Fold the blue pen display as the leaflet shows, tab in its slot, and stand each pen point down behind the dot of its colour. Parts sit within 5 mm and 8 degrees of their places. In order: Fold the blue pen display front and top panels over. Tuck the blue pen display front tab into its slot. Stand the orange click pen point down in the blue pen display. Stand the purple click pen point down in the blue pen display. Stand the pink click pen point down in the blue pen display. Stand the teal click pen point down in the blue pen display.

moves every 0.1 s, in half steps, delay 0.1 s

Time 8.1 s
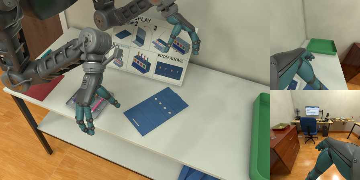C550 R484637337543585471439504421096t515488623i521606624m504606625r487607622e405646385 L552632409495584446401490493096t515512623i521394624m504394625r487393622e475644481

hold
R500494500 L500494500
R500480500e500482500 L500480500e500482500
R500464500e500464500 L500464500e500464500
R500452500e502456500 L500452500e502454498
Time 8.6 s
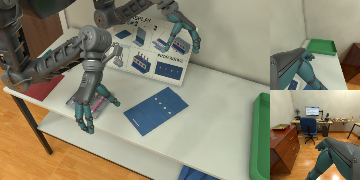C550 R484633337543585471439504421096t515488623i521606624m504606625r487607622e405643384 L552627409495584446401490493096t515512623i521394624m504394625r487393622e475641481

R500450500e506458499 L500450500e503456496
R500454500e504458499 L500452500e502456498
R500464500e496458501 L500464500e498458502
R500478500e490462501 L500480500e493466507
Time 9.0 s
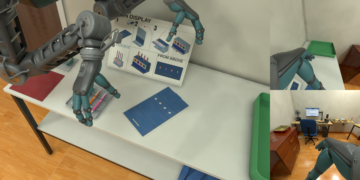C550 R484623337543585471439504421096t515488623i521606624m504606625r487607622e406633384 L552618409495584446401490493096t515512623i521394624m504394625r487393622e475631480

hold
hold
hold
hold
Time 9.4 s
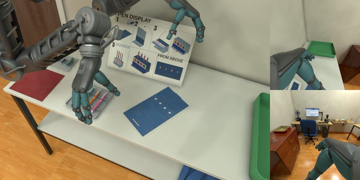C550 R484623337543585471439504421096t515488623i521606624m504606625r487607622e405631385 L552617409495584446401490493096t515512623i521394624m504394625r487393622e474629481

hold
R500500500 Lm500501500
Li498500500m500515500r500508501
Li496500500m500547485r500538496
Li495500500m501556465r502563471
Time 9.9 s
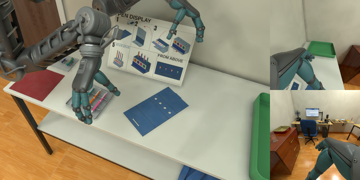C550 R484622337543585471439504421096t515488623i521606624m504606625r487607622e405631385 L552617409495584446401490493094t515512623i519394624m504413624r487405623e474629481

Lm502543453r502555450
Li498500500m502519463r503530453
Lr501506471
Lr500500490
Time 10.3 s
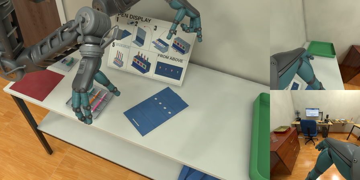C550 R484622337543585471439504421096t515488623i521606624m504606625r487607622e405631385 L552617409495584446401490493072t515512623i516395624m506456576r490461571e474629481

Lr500499495
Rt505503501i500503499 Lm500500499
Rt534524502i501513494m500508499r500503499
Rt557554489i503522488m500522494r499512496
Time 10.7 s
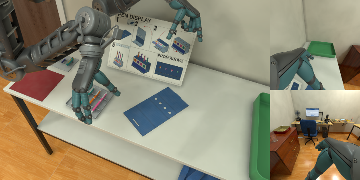C550 R484622337543585471439504421096t524493625i521609623m504608625r487607621e405631385 L552617409495584446401490493072t515512623i516395624m506456574r490460566e474629481

Rt554581469i505532477m500536486r497525488
Rt517589453i505526479m500533484r496528483
Rt486568460i503515486m501521486
Ri501506493m501512489r498510492
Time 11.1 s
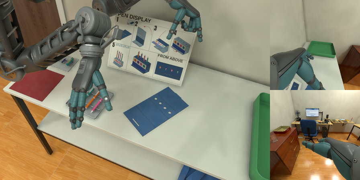C550 R484622337543585471439504421039t571589584i526639603m504646609r484636606e405631385 L552617409495584446401490493072t515512623i516395624m506456574r490460566e474629481

Rt487513492i500501499m500505495
Rt495499504i501498502m500483512r500492507
Rt493489513i502486511m500425520r502451519
Rt485483517i503477516m501393484r506408496
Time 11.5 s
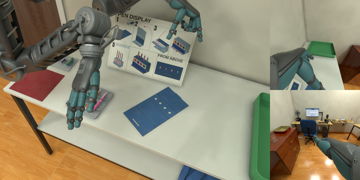C550 R484622337543585471439504421017t556598581i527634607m504627621r484626613e405631385 L552617409495584446401490493072t515512623i516395624m506456574r490460566e474629481

Rt478483513m501412448r507410451
Rt482488506i501489505r504446441
Rt489492502m500493471
Ri500499500
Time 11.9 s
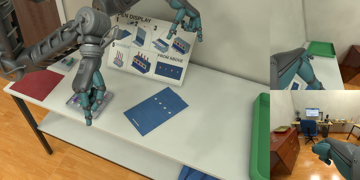C550 R484622337543585471439504421000t534581594i528610622m505539570r490536565e405631385 L552617409495584446401490493072t515512623i516395624m506456574r490460566e474629481

Rt499497502m500501494r500501494
R510502513498492502500t500498501 Lt500489501i499511501
R531508534495478505500t500499500 Lt500488501
R543514549493468507500r500501499 Lt500487501i500513501
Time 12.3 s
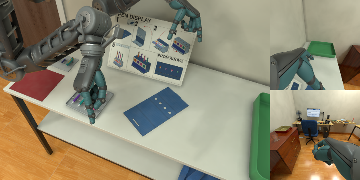C550 R487623340544586472445501417000t533578595i528607624m505540564r490537559e405631384 L552617409495584446401490493059t515504624i515404625m506456574r490460566e474629481

R544516557493464509500 Lt500490497i500513490
R538518560493464509500e490498483 Lt500489491i500513486
R534522562493464509500e487498481 Lt501487483i501511483
R531524565493464509500e488498485 Li501508490
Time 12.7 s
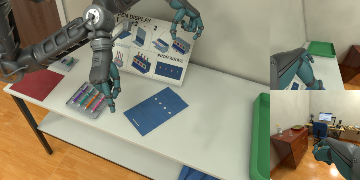C550 R496627353544587479469493405000t533578594i528607624m505540564r490538559e403631381 L552617409495584446401490493036t516489616i515420612m506456574r490460566e474629481

R525524567493464509500e487498490 Lt500493491i501503496
R519526568493464509500e484498488 Lt500496496i501503499
R515528569493464509500e484496488 Lt499499500i500501500
R509530569493464509500e482496488 Lt500497499i501506499m500500499r500500499
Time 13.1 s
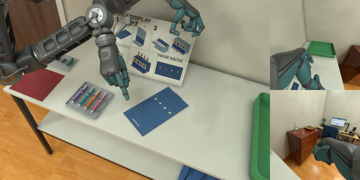C550 R500633368543589485495486401000t533578594i528607624m505540564r490538559e400630379 L552617409495584446401490493027t516482607i517425608m506456574r490460566e474629481

R503532572493464509500e480496488 Lt500499500i500501500m500500501r501500500
R495536571493464511500e480494486 Lm500500501r500500501
R491536572493466511500e480494486 Lr500500501
R485538573493466511500e480494486
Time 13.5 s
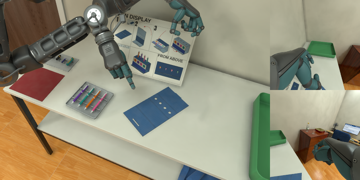C550 R500640384539592491522481404000t533578594i528607624m505540564r490538559e396629376 L552617409495584446401490493025t516481607i517426607m506456575r490460566e475629481

R481538573493464511500 Lm500500499
R475540570493464511500
R471540568495464511500
R463542569495466511500 L476502501504504499500e505504524
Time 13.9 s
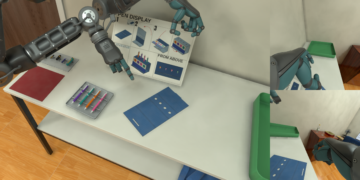C550 R495649399533594496548479415000t533578594i528607624m505540564r490538559e392627373 L552617409495584446401490493025t516481607i517426607m506456574r490460567e475629481

R457542568495466511500 L436508502510512497500e517508564
R448544565496464513500 L406518504516520496500e526508593
R442544562494464513500 L396524504516522496500e532502593
R437542559494466513500 L396528504516522496500e511500571
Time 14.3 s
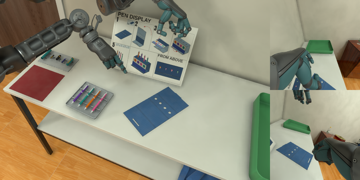C550 R484658414526597499570481431000t533578594i528607624m505540564r490538559e387625370 L535620410492589455400493504025t516481607i517426608m506456574r490460567e479631497

R433542557496466513500 L398532507516520498500e486502548
R426542554496466513500 L400536507516520498500
R422542551496464513500e479484475 L402538505516522498500
R417540547498464512500e480482472 L404542507518522496500
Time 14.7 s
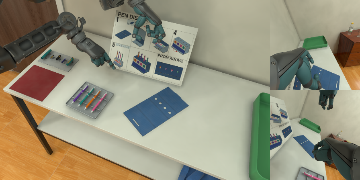C550 R468667426517599500586485452000t533578594i528607624m505540564r490538559e381622365 L514628412489594467402495518025t516481607i517426608m506456574r490460567e475631507

R413538542498466514500e478480473 L406544506516520496500
R408536538496468515500e479480475 L406546508516520498500
R406532535498468512500 L407548510516520498500
R403530527498468512500 L410550508516520496500
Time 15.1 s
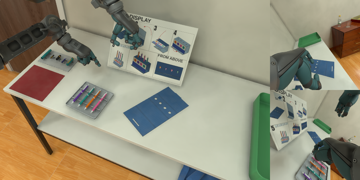C550 R449675434507600501597493475000t533578594i528607624m505540564r490538559e377617360 L493638414488597481405495532025t516481607i517426608m506456574r490460567e469631513

R400526523498468514500 L410554508516520496500
R400524521498468514500 L411556510516518498500
R400524519500470514500e486478474 L413558511514518498500e482496516
R397520512500470514500e488478473 L412558509514520496500e485498512
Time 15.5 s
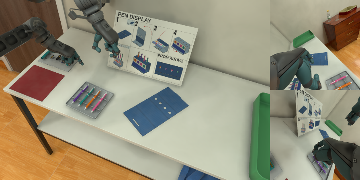C550 R426680439497600500600503498000t533578594i528607624m505540564r490538559e372612355 L474650416489599494411493544025t516481607i517426608m506456574r490460567e464630517

R398514507500470514500e486476472 L415560511516520496500e483498506
R406510504500474512500e487478478 L424556508514516498500e482498502
R428508501499482510500e492484485 L442544508510512499500
R456506502499488506500 L466528504506508499500
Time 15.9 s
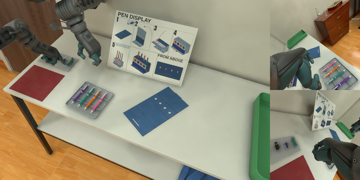C550 R407682440489599498598511517000t533578594i528607624m505540564r490538559e370608350 L458661419491600504417490554025t516481607i517426608m506456574r490460567e461629518

L486512502
hold
R502500500
hold
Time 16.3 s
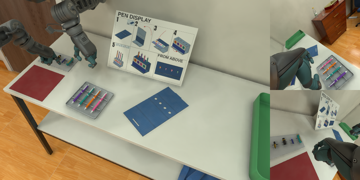C550 R404683440488599497597512519000t533578594i528607624m505540564r490538559e370607349 L456663419491599506417490555025t516481607i517426608m506456574r490460567e460629518

B501500502
B505500508
B510500516
R504500498 B516500525
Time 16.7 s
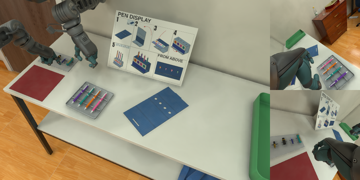C550 R406683439488599497597512522000t533578594i528607624m505540564r490538559e374607347 L459663419491599505416490554025t516481607i517426608m506456574r490460567e461629518

B522500534
B528499542
B533497549
B538496556
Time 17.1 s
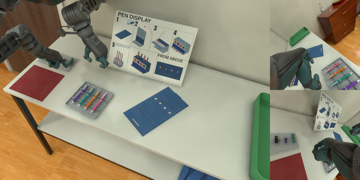C550 R418683431489599496594512533000t533578594i528607624m505540564r490538559e396607336 L472663418491599504410490543025t516481607i517426608m506456574r490460567e462629516

B543495563
B547492568
B550488573
B553484577
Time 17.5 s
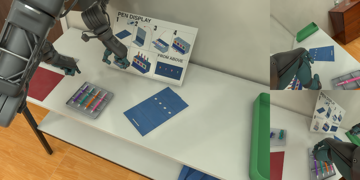C550 R438683419490599493585512551000t533578594i528607624m505540564r490538559e436607322 L494663416490599502404490524025t516481607i517426608m506456574r490460567e465629511

B555480580
B556476582
B556473583
B555469583
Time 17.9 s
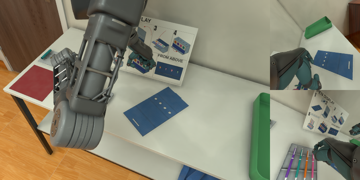C550 R466683403492599491570512570000t533578594i528607624m505540564r490538559e488607309 L521663415490599500401490500025t516481607i517426608m506456574r490460567e470629499

B552466583
B548464581
B543463578
B539462575
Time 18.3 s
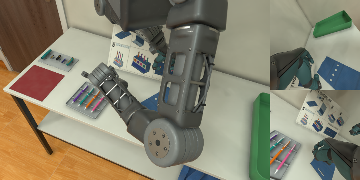C550 R496683389494599489551512585000t533578594i528607624m505540564r490538559e539607302 L546663413490599497403490476025t516481607i517426608m506456574r490460567e476629483

B534463571
B529465566
B524467559
B520470553
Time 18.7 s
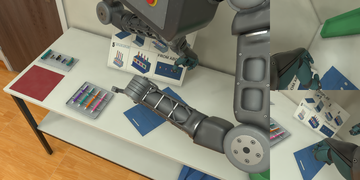C550 R519683379496599488534512593000t533578594i528607624m505540564r490538559e579607303 L564663413491599495410490458025t516481607i517426608m506456574r490460567e481629467

B516474546
B512478538
B509483529
B506488521
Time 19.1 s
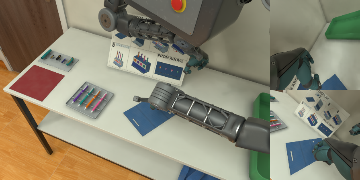C550 R533683374498599488522512597000t533578594i528607624m505540564r490538559e601607305 L573663413491599494416490447025t516481607i517426608m506456574r490460567e485629457

B503493513
hold
hold
R498528501500502500500 L499538498 B500500500
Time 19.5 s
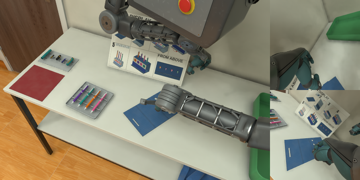C550 R535683373498599488520512597000t533578594i528607624m505540564r490538559e605607306 L575663413491599494417490446025t516481607i517426608m506456574r490460567e485629455

R497556499 L500576496500502500500
R497568499500502500500 L499592498
R497566499501502502500 L500592500500502500500e502500511
R499554498 L501592497e507502508
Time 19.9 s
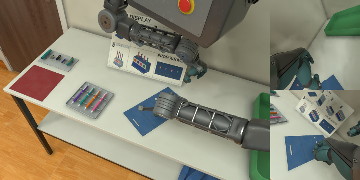C550 R534696373497599488521512597000t533578594i528607624m505540564r490538559e603611309 L575680412491599495416489446025t516481607i517426608m506456574r490460567e484629456

R502538499500502500500 L502590496e511502503
R500520500 L501590497
R500506500 L499588498
L500572500
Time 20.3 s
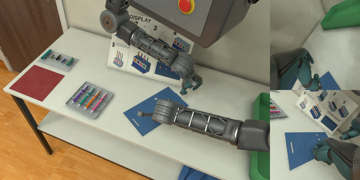C550 R534701373497599488522512597000t533578594i528607624m505540564r490538559e601612310 L575700412491599495416489447025t516481607i517426608m506456574r490460567e487630456

L502550499
L502526499
L500508500500502500500
hold
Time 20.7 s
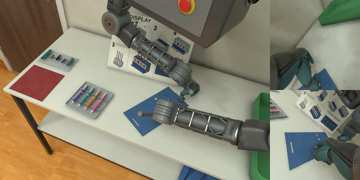C550 R534701373497599488522512597000t533578594i528607624m505540564r490538559e601612310 L575707412491599494416489447025t516481607i517426608m506456574r490460567e488630455

hold
R493512504
R488522507
R490528506
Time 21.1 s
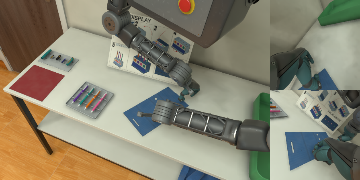C550 R533703374497599488522512597000t533578594i528607624m505540564r490538559e600613312 L575707412491599495416489447025t516481607i517426608m506456574r490460567e488630455

R497526502
R500516500
R502508499i501503498
Ri501503498
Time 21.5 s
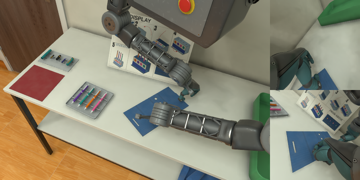C550 R532706374497599490522511597000t533578594i528607624m505540564r490538559e599614313 L575707412491599494416489447025t516481607i517426608m506456574r490460567e488630455

Ri502503497
R503508498i502504497
R511506491i502503496
R520504486i501503496
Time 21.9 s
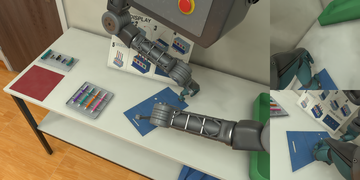C550 R533706373497599490522511597000t533578594i530611621m505540564r490538559e599614312 L575707412491599495416489447025t516481607i517426608m506456574r490460567e488630455

R531504475i499501498
R538502466i499499499e537484488
R535500468i499498501
R526500478
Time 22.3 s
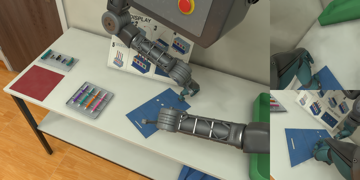C550 R540707367497599489522512597000t533578594i530612618m505540564r490538559e606611310 L575707412491599495416490447025t516481607i517426608m506456574r490460567e488630455

R515500489i499498502
hold
Ri498497502
hold
Ri498497502 L497500502500498500500
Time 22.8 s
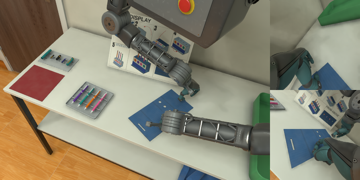C550 R541706366497599489522512597000t533578594i530611620m505540564r490538559e607610309 L575707412491599495416489447025t516481607i517426608m506456574r490460567e488630455

L480498517500494500500
Ri499499501 L463494528500490500500e468490521
Ri499497501 L471494522500492500500e478492518
Ri499497502 L491498508500496500500
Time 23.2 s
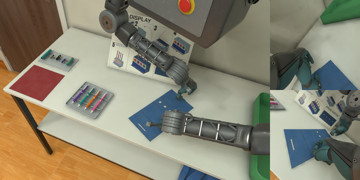C550 R541706366497599489522511597000t533578594i528611621m505540564r490538559e607610309 L570706416491599494418489443025t516481607i517426608m506456574r490460567e483629458

R501504497i500497502 L500500500
hold
L500504500
Ri500497501 L499520498
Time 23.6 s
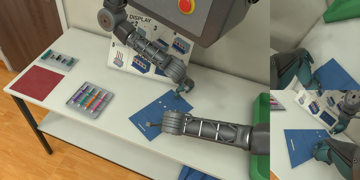C550 R541706366497599489522511597000t533578594i528610622m505540564r490538559e607610309 L569706416491599494419489442025t516481607i517426608m506456574r490460567e483629458

L497534495
Ri500498500 L497534495
L497526495
Ri500497501 L499514498
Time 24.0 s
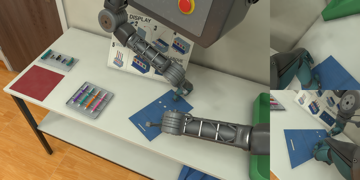C550 R541706366497599489522511597000t533578594i528611621m505540564r490538559e607610309 L569712415491599494419489442025t516481607i517426608m506456574r490460567e485629456

Ri500496501
hold
hold
Ri500496502 L500502500
Ri500495502 L500506500
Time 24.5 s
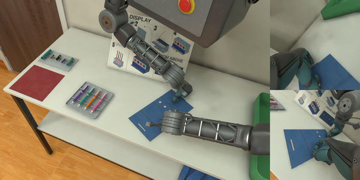C550 R541706366497599489522511597000t533578594i529610621m505540564r490538559e607610309 L569713415491599494419489442025t516481607i517426607m506456574r490460567e485629456

hold
Ri500496502
Li499498501
Li499498502
Ri500496501
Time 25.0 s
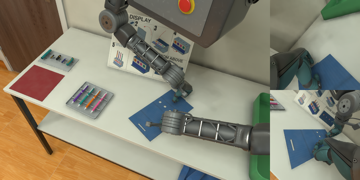C550 R541706366497599490522511597000t533578594i529610622m505540564r490538559e607610309 L569714415492599494419490442025t516481607i517427607m506456574r490460567e485629456

R501512497i500497501 L493502495i499497502
R501518497 L488502491
R501518497i500496501 L483502487
L481504488
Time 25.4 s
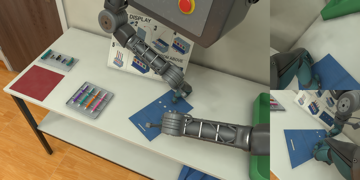C550 R541707366497600491522509597000t533578594i528611621m505540564r490538559e607610309 L567713413492600494419490442026t516481607i516424608m506456574r490460567e484629455

L483504491
Ri501495502 L486504492
L487504494i500502501
Ri501495502 Li500504501
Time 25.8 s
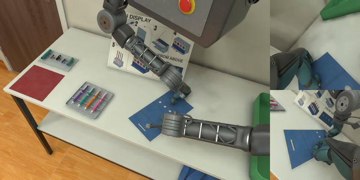C550 R541707366497600492522508597000t533578594i528610621m505540564r490538559e607610309 L566713412492600494419491442028t516481607i516421608m506456574r490460567e483629455

Li500506501
Li501507500
Li501507500
L489500497i501508499
L489494497i501508499
Ri501495502 L491490496i501509498
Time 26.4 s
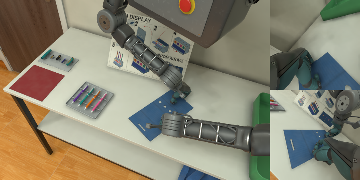C550 R541707366497600492522508597000t533578594i529610621m505540564r490538559e607610309 L566712412492600494419490442027t516481607i516422609m506456574r490460567e482629455

L493484495
L491476493i501510497e495498507
L488470491
L485466490i502510497
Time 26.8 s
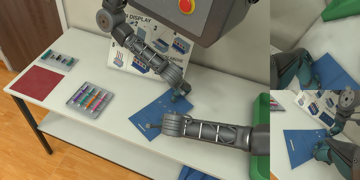C550 R541707366497600492522508597000t533578594i529609622m505540564r490538559e607610309 L566707412492600494419490442026t516481607i516424609m506456574r490460567e481628456

L482464485i502510497
L478460483i502510496
L474458480
Ri500497501 L470456476i502510496
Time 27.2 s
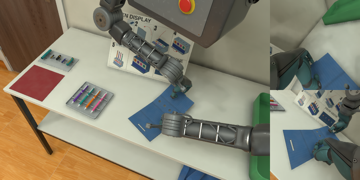C550 R541707366497600492522508597000t533578594i529609622m505540564r490538559e607610309 L563699411492600494419490442026t516481607i516425607m506456574r490460567e478627456

L471460475
L493490492
L518524515i501508499e520508511
Ri500496502 L529546525i501506500
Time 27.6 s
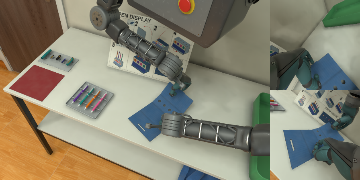C550 R541707366497600492522508597000t533578594i529610621m505540564r490538559e607610309 L563696410491599494419490442022t516481607i518433605m506456574r490460567e477627456

L530552527i499496502
L525556523i498493502
L521552520i498493502
Ri500496501 L513532514i499496501
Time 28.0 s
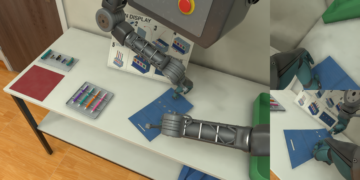C550 R541707366497600492522508597000t533578594i529611621m505540564r490538559e607610309 L568707414491599494419489442024t516481607i517428607m506457574r490460567e483629457

L504510507
Li500499500
Ri500495502
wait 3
Ri500494502 L499500503
hold
hold
L499520505
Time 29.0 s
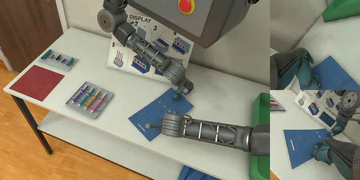C550 R541707366497600492522508597000t533578594i529610621m505540564r490538559e607610309 L569709415491599494419489442025t516481607i516426608m506457574r490460567e483629457

L496534505500498500500
L488526495
L479502484
L475458482e480494505
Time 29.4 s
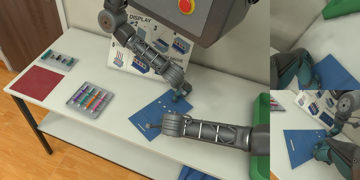C550 R541707366497600492522508597000t533578594i529610621m505540564r490538559e607610309 L567713415491599494419489442025t516481607i516426607m506457574r490460567e483629455

L475422482t500500499e468490509
L471416478e465488504
L465428472i500503500
L458438469
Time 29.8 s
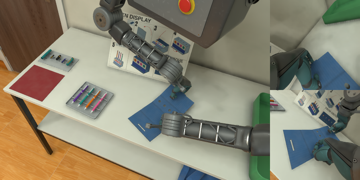C550 R541707366497600492522508597000t533578594i529610621m505540564r490538559e607610309 L562698410492599494419490442026t516481606i516422608m506457574r490460567e476627456

L454446465t501500500i501505499
L452458461i501506499
L454472465i501507499
L467496475i501507499
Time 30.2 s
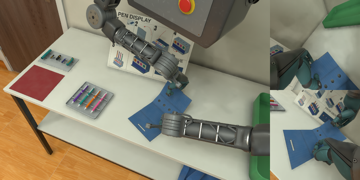C550 R541707366497600492522508597000t533578594i529610621m505540564r490538559e607610309 L554688403492600494419490442026t517481606i516423608m506457574r490460567e470624453

L484520489i501506499
L496534498
L500538500e512506505
L497538499
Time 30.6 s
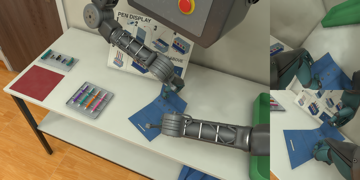C550 R541707366497600492522508597000t533578594i529610621m505540564r490538559e607610309 L551691401492599494419490442023t517481606i517428607m506457574r490460567e471624453

L498532501i500500501
L520516518m500500501
R501514502 L549496543i499499501
R494504513490494499500 L563472556
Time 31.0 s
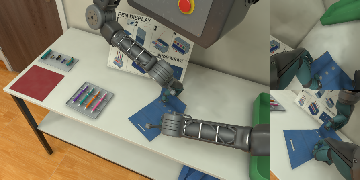C550 R541707366497600492522508597000t533578594i529610621m505540564r490538559e607610309 L554696404491599494419490442024t517481606i517428608m506456574r490460567e473626454

R483494522490488499500 L559458553i499498500e524508525
R482480520493490500500 L547462544i500498500
R491470508496494500500i501499500 L540472537
R499482487507490500500i500503499 L538480526t499500501
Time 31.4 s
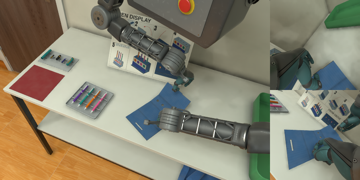C550 R538704370498599489517511598000t533578594i529605623m505540564r490538559e607610309 L566688414491599494419489442025t517481606i516426608m506456575r490460567e478627458

R504504472519484501500i500505498 L543486526499498503500
R508514465524480502500 L548494518496496505500
R508516465524480502500 L551500512493494509500
R506516466526480501500 L553504508492492510500e552514486
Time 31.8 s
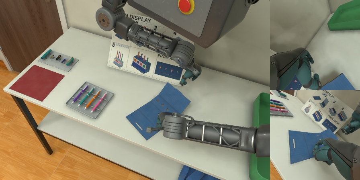C550 R539704365498600502505498600000t533578594i529609621m505540564r490538559e611608308 L575686419489599492421486441025t516481607i516425608m506456575r490460567e485629457

R507516468526478501500 L551506507491490512500e554512485
R509516467524478502500 L542506505493492509500
R508516465524480502500 L529504502494496506500
R506516466526480501500 L514502501498498504500
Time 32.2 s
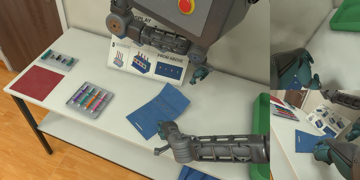C550 R541707358496598521490479597000t533578594i529610621m505540564r490538559e615608309 L585687420482597485426477437025t516481607i516425608m506456575r490460567e494631454

R504516472523480500500
R503524482514488501500
R501532495
R501534502
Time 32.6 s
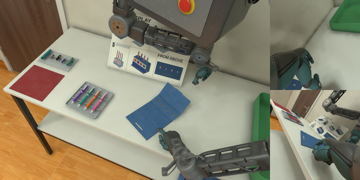C550 R541711353492594534480466592000t533578594i529610621m505540564r490538559e614611313 L586687420481597484427476437025t516481607i516425608m506456575r490460567e495631454

R501532502
R502522499
hold
R501512506i500492504
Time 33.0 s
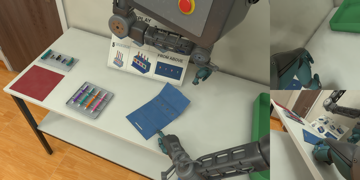C550 R541715353491593535480464591000t533578594i529617618m505540564r490538559e612613315 L586687420481597484427476437025t516481607i516425608m506456575r490460567e495631454

Ri500491504
Ri500490505
Rt500499501i500489505 Lt501502504i500497506m500500504
Ri501488505 Lt501509512i500487514m499497520r500502513
Rt500499502 Lt502520516i502476516m498475542r499493537
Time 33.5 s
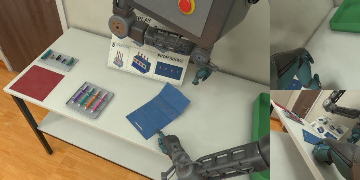C550 R541715353491593536480463591000t533579594i529616619m505540564r490538559e612613315 L586687420481597484427476437027t517482609i516423611m506457577r490460567e495631454

Ri501487505 Lt498527512i503474509m498452544r497456554
Lt499522505i505483503m499442530r498438542
Rt499499501i500487505 Lt498512500m500459510r499447519
Ri500486505 Li502498500m500480501r500473501
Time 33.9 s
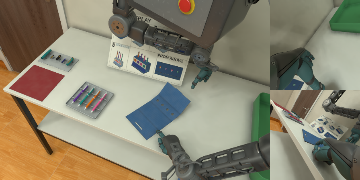C550 R541715353491593536481463591000t533578595i529616619m505540564r490538559e612613315 L586687420481597484427476437094t516509624i520395624m504406626r488414624e495631454

Ri500485506 Lt499502499m500493499r500486498
Ri500484506
Ri500483506 L497504499t500488501i500510501m500507500r500505499
Rt500499500i499481506 L490516494500504500500t500483501i500512501m500512500r500511499
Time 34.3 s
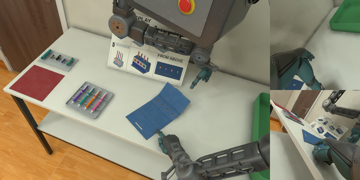C550 R541715353491593536481463591000t532578595i529615620m505540564r490538559e612613315 L586687420481597484427476437096t515512623i521394624m504394625r488394622e495631454

L483528487500506500500t500488501i500514500m500512500
Rt500500499i499481506 L479538484t500493500i500505500m500511500r500509500
L477548481i500505500m500505500
Ri500481505 L466562474502500499500t500497500i500502500m499500500r500505500
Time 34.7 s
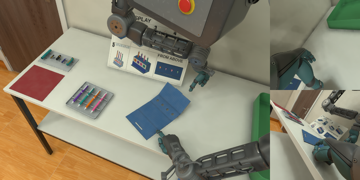C550 R541715353491593537481462591000t532577595i529613620m505540564r490538559e612613315 L583693417481597485425476439073t515496624i521408625m504409625r488408622e493631453

Rt501501500 L454566465502500496500t500499500i500503500m500502500
Ri499480505 L447552461505500493500e473496490
R503514501i499479506 L446532460507500491500e473494490
L455518466505500493500
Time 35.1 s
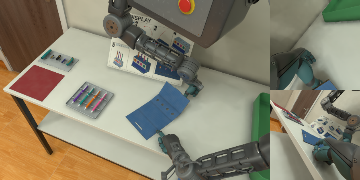C550 R541715354491592537481462591000t533578595i529612620m505540564r490538559e612613315 L574705409484598488424480438068t515494624i521411625m504411625r488411621e488630450

Ri499479506 L464508470500500500500
Ri498479506 L471500478493500509500t499501501
Ri498478506 L471494478487500517500
L464490475481500523500
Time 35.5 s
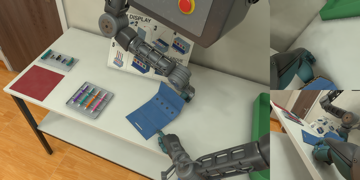C550 R541715354491592537481462590000t533578595i530611621m505540564r490538559e612613315 L567707404482597486424477439065t514491625i521412625m504412625r488411621e484629448

L465484472481500523500t501505500
Ri496479505 L465472472484502521500t502507499
Ri495479505 L464462470489502516500
L458456464492500510500t503508499e477494493
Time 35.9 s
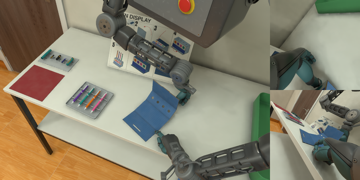C550 R540715353490592537480462590000t533578595i532610621m505540564r490538559e612613315 L559702398468591474429459443065t513492625i521412625m504412625r488411621e481628446

L452454461497500506500e472490491
Ri494480505 L447456457498500504500t503505499e469488486
L443458454498500504500t502504499e465486484
Ri494480505 L437458451e462484483
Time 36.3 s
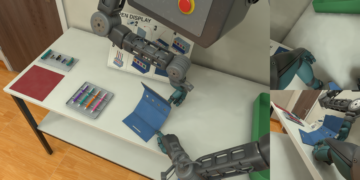C550 R540715353490592537480462590000t533578595i532609621m505540564r490538559e612613315 L549692389464589471431454444069t516496624i521412625m504412625r488411621e475626444

Ri493480505 L432454447502500499500e459480482
L431450445506500494500t499503500e458476480
L438454450508500490500e462478483
Ri493480505 L464472470505500493500t498501500
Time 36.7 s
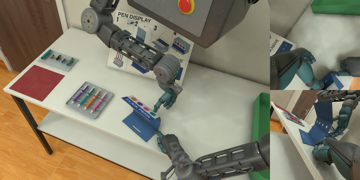C550 R540714353490592537480462590000t533578595i530609621m505540564r490538559e612613315 L535682378466590473430457443071t517497624i521412625m504412625r488411621e466621440

Ri494480505
Lt499499500
Ri494480505 Lt499499500
Lt499498501
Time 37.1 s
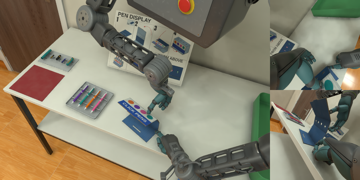C550 R540715353490592537480462590000t533578595i529610621m505540564r490538559e612613315 L532680375468591474429459443072t516498624i521412625m504412625r488411621e465621440

Lt499497501
L496500505500490500500
L485496511502476499500t499496500
L480494509502476499500t499497500
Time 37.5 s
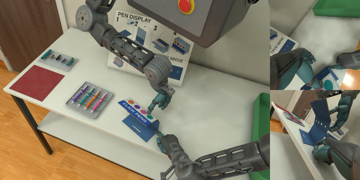C550 R540715353490592537479462590000t533578595i529610621m505540564r490538559e612613315 L530680376471591472434459437069t515496625i521412625m504412625r488411621e463620439

L487494501500488500500t499498500
Ri495480505 L494498497t499499500
L497504495499500503500
L498510497496500505500
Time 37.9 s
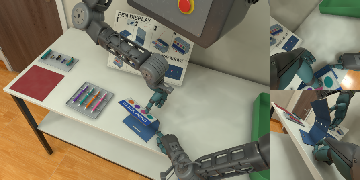C550 R540715353490592537479462590000t533578595i528610621m505540564r490538559e612613315 L528679376471591470438458434067t514493625i521412625m504412625r488411621e461618439

L500514500494500506500t500501500
L500518500494500506500
L500522500494500506500
L500516500495500503500
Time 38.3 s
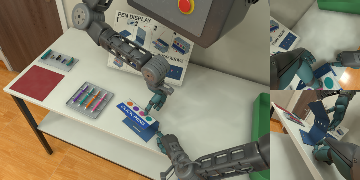C550 R540715353490592537480462590000t533578595i529610621m505540564r490538559e612613315 L527682375467588465440452436070t514497624i521412625m504412625r488411621e462619439

L501508502
Lt501496500
hold
Lt501495500
R511512503 Lt501494500
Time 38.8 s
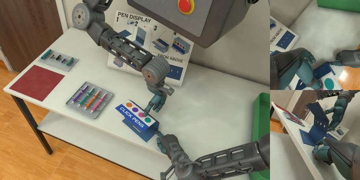C550 R540715353490592537480462590000t533578595i529610621m505540564r490538559e612613315 L527683375467587464441451436071t514497624i521412625m504412625r488411621e462619439

R506504503
R503498501 L504502502t501494500
R501494497i496484503 Lt501494500
R499492494i497484503 Lt501494500
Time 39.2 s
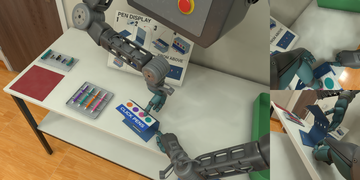C550 R539713353491593535480464591000t533578595i525601624m505540564r490538559e613612314 L527683375467587464441451436070t515496624i521412625m504412625r488411621e462619439

R497492495i499491501 Lt501493501
R492494498496496498500
R488496503497492499500i501498500
R490502506499488498500i503506499 Lt502494501
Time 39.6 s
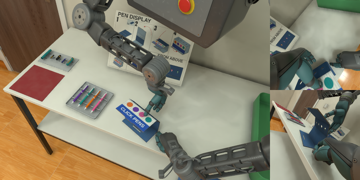C550 R537711353491594533477466591000t533578595i524592625m505540564r490538559e613611313 L527683375467587464440451436069t514495624i521412625m504412625r488411621e462619439

R492504507500488500500i504510498
R494508506500490500500i504514498
R494512506i504513497
R498520504i504511497 Lt503493500
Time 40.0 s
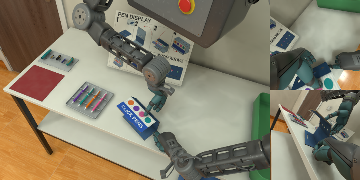C550 R537713353490594533471466589000t533578595i526600624m505540564r490538559e614612314 L527683375467587464440451436069t514495625i521412625m504412625r488411621e462619439

R498528504i504512496 Lt504493500
R496526509i505514495
R496520514497500499500i506511496
Ri505506498
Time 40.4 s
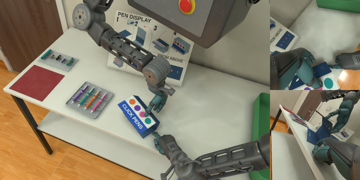C550 R537716353488593534472464589000t533579593i529614619m505540564r490538559e612614316 L527683374467587464440451437068t515494624i521412625m504412625r488411621e462619439

Ri504504498
Rt500498502
Rt499497503i504502499
Ri503501500 L499504505502502499500t502495500
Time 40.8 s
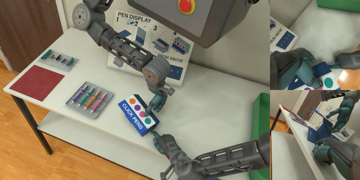C550 R537716353488593534472464589000t533580592i530616618m505540564r490538559e612614316 L528683374467587464440451437068t516494624i521412625m504412625r488411621e462619439

Rt499496504i503497501 L496504509502504499500
Ri503499501 L494504513502506499500
L492506514502508499500
Rt500496504i501497501 L493506511502508499500
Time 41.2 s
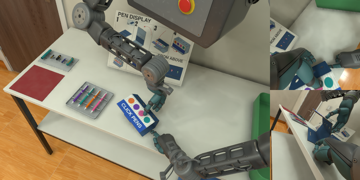C550 R536716353488593533472465589000t532579593i531617619m505540564r490538559e612614316 L526683376465587466438451439068t516494624i521412625m504412625r488411621e461619441

Ri501496502 L493506511502508499500
Rt500496505i500495502 L492506514502508499500t501495500
R500510504t500496505i500494502 L492506514502508499500
L494506510502508499500
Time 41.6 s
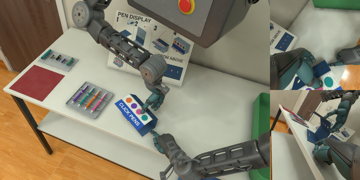C550 R536715353488593534472464589000t532579594i531616619m505540564r490538559e612614316 L524684379463587468434451443067t515494624i521412625m504412625r488411621e461619444

Rt500495505i499493502 L495506507t501496500
R502504503i499492503 L497504506500502500500
R502492503t501495505 Lt502497501
R505484497i499492503
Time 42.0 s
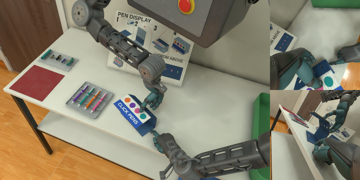C550 R536715354489594533471465589000t532575597i530612620m505540564r490538559e613613315 L523685380462587469433451445068t516494624i521412625m504412625r488411621e460619445

R507478491t501500500i498492503
R505474493t500503497i499498501
R502474496t500504496i499502499 Lt500496500
R503482498i500504499
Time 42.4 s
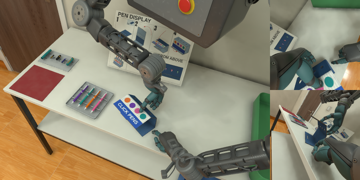C550 R537709353489594533471466589000t533576596i529606622m505540564r490538559e616610313 L524685380462587469433451445068t516495625i521412625m504412625r488411621e460619445

R502492499
hold
Lt500497500
hold
R491500508500506500500 Lt499497500
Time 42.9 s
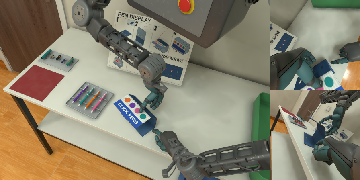C550 R538708352489594533471466589000t533578595i529609622m505540564r490538559e617609312 L524685380462587469433451444068t516495624i521412625m504412625r488411621e460619445

R479500519500514500500
R472502528500518500500
R475506529500516500500 L500502500
R484512521500510500500
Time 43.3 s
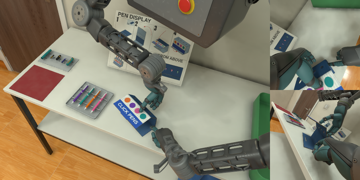C550 R533709357493594533481466592000t533578595i529609622m505540564r490538559e610612313 L524685380462587469433451444068t515495624i521412625m504412625r488411621e460619445

R491514512
R497518506
R499520503
R500524500
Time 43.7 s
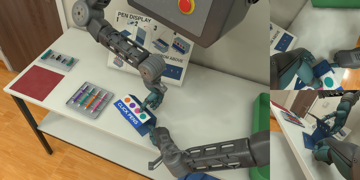C550 R532713359493594534483466592000t533578595i529609622m505540564r490538559e607615315 L524685380462587469433451444068t515495624i521412625m504412625r488411621e460619445

R500528500
R503522501i500499500
hold
hold
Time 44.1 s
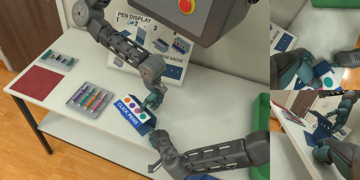C550 R531715358492593535483464592000t533578595i529616619m505540564r490538559e605616316 L524685379462587469433451445068t514495624i521412625m504412625r488411621e460618445

Ri500492504
Ri500491504
R501510506i500490504 L497506499502502496500t501497500
Ri500491504 L491512493505502493500e502502503
Ri500490504 L489516493507500491500
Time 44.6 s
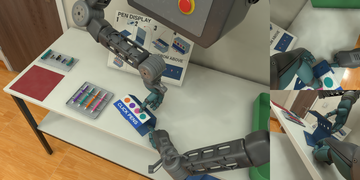C550 R531715359492593536483463592000t533578594i529615619m505540564r490538559e605616316 L523686379463588470432452445069t514496624i521412625m504412625r488411621e461619445

Ri500490504 L491516493508500490500t502495500
Ri500488504 L497516499507500491500
Ri500488504 L503516505
Ri500487505 L511516510t503494501
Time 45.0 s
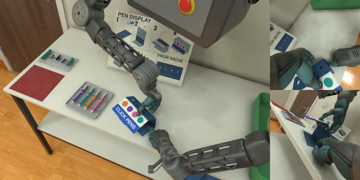C550 R531715359492593536484463591000t533578594i529614619m505540564r490538559e605616317 L522689377467591473429458443070t514496624i521412625m504412625r488411621e461619445

L514516513500498500500
L511512510
Ri500485505 L506506506500500500500
Ri500485505
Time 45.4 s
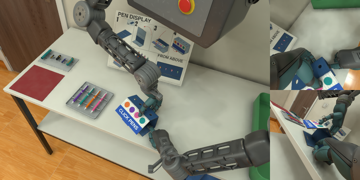C550 R531715359492593536484463591000t533578594i529613620m505540564r490538559e605616317 L524691379467590473430457443067t515494625i521412625m504412625r488411621e462619446

Ri500484505
R504514502493500495500i500484505 Lt503497500
R506514503493494495500i500483505
R513514506493482495500
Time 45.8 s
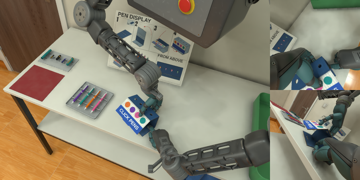C550 R531715359492593537482462591000t533578594i529612620m505540564r490538559e606616317 L524691379467590473430457443067t515493624i521412625m504412625r488411621e462619446

R519514509493472495500i500483505 Lt502498500
R523516512493464495500i500483505
R524516514491460496500i500483505 L504508507501500502500
R523516516493458495500i500482505 L510526517498500504500t502499500
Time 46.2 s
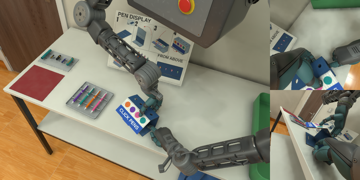C550 R534715361484593534462462584000t533578594i529612620m505540564r490538559e616615319 L524692380467590473430457443067t516494624i521412625m504412625r488411621e462620446

R522516517493460495500 L510542524495498507500
R520516518491464493500i499481505 L498550520493498509500
R515516514491472493500 L487546510494500506500t499498501
L479536500500502500500t498497501
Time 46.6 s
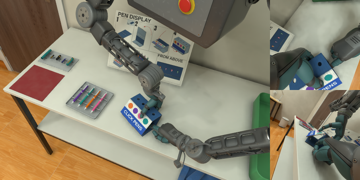C550 R537714364476593529442462572000t533578594i530611621m505540564r490538559e626614325 L524701383462587469433451445069t518495624i521412625m504412625r488411621e464621448

L488520500508500493500
R506518499i497482505 L503502505513500483500t498497500e501500502
L514494513515500482500t498498500
hold
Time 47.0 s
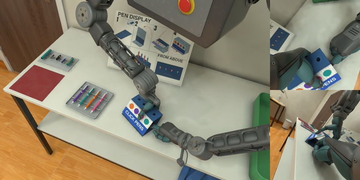C550 R537714364475592528441462571000t533578594i530610621m505540564r490538559e627614325 L524703384470592476429462441068t516495625i521412625m504412625r488411621e464621448

hold
Ri497481506 L499500503499500498500
Lt499498499
hold
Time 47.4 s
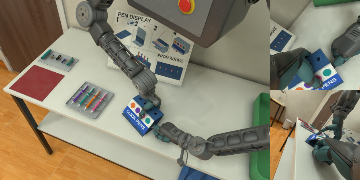C550 R537714364474592528441462571000t533578594i529611621m505540564r490538559e627614325 L524703384472593476428463441068t515494625i521412625m504412625r488411621e463620448

L498502501504500495500
Ri498481505 L497506499513500486500
L491506493520500479500t499498500
L485506490521500476500
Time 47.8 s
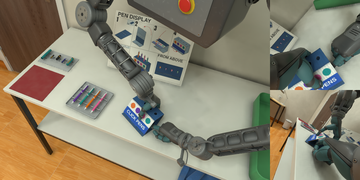C550 R537714364474592528441462571000t533578594i529611621m505540564r490538559e627614325 L524704384480597484425474439068t515494624i521411625m504412625r488411621e463620446

L480504486520500474500t499499500
L477504484522500473500
L477504484523500472500t500496501
L481504488523500472500i500503501
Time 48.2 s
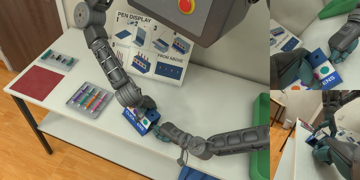C550 R537714364474592528441462571000t533578594i529610621m505540564r490538559e627614326 L521704381499600499423498437071t514497624i521410625m504412625r488411621e463619440

L488504491519500477500t501495501
L494502497511500487500
Lt501496501i500501500r500502500
Lt501493501i500503500m500502500r500505500
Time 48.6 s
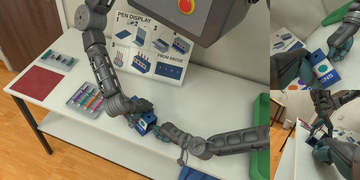C550 R537714364474592528441462571000t533578594i529610621m505540564r490538559e627614326 L519704380509599507423512437071t514497624i521411626m504412625r488411621e464619437

Ri497481504 L501502502t501489500i500505500m500503500
L502504503502500496500t501483499i500508500m500504499
L503506505507500491500t501483499
L506506506510500489500t501486500i500506500m500503500r500503500
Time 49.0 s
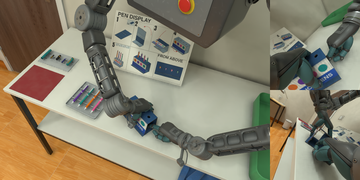C550 R537714364474592528441462571000t533578594i528610621m505540564r490538559e627614326 L519704380511599509423514437060t514490624i521415625m504415625r488416621e464620436

L507508508508500490500t501492500i500505500m500504500r500505500
Ri498481505 L511508510508500490500t501494500i500503500m500503500
L513508514508500490500t501495500i500501500m500501500
L512506512510500489500t501494500i500499500
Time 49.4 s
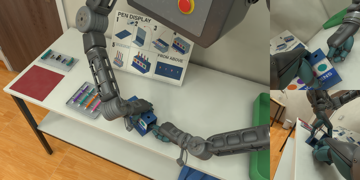C550 R537714364474592528441462571000t533578594i528610621m505540564r490538559e627614326 L520704381517598513424521438061t514494624i521417625m504419625r488421621e466620435

L508504509513500486500t501494500m500499500
Ri499481505 L506502506513500486500i500499500
L503500505509500488500t501493500m500499500
L503500505507500491500
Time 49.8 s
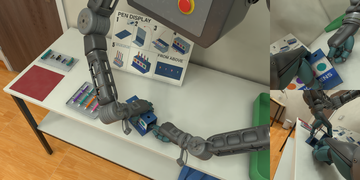C550 R537714364474592528441462571000t533578594i528610621m505540564r490538559e627614325 L521704381524595520426531440065t514497624i521415625m504418625r488421621e468620432

Ri499480505
L506502506502500496500t501493501
hold
Ri499480506
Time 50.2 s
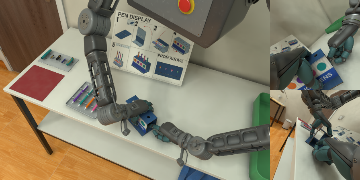C550 R537714364474592528441462571000t533578594i529610621m505540564r490538559e627614325 L521704381526594521427533441066t514497624i521415625m504417625r488421621e468620432

L506504506502500496500t501493500
L506502506506500494500
L506502506508502493500
Ri498481505 Li500500501m500499501
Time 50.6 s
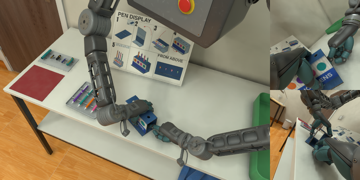C550 R537714364474592528441462571000t533578594i529610622m505540564r490538559e627614325 L521704381528593522427536442066t514498624i521415625m504417625r488421621e469621431

L507502508
hold
Ri499482505 Li500502500
L502500503500500500500
hold
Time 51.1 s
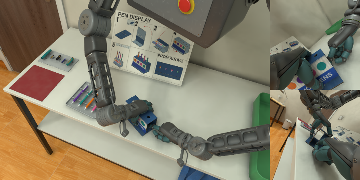C550 R537714364474592528441462571000t533578594i529610622m505540564r490538559e627614325 L520703381528593522427535442067t514498624i521414626m504416626r488421621e468621431

hold
Ri498482504
L501500502500500500500
hold
Ri498481504
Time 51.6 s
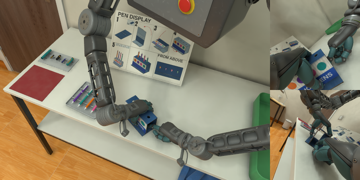C550 R537714364474592528441462571000t533578594i529610621m505540564r490538559e627614325 L520703381527594522426535442067t515497624i521414625m504416626r488421621e468620431

Ri498481505
Lt500495501i500501500
Ri498480505 Lt500498500
Ri498481505 Lt500501500i500499500m500499500r500499500
Ri498480505 Lt500503500i500496500m500496500r500496500
Lt500505500i500494500m500494500r500494500
Lt501513499i500483499m500481500r500481500
Lt501513499m500480500r500479500
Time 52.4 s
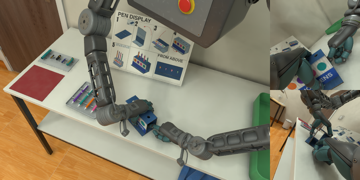C550 R537714364475592528441462571000t533578594i529610621m505540564r490538559e627614325 L521703381527594522426535442076t514502624i521409625m504412626r488416621e468620431

Li500490499m500485499r500483500
Lt500502499i500496499m500494499
Ri497480506 Lt500499500r500495500
hold
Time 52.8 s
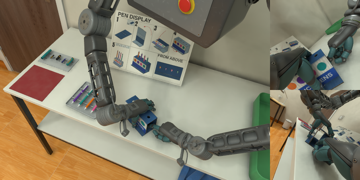C550 R537714364475592528441462571000t533578594i529610621m505540564r490538559e627614325 L521703381528594522426535442096t515512623i521395624m504394625r488396622e468620431

hold
Ri498479505
Ri498480505
hold
Ri498480505
hold
hold
hold
hold
hold
Ri498480504
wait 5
Ri498480505
hold
R507514500 L501500502
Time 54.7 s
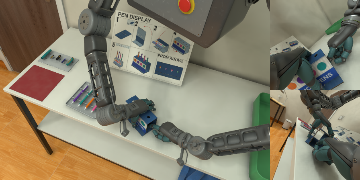C550 R537714364474592528441462571000t533578594i529609621m505540564r490538559e627614325 L520703381528594522426535442096t515512623i521395624m504394625r488393622e468620431

R504502502 L503500505501500497500
R502490503 L506496506502500496500
R504480500i498484504 L504488502
R512474488i498486503 L501474497
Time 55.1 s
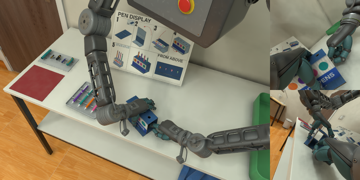C550 R537711365476593527440464571000t533578594i528596625m505540564r490538559e628612323 L521702382529593523427537443096t515512623i521395624m504394625r488393622e468621432

R524474470i498493501 L496460498
R532470456i500508499 L497446499
R536462451i501514497 L500432500
R534450455i502515497 L500426500
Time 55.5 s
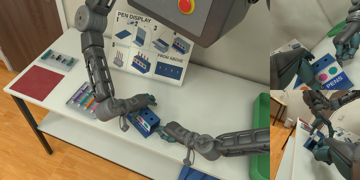C550 R543704357478594526439466572000t533578595i527597625m505540564r490538559e633604317 L521691382529593523427537442096t515512623i521395624m504394625r488393622e463619435

R526438466i502509497 L499428503
R516434477i501508497 L501436502
R508438486 L504450502
R503452494 L502466503
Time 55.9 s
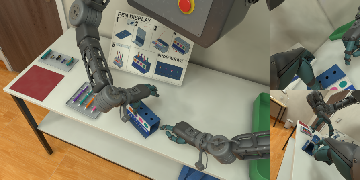C550 R548691352478594526439466572000t533578595i529609622m505540564r490538559e639592311 L521677382529593523427537443096t515512623i521395624m504394625r488393622e458616439

R500476500 L501484502
hold
R500502500
hold
hold
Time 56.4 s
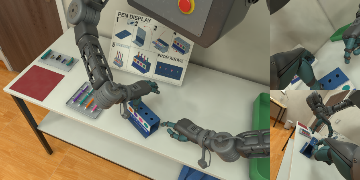C550 R548688352478594526439466572000t533578595i528610621m505540564r490538559e640590310 L521675382529593523427537443096t515512623i521395624m504394625r488393622e457616439

hold
L502502499
hold
R500500500
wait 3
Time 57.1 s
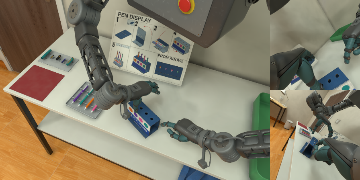C550 R548688352478594526439466572000t533578595i528610621m505540564r490538559e640590310 L522675382529593523427537443096t515512623i521395624m504394625r488393622e458616439

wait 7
Li501500500r500513501
Lm501500500r500540494
Li502500500m502500500r501562468
Lr502552450
Lr502527454
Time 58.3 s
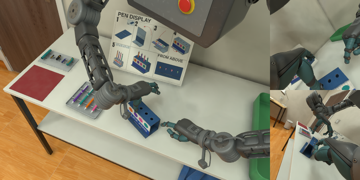C550 R548688352478594526439466572000t533578595i528610621m505540564r490538559e640590310 L522675382529593523427537443096t515512623i523395624m506394625r489455594e458616439

hold
hold
Lr500499495
R499494498 L499498503500502500500t500490501i500508501m500506500r500499497
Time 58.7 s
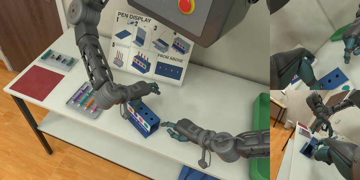C550 R548688352478594526439466572000t533578595i528610621m505540564r490538559e640590310 L522675382529593523427537443096t515512623i523395624m506394625r490460568e458616439

R499462487 L497490511500514504500t500482501i500516501m500512500
R501426474 L496482521500526507500t500483501i500515501m500512500
R502410468 L493480527499534510500t500486500i500513500m500512500e483494577
R501408467 L491480528499536510500t500486500i500512500m500512500
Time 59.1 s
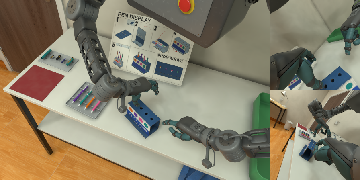C550 R548675347478594526439466572000t533578595i528610621m505540564r490538559e643579306 L521672385528594518417533455070t515494624i523411625m506407625r490460566e454615449

R500410465 L488480528499534510500t500487500i500512500m500512500
R500410461 L484482523499534510500t500488500i500512500m500512500
R500410461 L479484524499534510500t500490500i500512500m500512500
R502412460 L478486527499534510500t500492500i500512500m500512500
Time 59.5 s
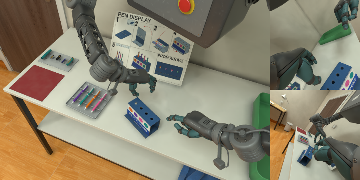C550 R549656339478594526439466572000t533578595i528610621m505540564r490538559e645561302 L517669391524597510406526478040t515479624i523427625m506422625r490460566e451610465

R501414458 L474490527499534510500t500492500i500505500m500512500
R503414454 L471492526499534510500t500499500i500505500m500507500
R502416448e511430515 L470492527498534508500t500498500m500505500
R502420443e518444522 L466494529498536508500t500501500i500501500m500501500
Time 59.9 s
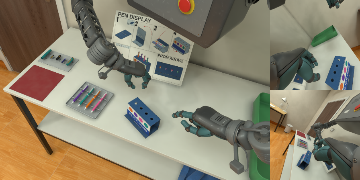C550 R550637330479594526439466572000t533578595i528610621m505540564r490538559e646543303 L511667396518598504402518503026t515474624i523434625m506433625r490460566e448602480

R503426438e520462526 L463498531499536510500t500492499i500504499m500504499r500500498
R506436434 L460498530499534510500t500497500i500501500m500502500r500500499
R506456439 L458500531499534510500t500493499i500505499m500504499r500500499
R504476451e506504506 L456502532499532510500t500502500i500499500m500499500r500500501
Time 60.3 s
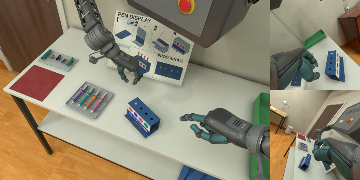C550 R551624316479594526440466572000t533578595i528610621m505540564r490538559e650536307 L502666402511599499405511528018t515469624i524437625m506436625r490460565e447590493

R500492472e506512503 L463502528498526508500m500499500
L473502521499520505500t500503501
L485502511
L495502503501504502500
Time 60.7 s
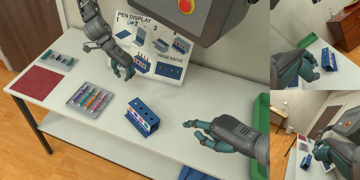C550 R551623313479594526440466572000t533578595i528610621m505540564r490538559e650538308 L496667407507600497409508542021t515471624i524436625m506435625r490460566e446582499

R502500499
hold
B500501500
B497508500
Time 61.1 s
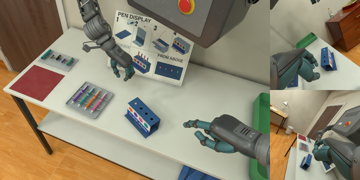C550 R551623313479594526440466572000t533578595i528610621m505540564r490538559e650538308 L495667407506600497410507542021t515471624i524436625m506435625r490460566e446582499

B491521500
B485535500
L493498504 B480546499
R497500502 B478552499
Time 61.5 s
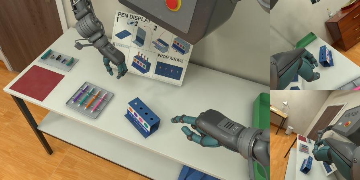C550 R538623318479594526440466572000t533578595i528610621m505540564r490538559e637538313 L483667412506600497410507542021t515471624i524436625m506435625r490460566e433582504

B478552499
B480546500
B484536500
B490522500
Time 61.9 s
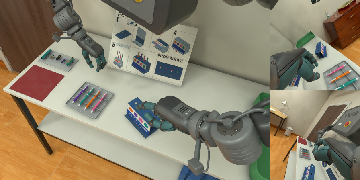C550 R517623327479594526440466572000t533578595i528610621m505540564r490538559e617538321 L462667421506600497410507543021t515471624i524436625m506435625r490460566e413582513

hold
hold
hold
hold
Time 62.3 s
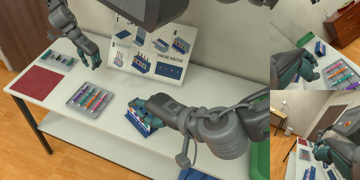C550 R516623327479594526440466572000t533578595i528610621m505540564r490538559e615538322 L461667421506600497410507543021t515471624i524436625m506435625r490460566e412582514

hold
hold
hold
R500506500e500506500 L500506500e500506500
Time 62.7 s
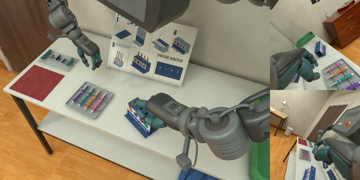C550 R516623327479594526440466572000t533578595i528610621m505540564r490538559e615538322 L461667422506600497410507543021t515471624i524436625m506435625r490460566e412582513

R500522500e500522500 L500522500e500522500
R500538500e500538500 L500538500e500538500
R500548500e499546498 L500548500e500546500
R500550500e499548498 L500550500e502546499
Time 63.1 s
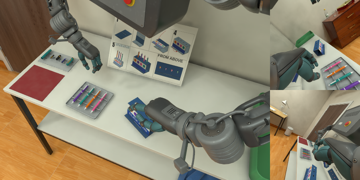C550 R516630327479594526440466572000t533578595i528610621m505540564r490538559e615545322 L460674422506600497410507543021t515471624i524436625m506435625r490460566e412589513

R500546500e499544498 L500546500e502544499
R500534500e501536502 L500534500e498538501
R500518500e502522503 L500518500e497524502
hold
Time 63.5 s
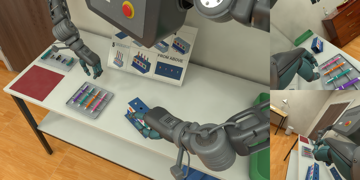C550 R516638327479594526440466572000t533578595i528610621m505540564r490538559e615553322 L460681422506600497410507543021t515471624i524436625m506435625r490460566e411597514

hold
hold
hold
L516540488
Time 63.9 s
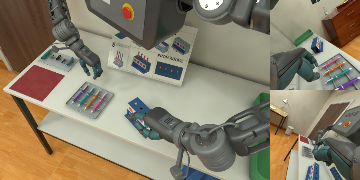C550 R516637327479594526440466572000t533578595i528610621m505540564r490538559e615552322 L460681422506600497410507543021t515471624i524436625m506435625r490460566e411597514

L531576477
L531576477
L516556488
L503532498
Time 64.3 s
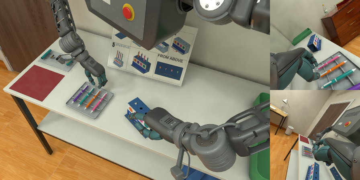C550 R516637327479594526440466572000t533578595i528610621m505540564r490538559e615552322 L466696418506600497410507542021t515471624i524436625m506435625r490460566e415609508

hold
L502500499
hold
L500504500
L500528500
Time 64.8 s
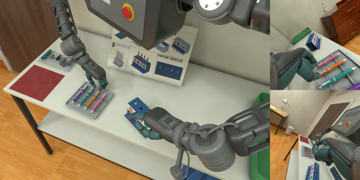C550 R516638327479594526440466572000t533578595i528610621m505540564r490538559e615552322 L466697418506600497410507542021t515471624i524436625m506435625r490460566e416610508

L501552502
L501552502500498500500
L500534500e513518495
L497516499
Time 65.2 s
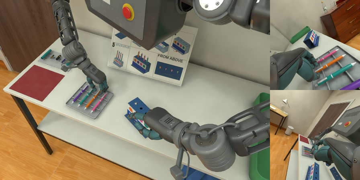C550 R516638327479594526440466572000t533578595i528610621m505540564r490538559e615552322 L466706418506600497409507542021t515471624i524436625m506435625r490460566e418614506

hold
hold
hold
Lt500494500i500504501m500504501
hold
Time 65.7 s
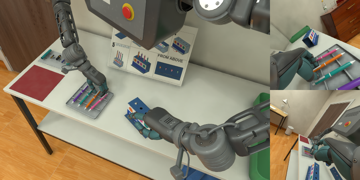C550 R516638327479594526440466572000t533578595i528610621m505540564r490538559e615552322 L466707418506600497409507542021t515471625i524436625m506435625r490460566e419615506

Lt500494500i500505500m500505500
Lt500495500i500507500m500506500
Lt500495500i500507500m500506500
Lt500495500i500506500m500505500
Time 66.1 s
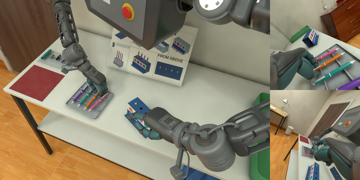C550 R516638327479594526440466572000t533578595i528610621m505540564r490538559e615552322 L466707418506600497409507542008t515464625i524442626m506441626r490460566e419615506

Lt500497499i500503499m500501499
Lt500492497i499504498m500503498r500500499
Lt501488495i499505497m500505497r500500497
Lt501487495i498506497m500506497
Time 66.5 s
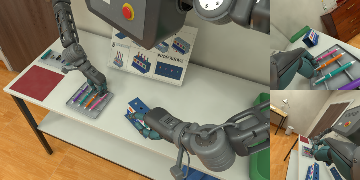C550 R516638327479594526440466572000t533578595i528610621m505540564r490538559e615552322 L466707418506600497409507542006t515464625i524444626m506443626r490460566e419615506

Lt501487496i498507498r500500497
L500490500m500506497r500500497
L502474499
L508448493506502494500r500500497
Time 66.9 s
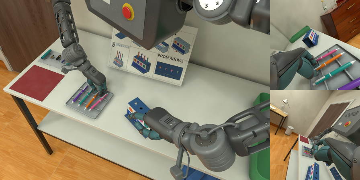C550 R516638327479594526440466572000t533578595i528610621m505540564r490538559e615552322 L466706418506600497409507542005t515463624i523444626m506443625r490460562e418614506

L515428486513506487500
L521432481521508481500i499507497r500499497
L528446477526508478500
L530454473527508475500
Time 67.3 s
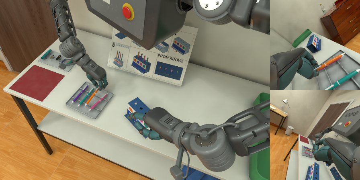C550 R516638327479594526440466572000t533578595i528610621m505540564r490538559e615552322 L470693415517598508412511547005t515463625i524444626m507443625r490459558e415613503

L530456473525508476500t502487496r500499498
L527460475525508476500
L527460475528510477500e507528465
L529460474528510477500
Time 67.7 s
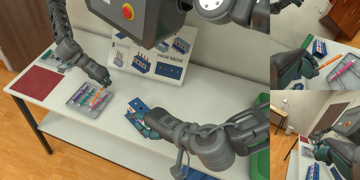C550 R516638327479594526440466572000t533578595i528610621m505540564r490538559e615552322 L477683410535590525418516555005t515463625i524444626m507443625r490458556e416619496

L529462474527508475500
L529462474525508476500
L529462474526510478500
L530462476526510478500
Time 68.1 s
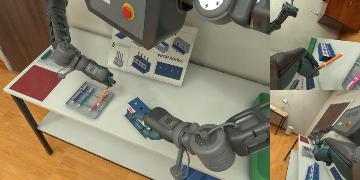C550 R516638327479594526440466572000t533578595i528610621m505540564r490538559e615552322 L484674405551576539425518564005t515463625i524444626m507443625r490458556e417624488

L528464477527508475500
L528466477527508475500
L530466476525510476500
L530470476526510478500
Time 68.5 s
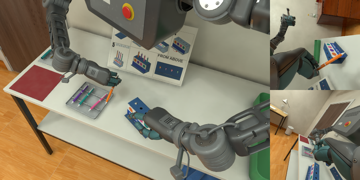C550 R516638327479594526440466572000t533578595i528610621m505540564r490538559e615552322 L491665400566557548433517572005t515463625i524444626m507443625r490458556e419628481

L531476477528510477500
L531480477525508476500
L531482477525508476500
L531486477528510477500
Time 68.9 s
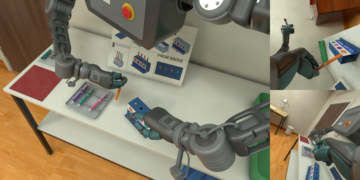C550 R516638327479594526440466572000t533578595i528610621m505540564r490538559e615552322 L498659395578534553441513579005t515463625i524444626m507443625r490458556e423632476

L531490477528510477500
L533492481525510476500
L535496484524508477500e535522493
L534506494519506484500
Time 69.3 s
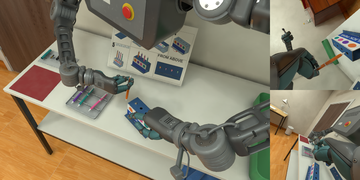C550 R516638327479594526440466572000t533578595i528610621m505540564r490538559e615552322 L505656391585509551448507585005t515463625i524444626m507443625r490458556e429636473

L531514505511504491500
L517512509
hold
L499500498500500500500
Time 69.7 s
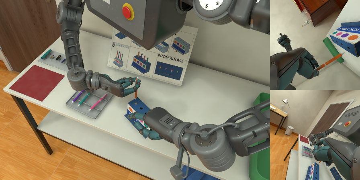C550 R516638327479594526440466572000t533578595i528610621m505540564r490538559e615552322 L510658391587500550450503587005t515463625i524444626m507443625r490458556e432637474

hold
L502502499
L504512495499502498500
L508524490
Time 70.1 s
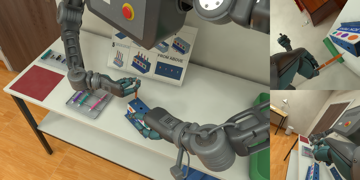C550 R516638327479594526440466572000t533578595i528610621m505540564r490538559e615552322 L510658391587500550451504587005t515463625i524444626m507443625r490458556e433638473

L508530493497502499500
L503534498
L500542500
L500550500
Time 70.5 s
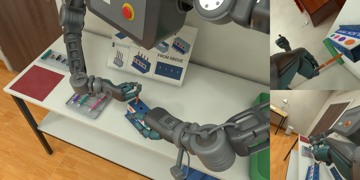C550 R516638327479594526440466572000t533578595i528610621m505540564r490538559e615552322 L511665390587500548452505587005t515463625i524444626m507443625r490458556e436639472

L500558500
L500564500
L500556500t503487495i499506498m499505498r500499500
L500540500
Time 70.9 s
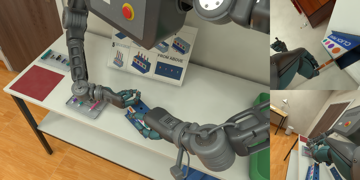C550 R516638327479594526440466572000t533578595i528610621m505540564r490538559e615552322 L511678390587500549452505587005t516463625i524444626m507443625r490458556e440641469

L500524500
L500516500
hold
hold
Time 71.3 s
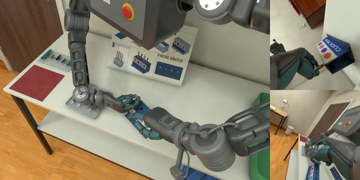C550 R516638327479594526440466572000t533578595i528610621m505540564r490538559e615552322 L511683390587500548452505587005t516463624i524444626m506443625r490457556e441642467

hold
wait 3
L499498498
hold
hold
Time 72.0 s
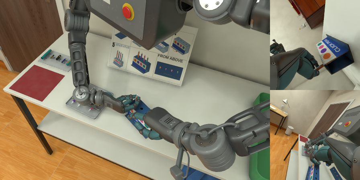C550 R516638327479594526440466572000t533578595i528610621m505540564r490538559e615552322 L511682390587500549452505587005t516463624i524444626m506443625r490457556e441642467

L502500499
hold
Lt501494498i499504499m500503499
L500502500t501500500i500501500m500501500
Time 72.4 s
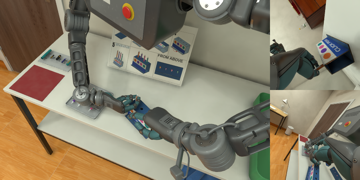C550 R516638327479594526440466572000t533578595i528610621m505540564r490538559e615552322 L511682390587500549452505587005t516463624i524443626m506443625r490457556e441642467

Lt500502500i500498500m500498500
L500502500t500504500i500496500m500496500
Lt500506500i500491500m500492500r500501502
Lt499506500i500493500m500494500r500502506
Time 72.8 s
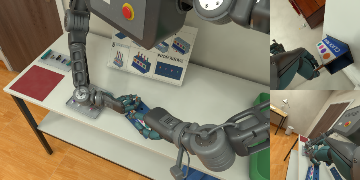C550 R516638327479594526440466572000t533578595i528610621m505540564r490538559e615552322 L511683390587500549452505587013t516467624i524439626m506439626r490457556e441642467

L494498497t499503500i500496499m500497500r500503507
L484496493r500502506
L466492490498498504500i499501500r500501504
L443488490492496510500r500500503
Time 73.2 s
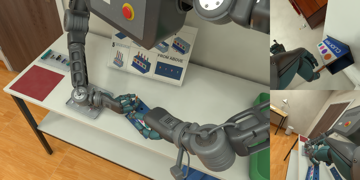C550 R516638327479594526440466572000t533578595i528610621m505540564r490538559e615552322 L508682388587501549451505587020t515470624i524435625m506436626r490460564e439641466

L434490499483494515500
L441496514477494520500
L453502527475492524500
L458504532475490524500
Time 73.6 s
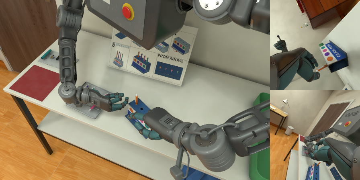C550 R516638327479594526440466572000t533578595i528610621m505540564r490538559e615552322 L495682391583521551446511583019t515470624i523436626m506436626r490460566e431637469

L461506532474490522500
L461506532474490522500
L461506532475492524500
L461506532473492525500
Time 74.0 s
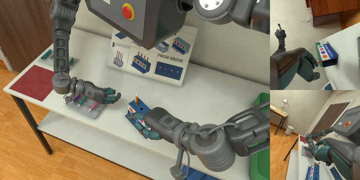C550 R516638327479594526440466572000t533578595i528610621m505540564r490538559e615552322 L486684397574545550438516577019t515470624i523436626m506436626r490460566e425632477

L462506534473490525500
L462506534475490524500
L462506534474492522500e484474544
L462506534474492522500e486474548
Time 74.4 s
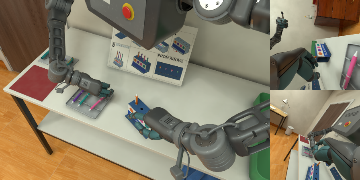C550 R516637327479594526440466572000t533578595i528610621m505540564r490538559e615552322 L477686404560567544430519569019t515470624i523436626m506436626r490460566e420626486

L463508536475492524500e485470546
L462508534475490524500e485466546
L463506536475490524500
L463508536474492522500
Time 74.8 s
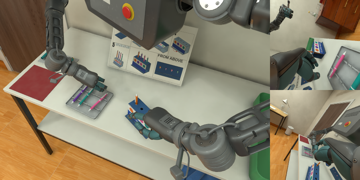C550 R516637327479594526440466572000t533578595i528610621m505540564r490538559e615552322 L469688412544584533422518560019t515470624i523436626m506436626r490460566e417619496

L463508536474492522500
L463508536475492524500
L462510534475492524500
L463512536475490524500
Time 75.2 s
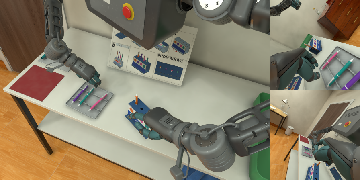C550 R516638327479594526440466572000t533578595i528610621m505540564r490538559e615552322 L460691419527595517416514552019t515470624i523436626m506436626r490460566e414610506

L463512536473490525500
L465512535472492523500
L469518530479492519500
L478526522485494514500
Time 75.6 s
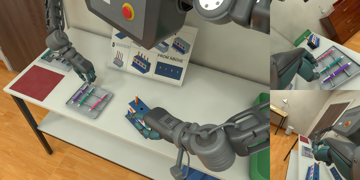C550 R516638327479594526440466572000t533578595i528610621m505540564r490538559e615552322 L451694425510600501410509544019t515470624i523436626m506436626r490460566e413600513

L488524512491498508500
L496512505
hold
hold
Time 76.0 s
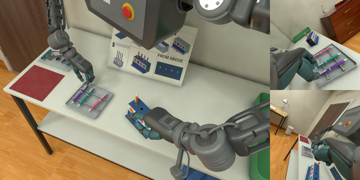C550 R516638327479594526440466572000t533578595i528610621m505540564r490538559e615552322 L450697427506600496410507542019t515470624i523436626m506436626r490460566e414600514

hold
L501530497
L500556496
L502554496
L502534499
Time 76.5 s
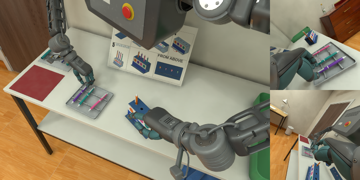C550 R516638327479594526440466572000t533578595i528610621m505540564r490538559e615552322 L450704426506600497410507543019t515470624i523436626m506436626r490460566e416605512

L501518502
L500506500
hold
hold
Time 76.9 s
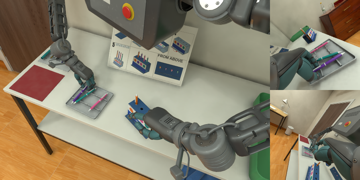C550 R516638327479594526440466572000t533578595i528610621m505540564r490538559e615552322 L450708426506600497410507542019t515470624i523436626m506436626r490460566e416607511

Lt500495500i500506500m500505500
hold
Li500507500m500506500
Lt500496500i500507499m500506500
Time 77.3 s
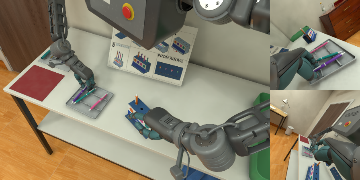C550 R516638327479594526440466572000t533578595i528610621m505540564r490538559e615552322 L450708426506600497410507542011t515466624i523441626m506440626r490460566e416607511

Lt500496500i500507500m500506500
Lt500501500i500504500m500506500
Lt500496499i500502499m500502499
Lt500491497i499503498m500503498r500500498
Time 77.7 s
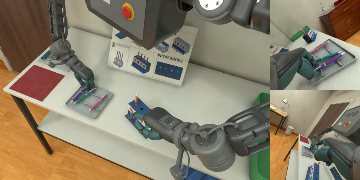C550 R516638327479594526440466572000t533578595i528610621m505540564r490538559e615552322 L450707426506600497410507542007t515467625i524446627m506445627r490460566e416607511

Lt501485495i499504497m500503497r500500497
Li499505497
L500496500t501487496i499507498m499506497r500500497
L500486500i498508498r500500497e502494508
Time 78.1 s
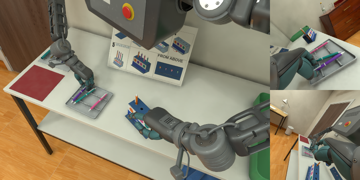C550 R516638327479594526440466572000t533578595i528610621m505540564r490538559e615552322 L450707426506600497410507542005t515464624i524445625m507444626r490460563e416607511

L503468498502500499500m499507497
L513442490508502493500r500500497
L524424477515506486500
L535428468521508481500r500499497
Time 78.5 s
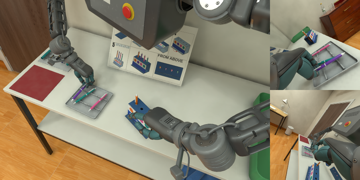C550 R516638327479594526440466572000t533578595i528610621m505540564r490538559e615552322 L452698425510600500411508544005t515465624i524446626m506445625r490460560e414603512

L546440464526508478500
L549448462527508475500
L547452461527510475500r500499499
L547454461525510476500
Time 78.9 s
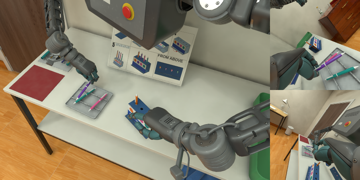C550 R516638327479594526440466572000t533578595i528610621m505540564r490538559e615552322 L462685418527595517416514552005t515465624i524446626m506445625r490459557e413609505

L548452463525508476500e507542456
L548452463527508475500m500505498r500499499
L548454463527510475500
L545454462528510477500
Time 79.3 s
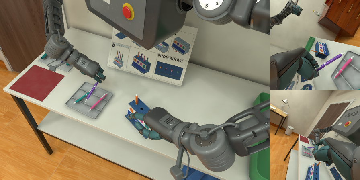C550 R516638327479594526440466572000t533578595i528610621m505540564r490538559e615552322 L473675410544583533422518560005t515465624i524446626m506445625r490458556e415618495

L546454464525508476500
L548454463525508476500
L548456463527510475500
L548458463527510475500
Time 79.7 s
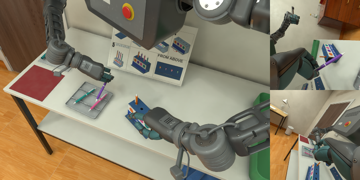C550 R516638327479594526440466572000t533578595i528610621m505540564r490538559e615552322 L484664402560566544430518569005t515465624i524446626m506444626r490457556e417624485

L548462463525510476500
L548472463525510476500e528532460
L549480464525510476500e533532462
L550488466527510475500
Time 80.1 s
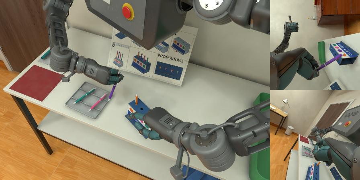C550 R516638327479594526440466572000t533578595i528610621m505540564r490538559e615552322 L494656395574545550438515577005t515465624i524446626m506444626r490457556e422631476

L547496465528510477500
L547504465526508478500
L550510466525508476500
L552514467525510476500
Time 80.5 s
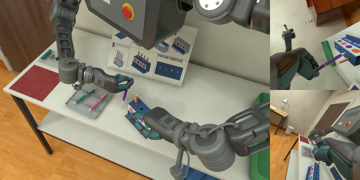C550 R516638327479594526440466572000t533578595i528610621m505540564r490538559e615552322 L505655387583520552445510583005t515465624i524446626m506444626r490457556e430636468

L552518474525510479500
L545520490517506485500
L533520501509504492500
L516512504
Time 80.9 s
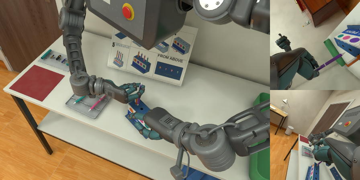C550 R516638327479594526440466572000t533578595i528610621m505540564r490538559e615552322 L516658383587501549451503587005t515465624i524446626m506444626r490457556e438640466

hold
hold
L502508496t503487496
L505518492499500498500
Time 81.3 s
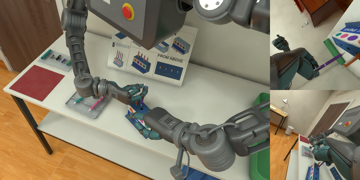C550 R516638327479594526440466572000t533578595i528610621m505540564r490538559e615552322 L517659383588500548452503588005t515465624i524446626m506444626r490457556e438641466

L506526494
L502532496
L500540500
L498550501
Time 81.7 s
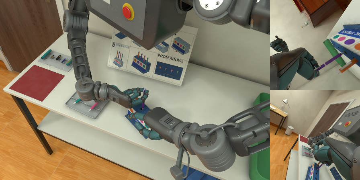C550 R516638327479594526440466572000t533578595i528610621m505540564r490538559e615552322 L518665382588500548452504587005t516465624i524445626m506445626r490457556e441642464

L500560500
L502564499
L502554499
L500540500
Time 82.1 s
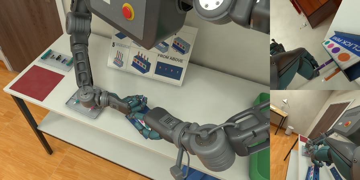C550 R516638327479594526440466572000t533578595i528610621m505540564r490538559e615552322 L518677382587499548452504587005t516465624i524445626m506445626r490457556e445643461

L498526501
L500516500
hold
hold
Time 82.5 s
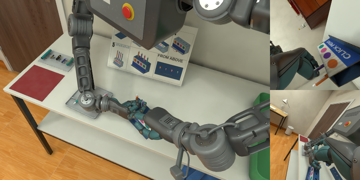C550 R516638327479594526440466572000t533578595i528610621m505540564r490538559e615552322 L518683382587499548452504587005t516465624i524445626m506445626r490457556e446643460

hold
L500502500t501491497i499506497m500504498
L500504500t500497499i500502499m500501499
Lt500501500i500499500m500499500
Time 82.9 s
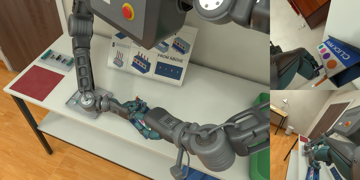C550 R516638327479594526440466572000t533578595i528610621m505540564r490538559e615552322 L518683382587500548452504587005t516465624i524445626m507445625r490457556e446643460

Lt500503500i500496500m500497500
L497500499t501505500i500495500m500495500
L496500498t500507500i499490500m500492500r500502504
L490496494t500503500i500493500r500503506
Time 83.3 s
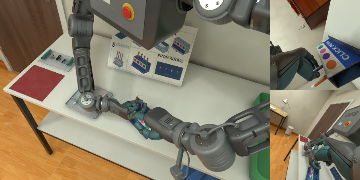C550 R516638327479594526440466572000t533578595i528610621m505540564r490538559e615552322 L518683382588500548452504587016t516470624i524440626m507439625r490458556e446643460

L478492490m500496500r500502508
L458484488494498506500m500499500
L443478490487494513500r500500504
L446476504479492519500
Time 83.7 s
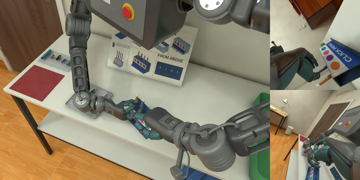C550 R516638327479594526440466572000t533578595i528610621m505540564r490538559e615552322 L510680380586506550450506586021t516471624i524435626m507436626r490460564e441641459

L462482518475492521500
L472486528475492524500r500500501
L474490527473492525500
L474492527472490523500
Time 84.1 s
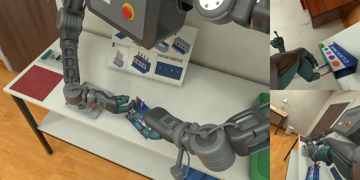C550 R516638327479594526440466572000t533578595i528610621m505540564r490538559e615552322 L502678385580531551443512581021t516471624i524435626m507436626r490460566e432638465

L475496529474490522500
L475500529475490524500e477486532
L475504529475492524500
L478508529475492524500
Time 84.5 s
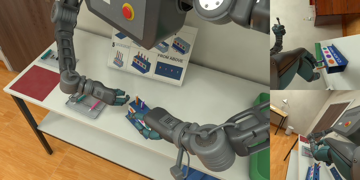C550 R516638327479594526440466572000t533578595i528610621m505540564r490538559e615552322 L496679391569554548435517574021t516471624i524435626m507436626r490460566e427634472

L476510530475490524500
L475512529474490522500
L475512529474490522500
L476514530475492524500
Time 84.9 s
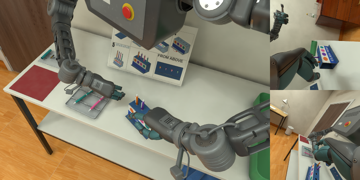C550 R516638327479594526440466572000t533578595i528610621m505540564r490538559e615552322 L490682397555573540427518566021t516471624i524435626m507436626r490460566e422630480

L476516530475492524500
L476516530474492522500
L478516529474490522500
L477518532473490525500
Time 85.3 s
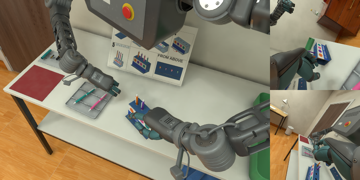C550 R516638327479594526440466572000t533578595i528610621m505540564r490538559e615552322 L484686403538588527420517557021t516471624i524435626m507436626r490460566e419625488

L477518532473492525500
L477518532475492524500
L476518530475490524500
L476520530475490524500
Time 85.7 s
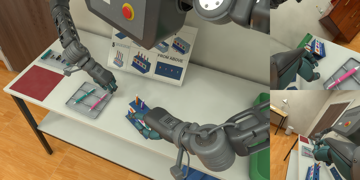C550 R516638327479594526440466572000t533578595i528610621m505540564r490538559e615552322 L478690409520597511414512549021t516471624i524435626m507436626r490460566e417619498

L478524529475492521500e505476544
L484528524480494517500
L490530515488496512500
L496520505494498506500
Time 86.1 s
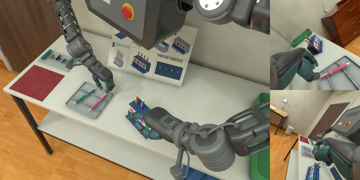C550 R516638327479594526440466572000t533578595i528610621m505540564r490538559e615552322 L474696413507600498410507543021t516471624i524435626m507436626r490460566e418615504

hold
hold
hold
L499522503500510500500
L499544503500516500500
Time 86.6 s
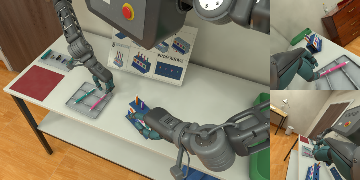C550 R516638327479594526440466572000t533578595i528610621m505540564r490538559e615552322 L474697413506600496410507543021t516471624i524435626m507436626r490460566e419616505

L502552503502512499500
L500544500500506500500
L499526498
hold
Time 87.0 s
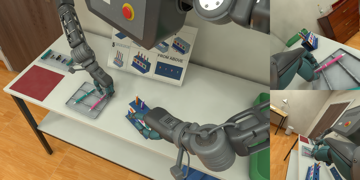C550 R516638327479594526440466572000t533578595i528610621m505540564r490538559e615552322 L474707414506600496414507550021t516471624i524435626m507436626r490460566e421619504

hold
hold
Lt499495500i500506500m500506500
hold
Lt500495500i500506500m500506500
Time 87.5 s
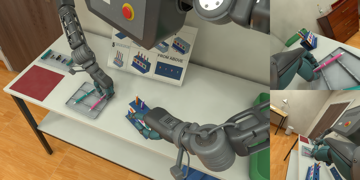C550 R516638327479594526440466572000t533578595i528610621m505540564r490538559e615552322 L474708414506600496414507550016t515469624i524438626m507438626r490460566e421619504

Lt500495500i500506500m500506500
Lt500496500i500506500m500506500
Li500507500m500506500
Lt500497499i499503499m500502499
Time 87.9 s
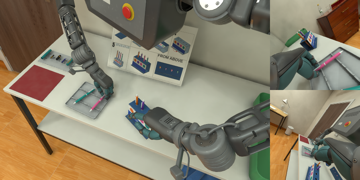C550 R516638327479594526440466572000t533578595i528610621m505540564r490538559e615552322 L474707414506600496414507550007t515466625i524444626m507444626r490460566e421619504

Lt501491497i499503498m499503497r500500498
Lt502486495i498504497m499504496r500500497
Lt502486495m499505497
L500494500i499506498m500506498r500500497
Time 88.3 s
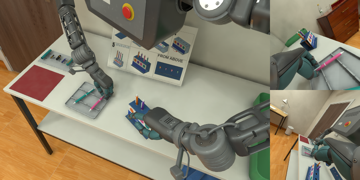C550 R516638327479594526440466572000t533578595i528610621m505540564r490538559e615552322 L474708414506600496414507550005t515464624i524444626m506444625r490460564e421619504

L500484500i499507498r500500497
L504462495504500495500m500507497
L510436485510502489500t501488497r500500497
L513428471516504484500e491502484
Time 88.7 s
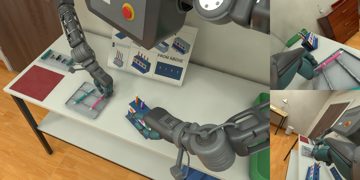C550 R516638327479594526440466572000t533578595i528610621m505540564r490538559e615552322 L475702413508600498414508551005t515464624i524445626m507444626r490460561e419617504

L518438464523506480500r500499497
L525450460525508476500
L524458458524508474500
L522462459524508474500r500499498
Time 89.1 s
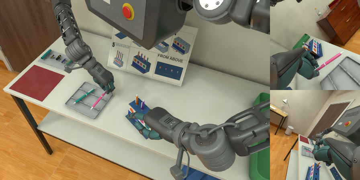C550 R516638327479594526440466572000t533578595i528610621m505540564r490538559e615552322 L480689406524596513418512557005t515464625i524445626m507445626r490459558e419622496

L522460459525506476500
L524460458527506475500
L524462458527508475500r500498499
L524462458525508476500
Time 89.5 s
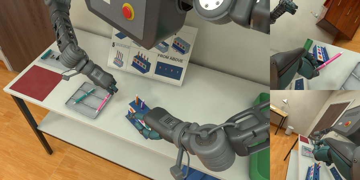C550 R516638327479594526440466572000t533578595i528610621m505540564r490538559e615552322 L486680398542586529424516563005t515464625i524445626m507445626r490458556e420627484

L523462461524508474500e516524451
L523464461524508474500e519524454
L525464460525508476500
L525464460525508476500
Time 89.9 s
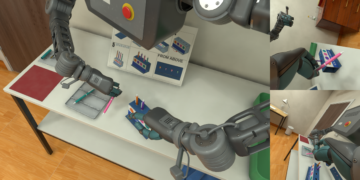C550 R516638327479594526440466572000t533578595i528610621m505540564r490538559e615552322 L491671389559570541431517571005t515464625i524445626m507445626r490456555e423632473

L527466463525508476500
L532470467524508474500
L536472470524508474500
L539478472525508476500
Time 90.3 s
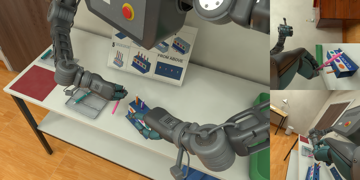C550 R516638327479594526440466572000t533578595i528610621m505540564r490538559e615552322 L498663382573549548439515578005t515464625i524445626m507445626r490456555e427635465

L541482476525508476500
L546486480524508474500
L551488484524508474500
L556492485527508475500
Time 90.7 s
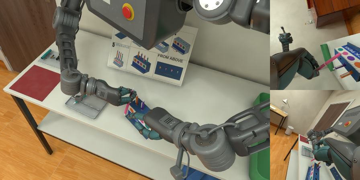C550 R516638327479594526440466572000t533578595i528610621m505540564r490538559e615552322 L508659377582525551446510583005t515464625i524445626m507445626r490456555e434639460

L559494486527508475500
L555502495520506479500
L545512506512504486500
L529514511
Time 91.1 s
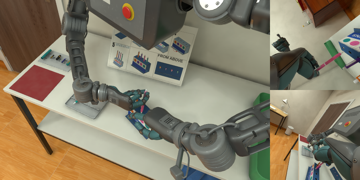C550 R516638327479594526440466572000t533578595i528610621m505540564r490538559e615552322 L520658375587502549451504587005t515464625i524445626m507445626r490456555e443642459

L512508505502502499500
hold
hold
hold
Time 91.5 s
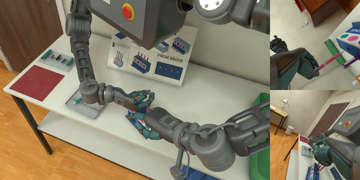C550 R516638327479594526440466572000t533578595i528610621m505540564r490538559e615552322 L523659376588500548452503588005t515464625i524445626m507445626r490456555e444642460

L502508496504500500500
L506516494509500499500
L506524494
L502532499
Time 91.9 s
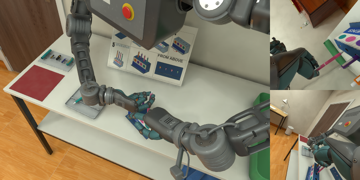C550 R516638327479594526440466572000t533578595i528610621m505540564r490538559e615552322 L524662375588498548452500588005t515464625i524445626m507445626r490456555e445643458

L500542500
L500550500
L500560500t502487496m499506498
L500564500
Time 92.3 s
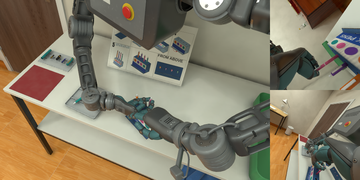C550 R516638327479594526440466572000t533578595i528610621m505540564r490538559e615552322 L524673375588498548452500588005t515464625i524445626m507445626r490456555e448643456

L500554500
L500540500
L500526500
L500516500
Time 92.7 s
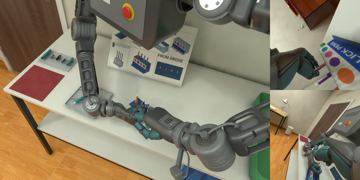C550 R516638327479594526440466572000t533578595i528610621m505540564r490538559e615552322 L524682375588498548452500588005t515464625i524445626m507444626r490456555e451644454

hold
hold
hold
L500502500t501493498i499503499m500503499
L500504500t499500500i500501500m500501500
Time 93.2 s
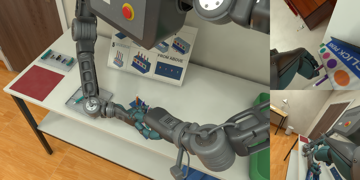C550 R516638327479594526440466572000t533578595i528610621m505540564r490538559e615552322 L524683375588498548452500588005t515464625i524445626m507445626r490456555e451644453

L500502500502500499500t500502500i500498500m500498500
Lt500504500i500496500m500496500
L499500498t500508499i500491499m500490499r500501503
L498500497t500506499m500492499r500503506
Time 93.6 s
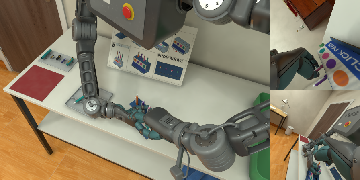C550 R516638327479594526440466572000t533578595i528610621m505540564r490538559e615552322 L524683375588497548452500588011t515467625i524442626m507442626r490456555e451644453

L490498494t500502499m500495499r500503507
L478494490498500501500t500499500i500498500r500502507
L453490491492498507500m500501500
L433486497485496514500i500501500r500500503
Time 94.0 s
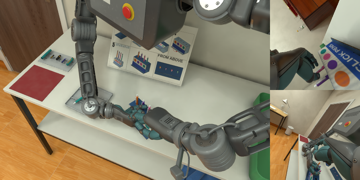C550 R516638327479594526440466572000t533578595i528610621m505540564r490538559e615552322 L520682374587499548452500588021t515471624i524435625m507435625r490460563e449643452

L432492515479492519500
L444500531475490521500r500500501e460490531
L453504539474490522500
L457504541472490523500
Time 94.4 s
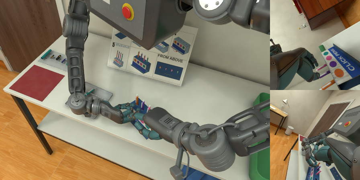C550 R516638327479594526440466572000t533578595i528610621m505540564r490538559e615552322 L507682378583519552446507584020t515471624i524436625m507436625r490460566e439641459

L456506540473490525500
L457506541475490524500
L457506541474490522500
L457506541474490522500
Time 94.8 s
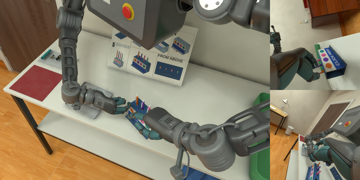C550 R516638327479594526440466572000t533578595i528610621m505540564r490538559e615552322 L497684387574544551438513578020t515471624i524436625m507436625r490460566e431637468

L457506541472490523500
L460506542472490523500
L460506542475490524500
L458506543475490524500
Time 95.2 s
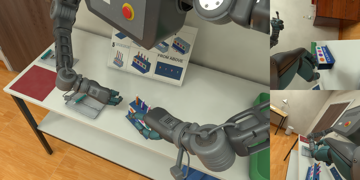C550 R516638327479594526440466572000t533578595i528610621m505540564r490538559e615552322 L487686395561566545430517570020t515471624i524436625m507436625r490460566e424632479

L458506543472490523500
L458508543472490523500e483470559
L458508543474490522500
L460508542474490522500
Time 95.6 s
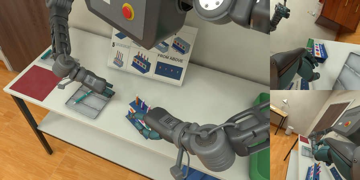C550 R516638327479594526440466572000t533578595i528610621m505540564r490538559e615553322 L478688404544583533423517561020t515471624i524436625m507436625r490460566e420625491

L458508543473490525500
L459508545473490525500
L459508545474492522500
L459510545474492522500
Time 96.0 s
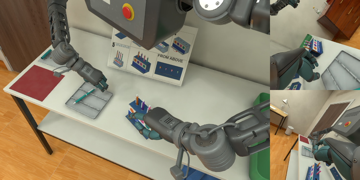C550 R516638327479594526440466572000t533578595i528610621m505540564r490538559e615552322 L468690413526595518416514552020t515471624i524436625m507436625r490460566e416614503

L459514545472490523500
L462516541474490522500
L470522532481492518500
L483526519488496512500
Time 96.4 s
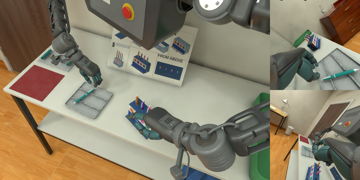C550 R516638327479594526440466572000t533578595i528610621m505540564r490538559e615552322 L459694422510600500410508544020t515471624i524436625m507436625r490460566e415604512

L493520509
hold
L497500499500500500500
L500500500
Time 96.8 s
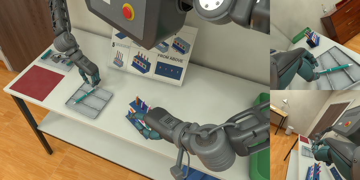C550 R516638327479594526440466572000t533578595i528610621m505540564r490538559e615552322 L457697423506600497410507542020t515471624i524436625m507436625r490460566e415604512

L500502500
L503512498500508500500
L506522494500518500500
L509526495500522500500e519518505
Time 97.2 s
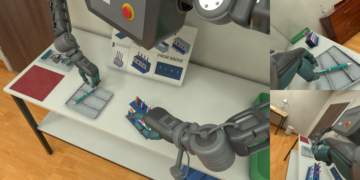C550 R516638327479594526440466572000t533578595i528610621m505540564r490538559e615552322 L457699422506600496412507548020t515471624i524436625m507436625r490460566e416605512

L506526494500520500500
L504528495500512500500
L501528497
L500524500
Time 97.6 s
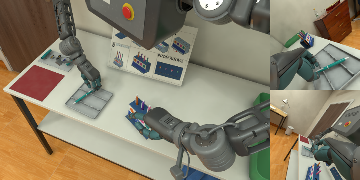C550 R516638327479594526440466572000t533578595i528610621m505540564r490538559e615552322 L458705422506600496417507556020t515471624i524436625m507436625r490460566e419609512

L500518500
L498510501
L500504500
hold
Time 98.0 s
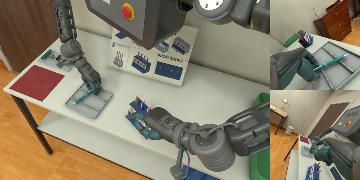C550 R516638327479594526440466572000t533578595i528610621m505540564r490538559e615552322 L458708422505600496417507556020t515471624i524436625m507436625r490460566e420610512

Li499499500
Lt500495500i500504500m500505500
hold
Lt500495500m500505500
Lt500496500i500505500m500506500
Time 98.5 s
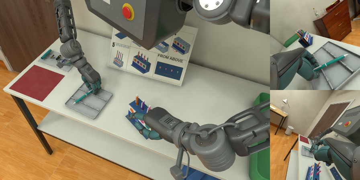C550 R516638327479594526440466572000t533578595i528610621m505540564r490538559e615552322 L458708422505600496417507556011t515466624i524440625m507441625r490460566e420610512

Lt500496500i500505500m500505500
Lt500496500m500506500
Lt500501500i500505500m499500499
Lt500497499i499501500m499503499
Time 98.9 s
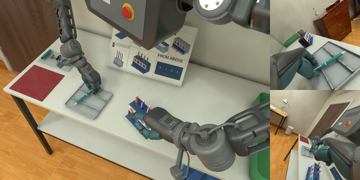C550 R516638327479594526440466572000t533578595i528610621m505540564r490538559e615552322 L458708422505600496417507556007t515466625i524444626m507444626r490460566e420610512

Lt500492498i499502499m499504498r500500499
Lt501487496i499503498m500506497r500500497
L500498500t501485496i499505498m500507497
L500488500t501487496r500500497
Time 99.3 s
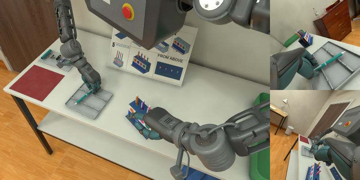C550 R516638327479594526440466572000t533578595i528610621m505540564r490538559e615552322 L458708422505600496417507556005t515464625i524445625m507444626r490460563e420610512

L501474497502500499500r500500497
L508450486506502494500i499506498
L515434470511504487500r500500497
L524438454518504480500
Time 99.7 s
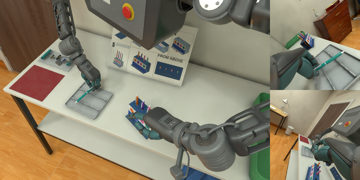C550 R516638327479594526440466572000t533578595i528610621m505540564r490538559e615552322 L460698419510599500419508557004t515464625i524445625m507444626r490460560e417608511

L529452443523506475500r500499497
L531464438526506473500e507554445
L532468440526506473500
L532468440524506474500r500499498
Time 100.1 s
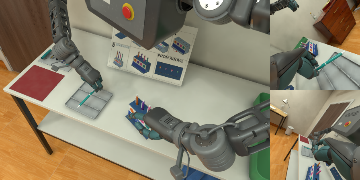C550 R516638327479594526440466572000t533578595i528610621m505540564r490538559e615552322 L468689407529594517423512563004t515464625i524445625m507444626r490459557e418618500

L532468440524506474500
L532470440524508474500
L533470441524508474500
L533470441524506474500
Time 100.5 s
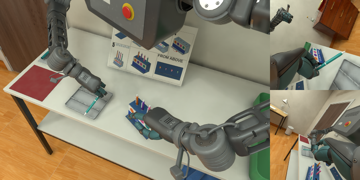C550 R516638327479594526440466572000t533578595i528610621m505540564r490538559e615552322 L475682395547583531429515569004t515464625i524445625m507444626r490458556e419627485

L532470440524506474500
L532470440524508474500
L533472441524508474500e526526434
L535472445524506474500
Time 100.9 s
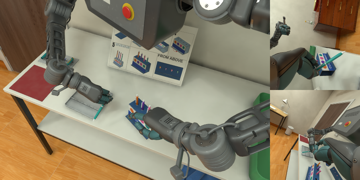C550 R516638327479594526440466572000t533578595i528610621m505540564r490538559e615552322 L483675382564565542436514575004t515464625i524445625m507444626r490458556e423632470

L539470447524506474500
L546472452524506474500
L556472460524508474500
L568472469524508474500
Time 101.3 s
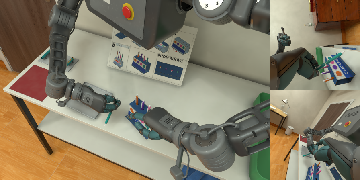C550 R516638327479594526440466572000t533578595i528610621m505540564r490538559e615552322 L494668372576543548442512581004t515464625i524445625m507444626r490458556e430636458

L577472478524508474500
L586472484523506472500
L591474488524506474500
L595476493523508475500
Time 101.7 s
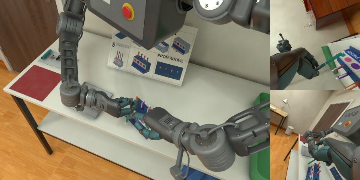C550 R516638327479594526440466572000t533578595i528610621m505540564r490538559e615552322 L512661368585518550448507585004t515464625i524445625m507444626r490458556e439640452

L593478496523508475500
L575494505515504482500
L550508510508502490500
L524508509
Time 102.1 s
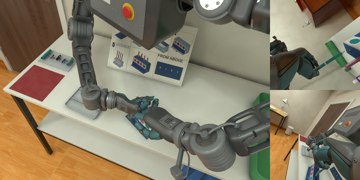C550 R516638327479594526440466572000t533578595i528610621m505540564r490538559e615552322 L528658369587501549452504587004t515464625i524445625m507444626r490458556e449643452

L506504503
hold
hold
L502506499502500499500
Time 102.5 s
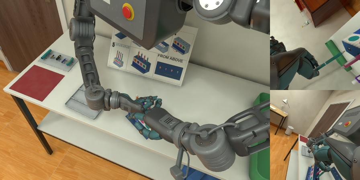C550 R516638327479594526440466572000t533578595i528610621m505540564r490538559e615552322 L529659369588500548452504588004t515464625i524445625m507444626r490458556e449643453

L504512500503500498500
L504522500503500498500
L502530499
L500540500
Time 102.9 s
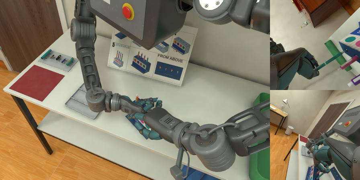C550 R516638327479594526440466572000t533578595i528610621m505540564r490538559e615552322 L530663369588498548452502588004t515464625i524445625m507444626r490458556e451643452

L500550500
L500560500
L499564498
L499554498
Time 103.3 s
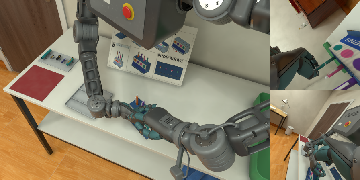C550 R516638327479594526440466572000t533578595i528610621m505540564r490538559e615552322 L530675369588498548452503588004t515464625i524445625m507444626r490458556e454644449

L500542500500500500500
L500526500
L500516500
hold
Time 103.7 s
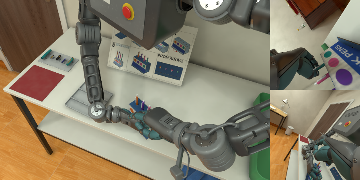C550 R516638327479594526440466572000t533578595i528610621m505540564r490538559e615552322 L530682369588498548452503588004t515464625i524445625m507444626r490458556e457644447

hold
hold
L500502500t500493498i499504499m499505498r500499500
Lt500499500i500501500m500501500r500499500
L500502500t500502500i500498500m500498500r500501500
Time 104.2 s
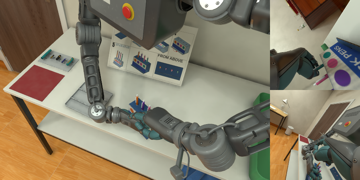C550 R516638327479594526440466572000t533578595i528610621m505540564r490538559e615552322 L530682369588498548452502588005t515464625i524445626m507444626r490457556e457644447

Lt500504500i500496500m500496500r500501500
Lt500507499i501492499m500491499r500501502
L496500498i500492500r500501505
L489498493t500503500i499495500m500495499r500502506
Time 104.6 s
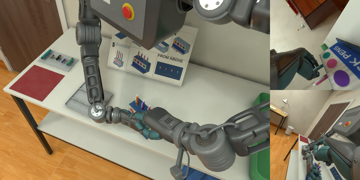C550 R516638327479594526440466572000t533578595i528610621m505540564r490538559e615552322 L530682369588498548452503588016t515469624i525439625m507438626r490458557e457643447

L477492488m500499499r500502506
L447480485m500501500r500500505
L417472486r500500504
L402468502
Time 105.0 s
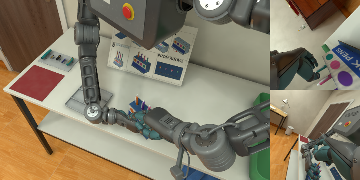C550 R516638327479594526440466572000t533578595i528610621m505540564r490538559e615552322 L522679366588498548452503588020t515471625i524436625m507435625r490460564e451642446

L403468520e436488529
L422474525e442488527
L443482517
L472490507
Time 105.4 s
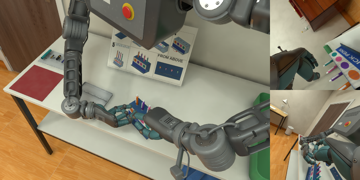C550 R515638327479594526440466572000t533578595i528610621m505540564r490538559e615552322 L503674370588498548452502588020t515471625i523436625m507436626r490460566e440640452

hold
hold
hold
L500500500
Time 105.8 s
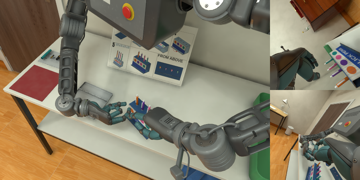C550 R516638327479594526440466572000t533578595i528610621m505540564r490538559e615552322 L501673370588498548452503588020t515471625i523436625m507436626r490460566e439640452

hold
hold
hold
hold
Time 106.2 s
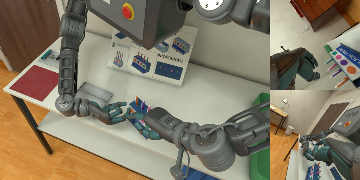C550 R516638327479594526440466572000t533578595i528610621m505540564r490538559e615552322 L500673370588498548452503588020t515471625i523436625m507436626r490460566e439640452

hold
hold
hold
hold
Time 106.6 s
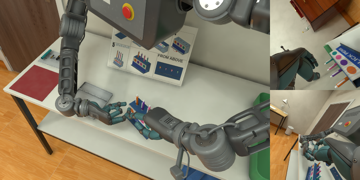C550 R516638327479594526440466572000t533578595i528610621m505540564r490538559e615552322 L500673370588498548452503588020t515471625i523436625m507436626r490460566e439640452

done
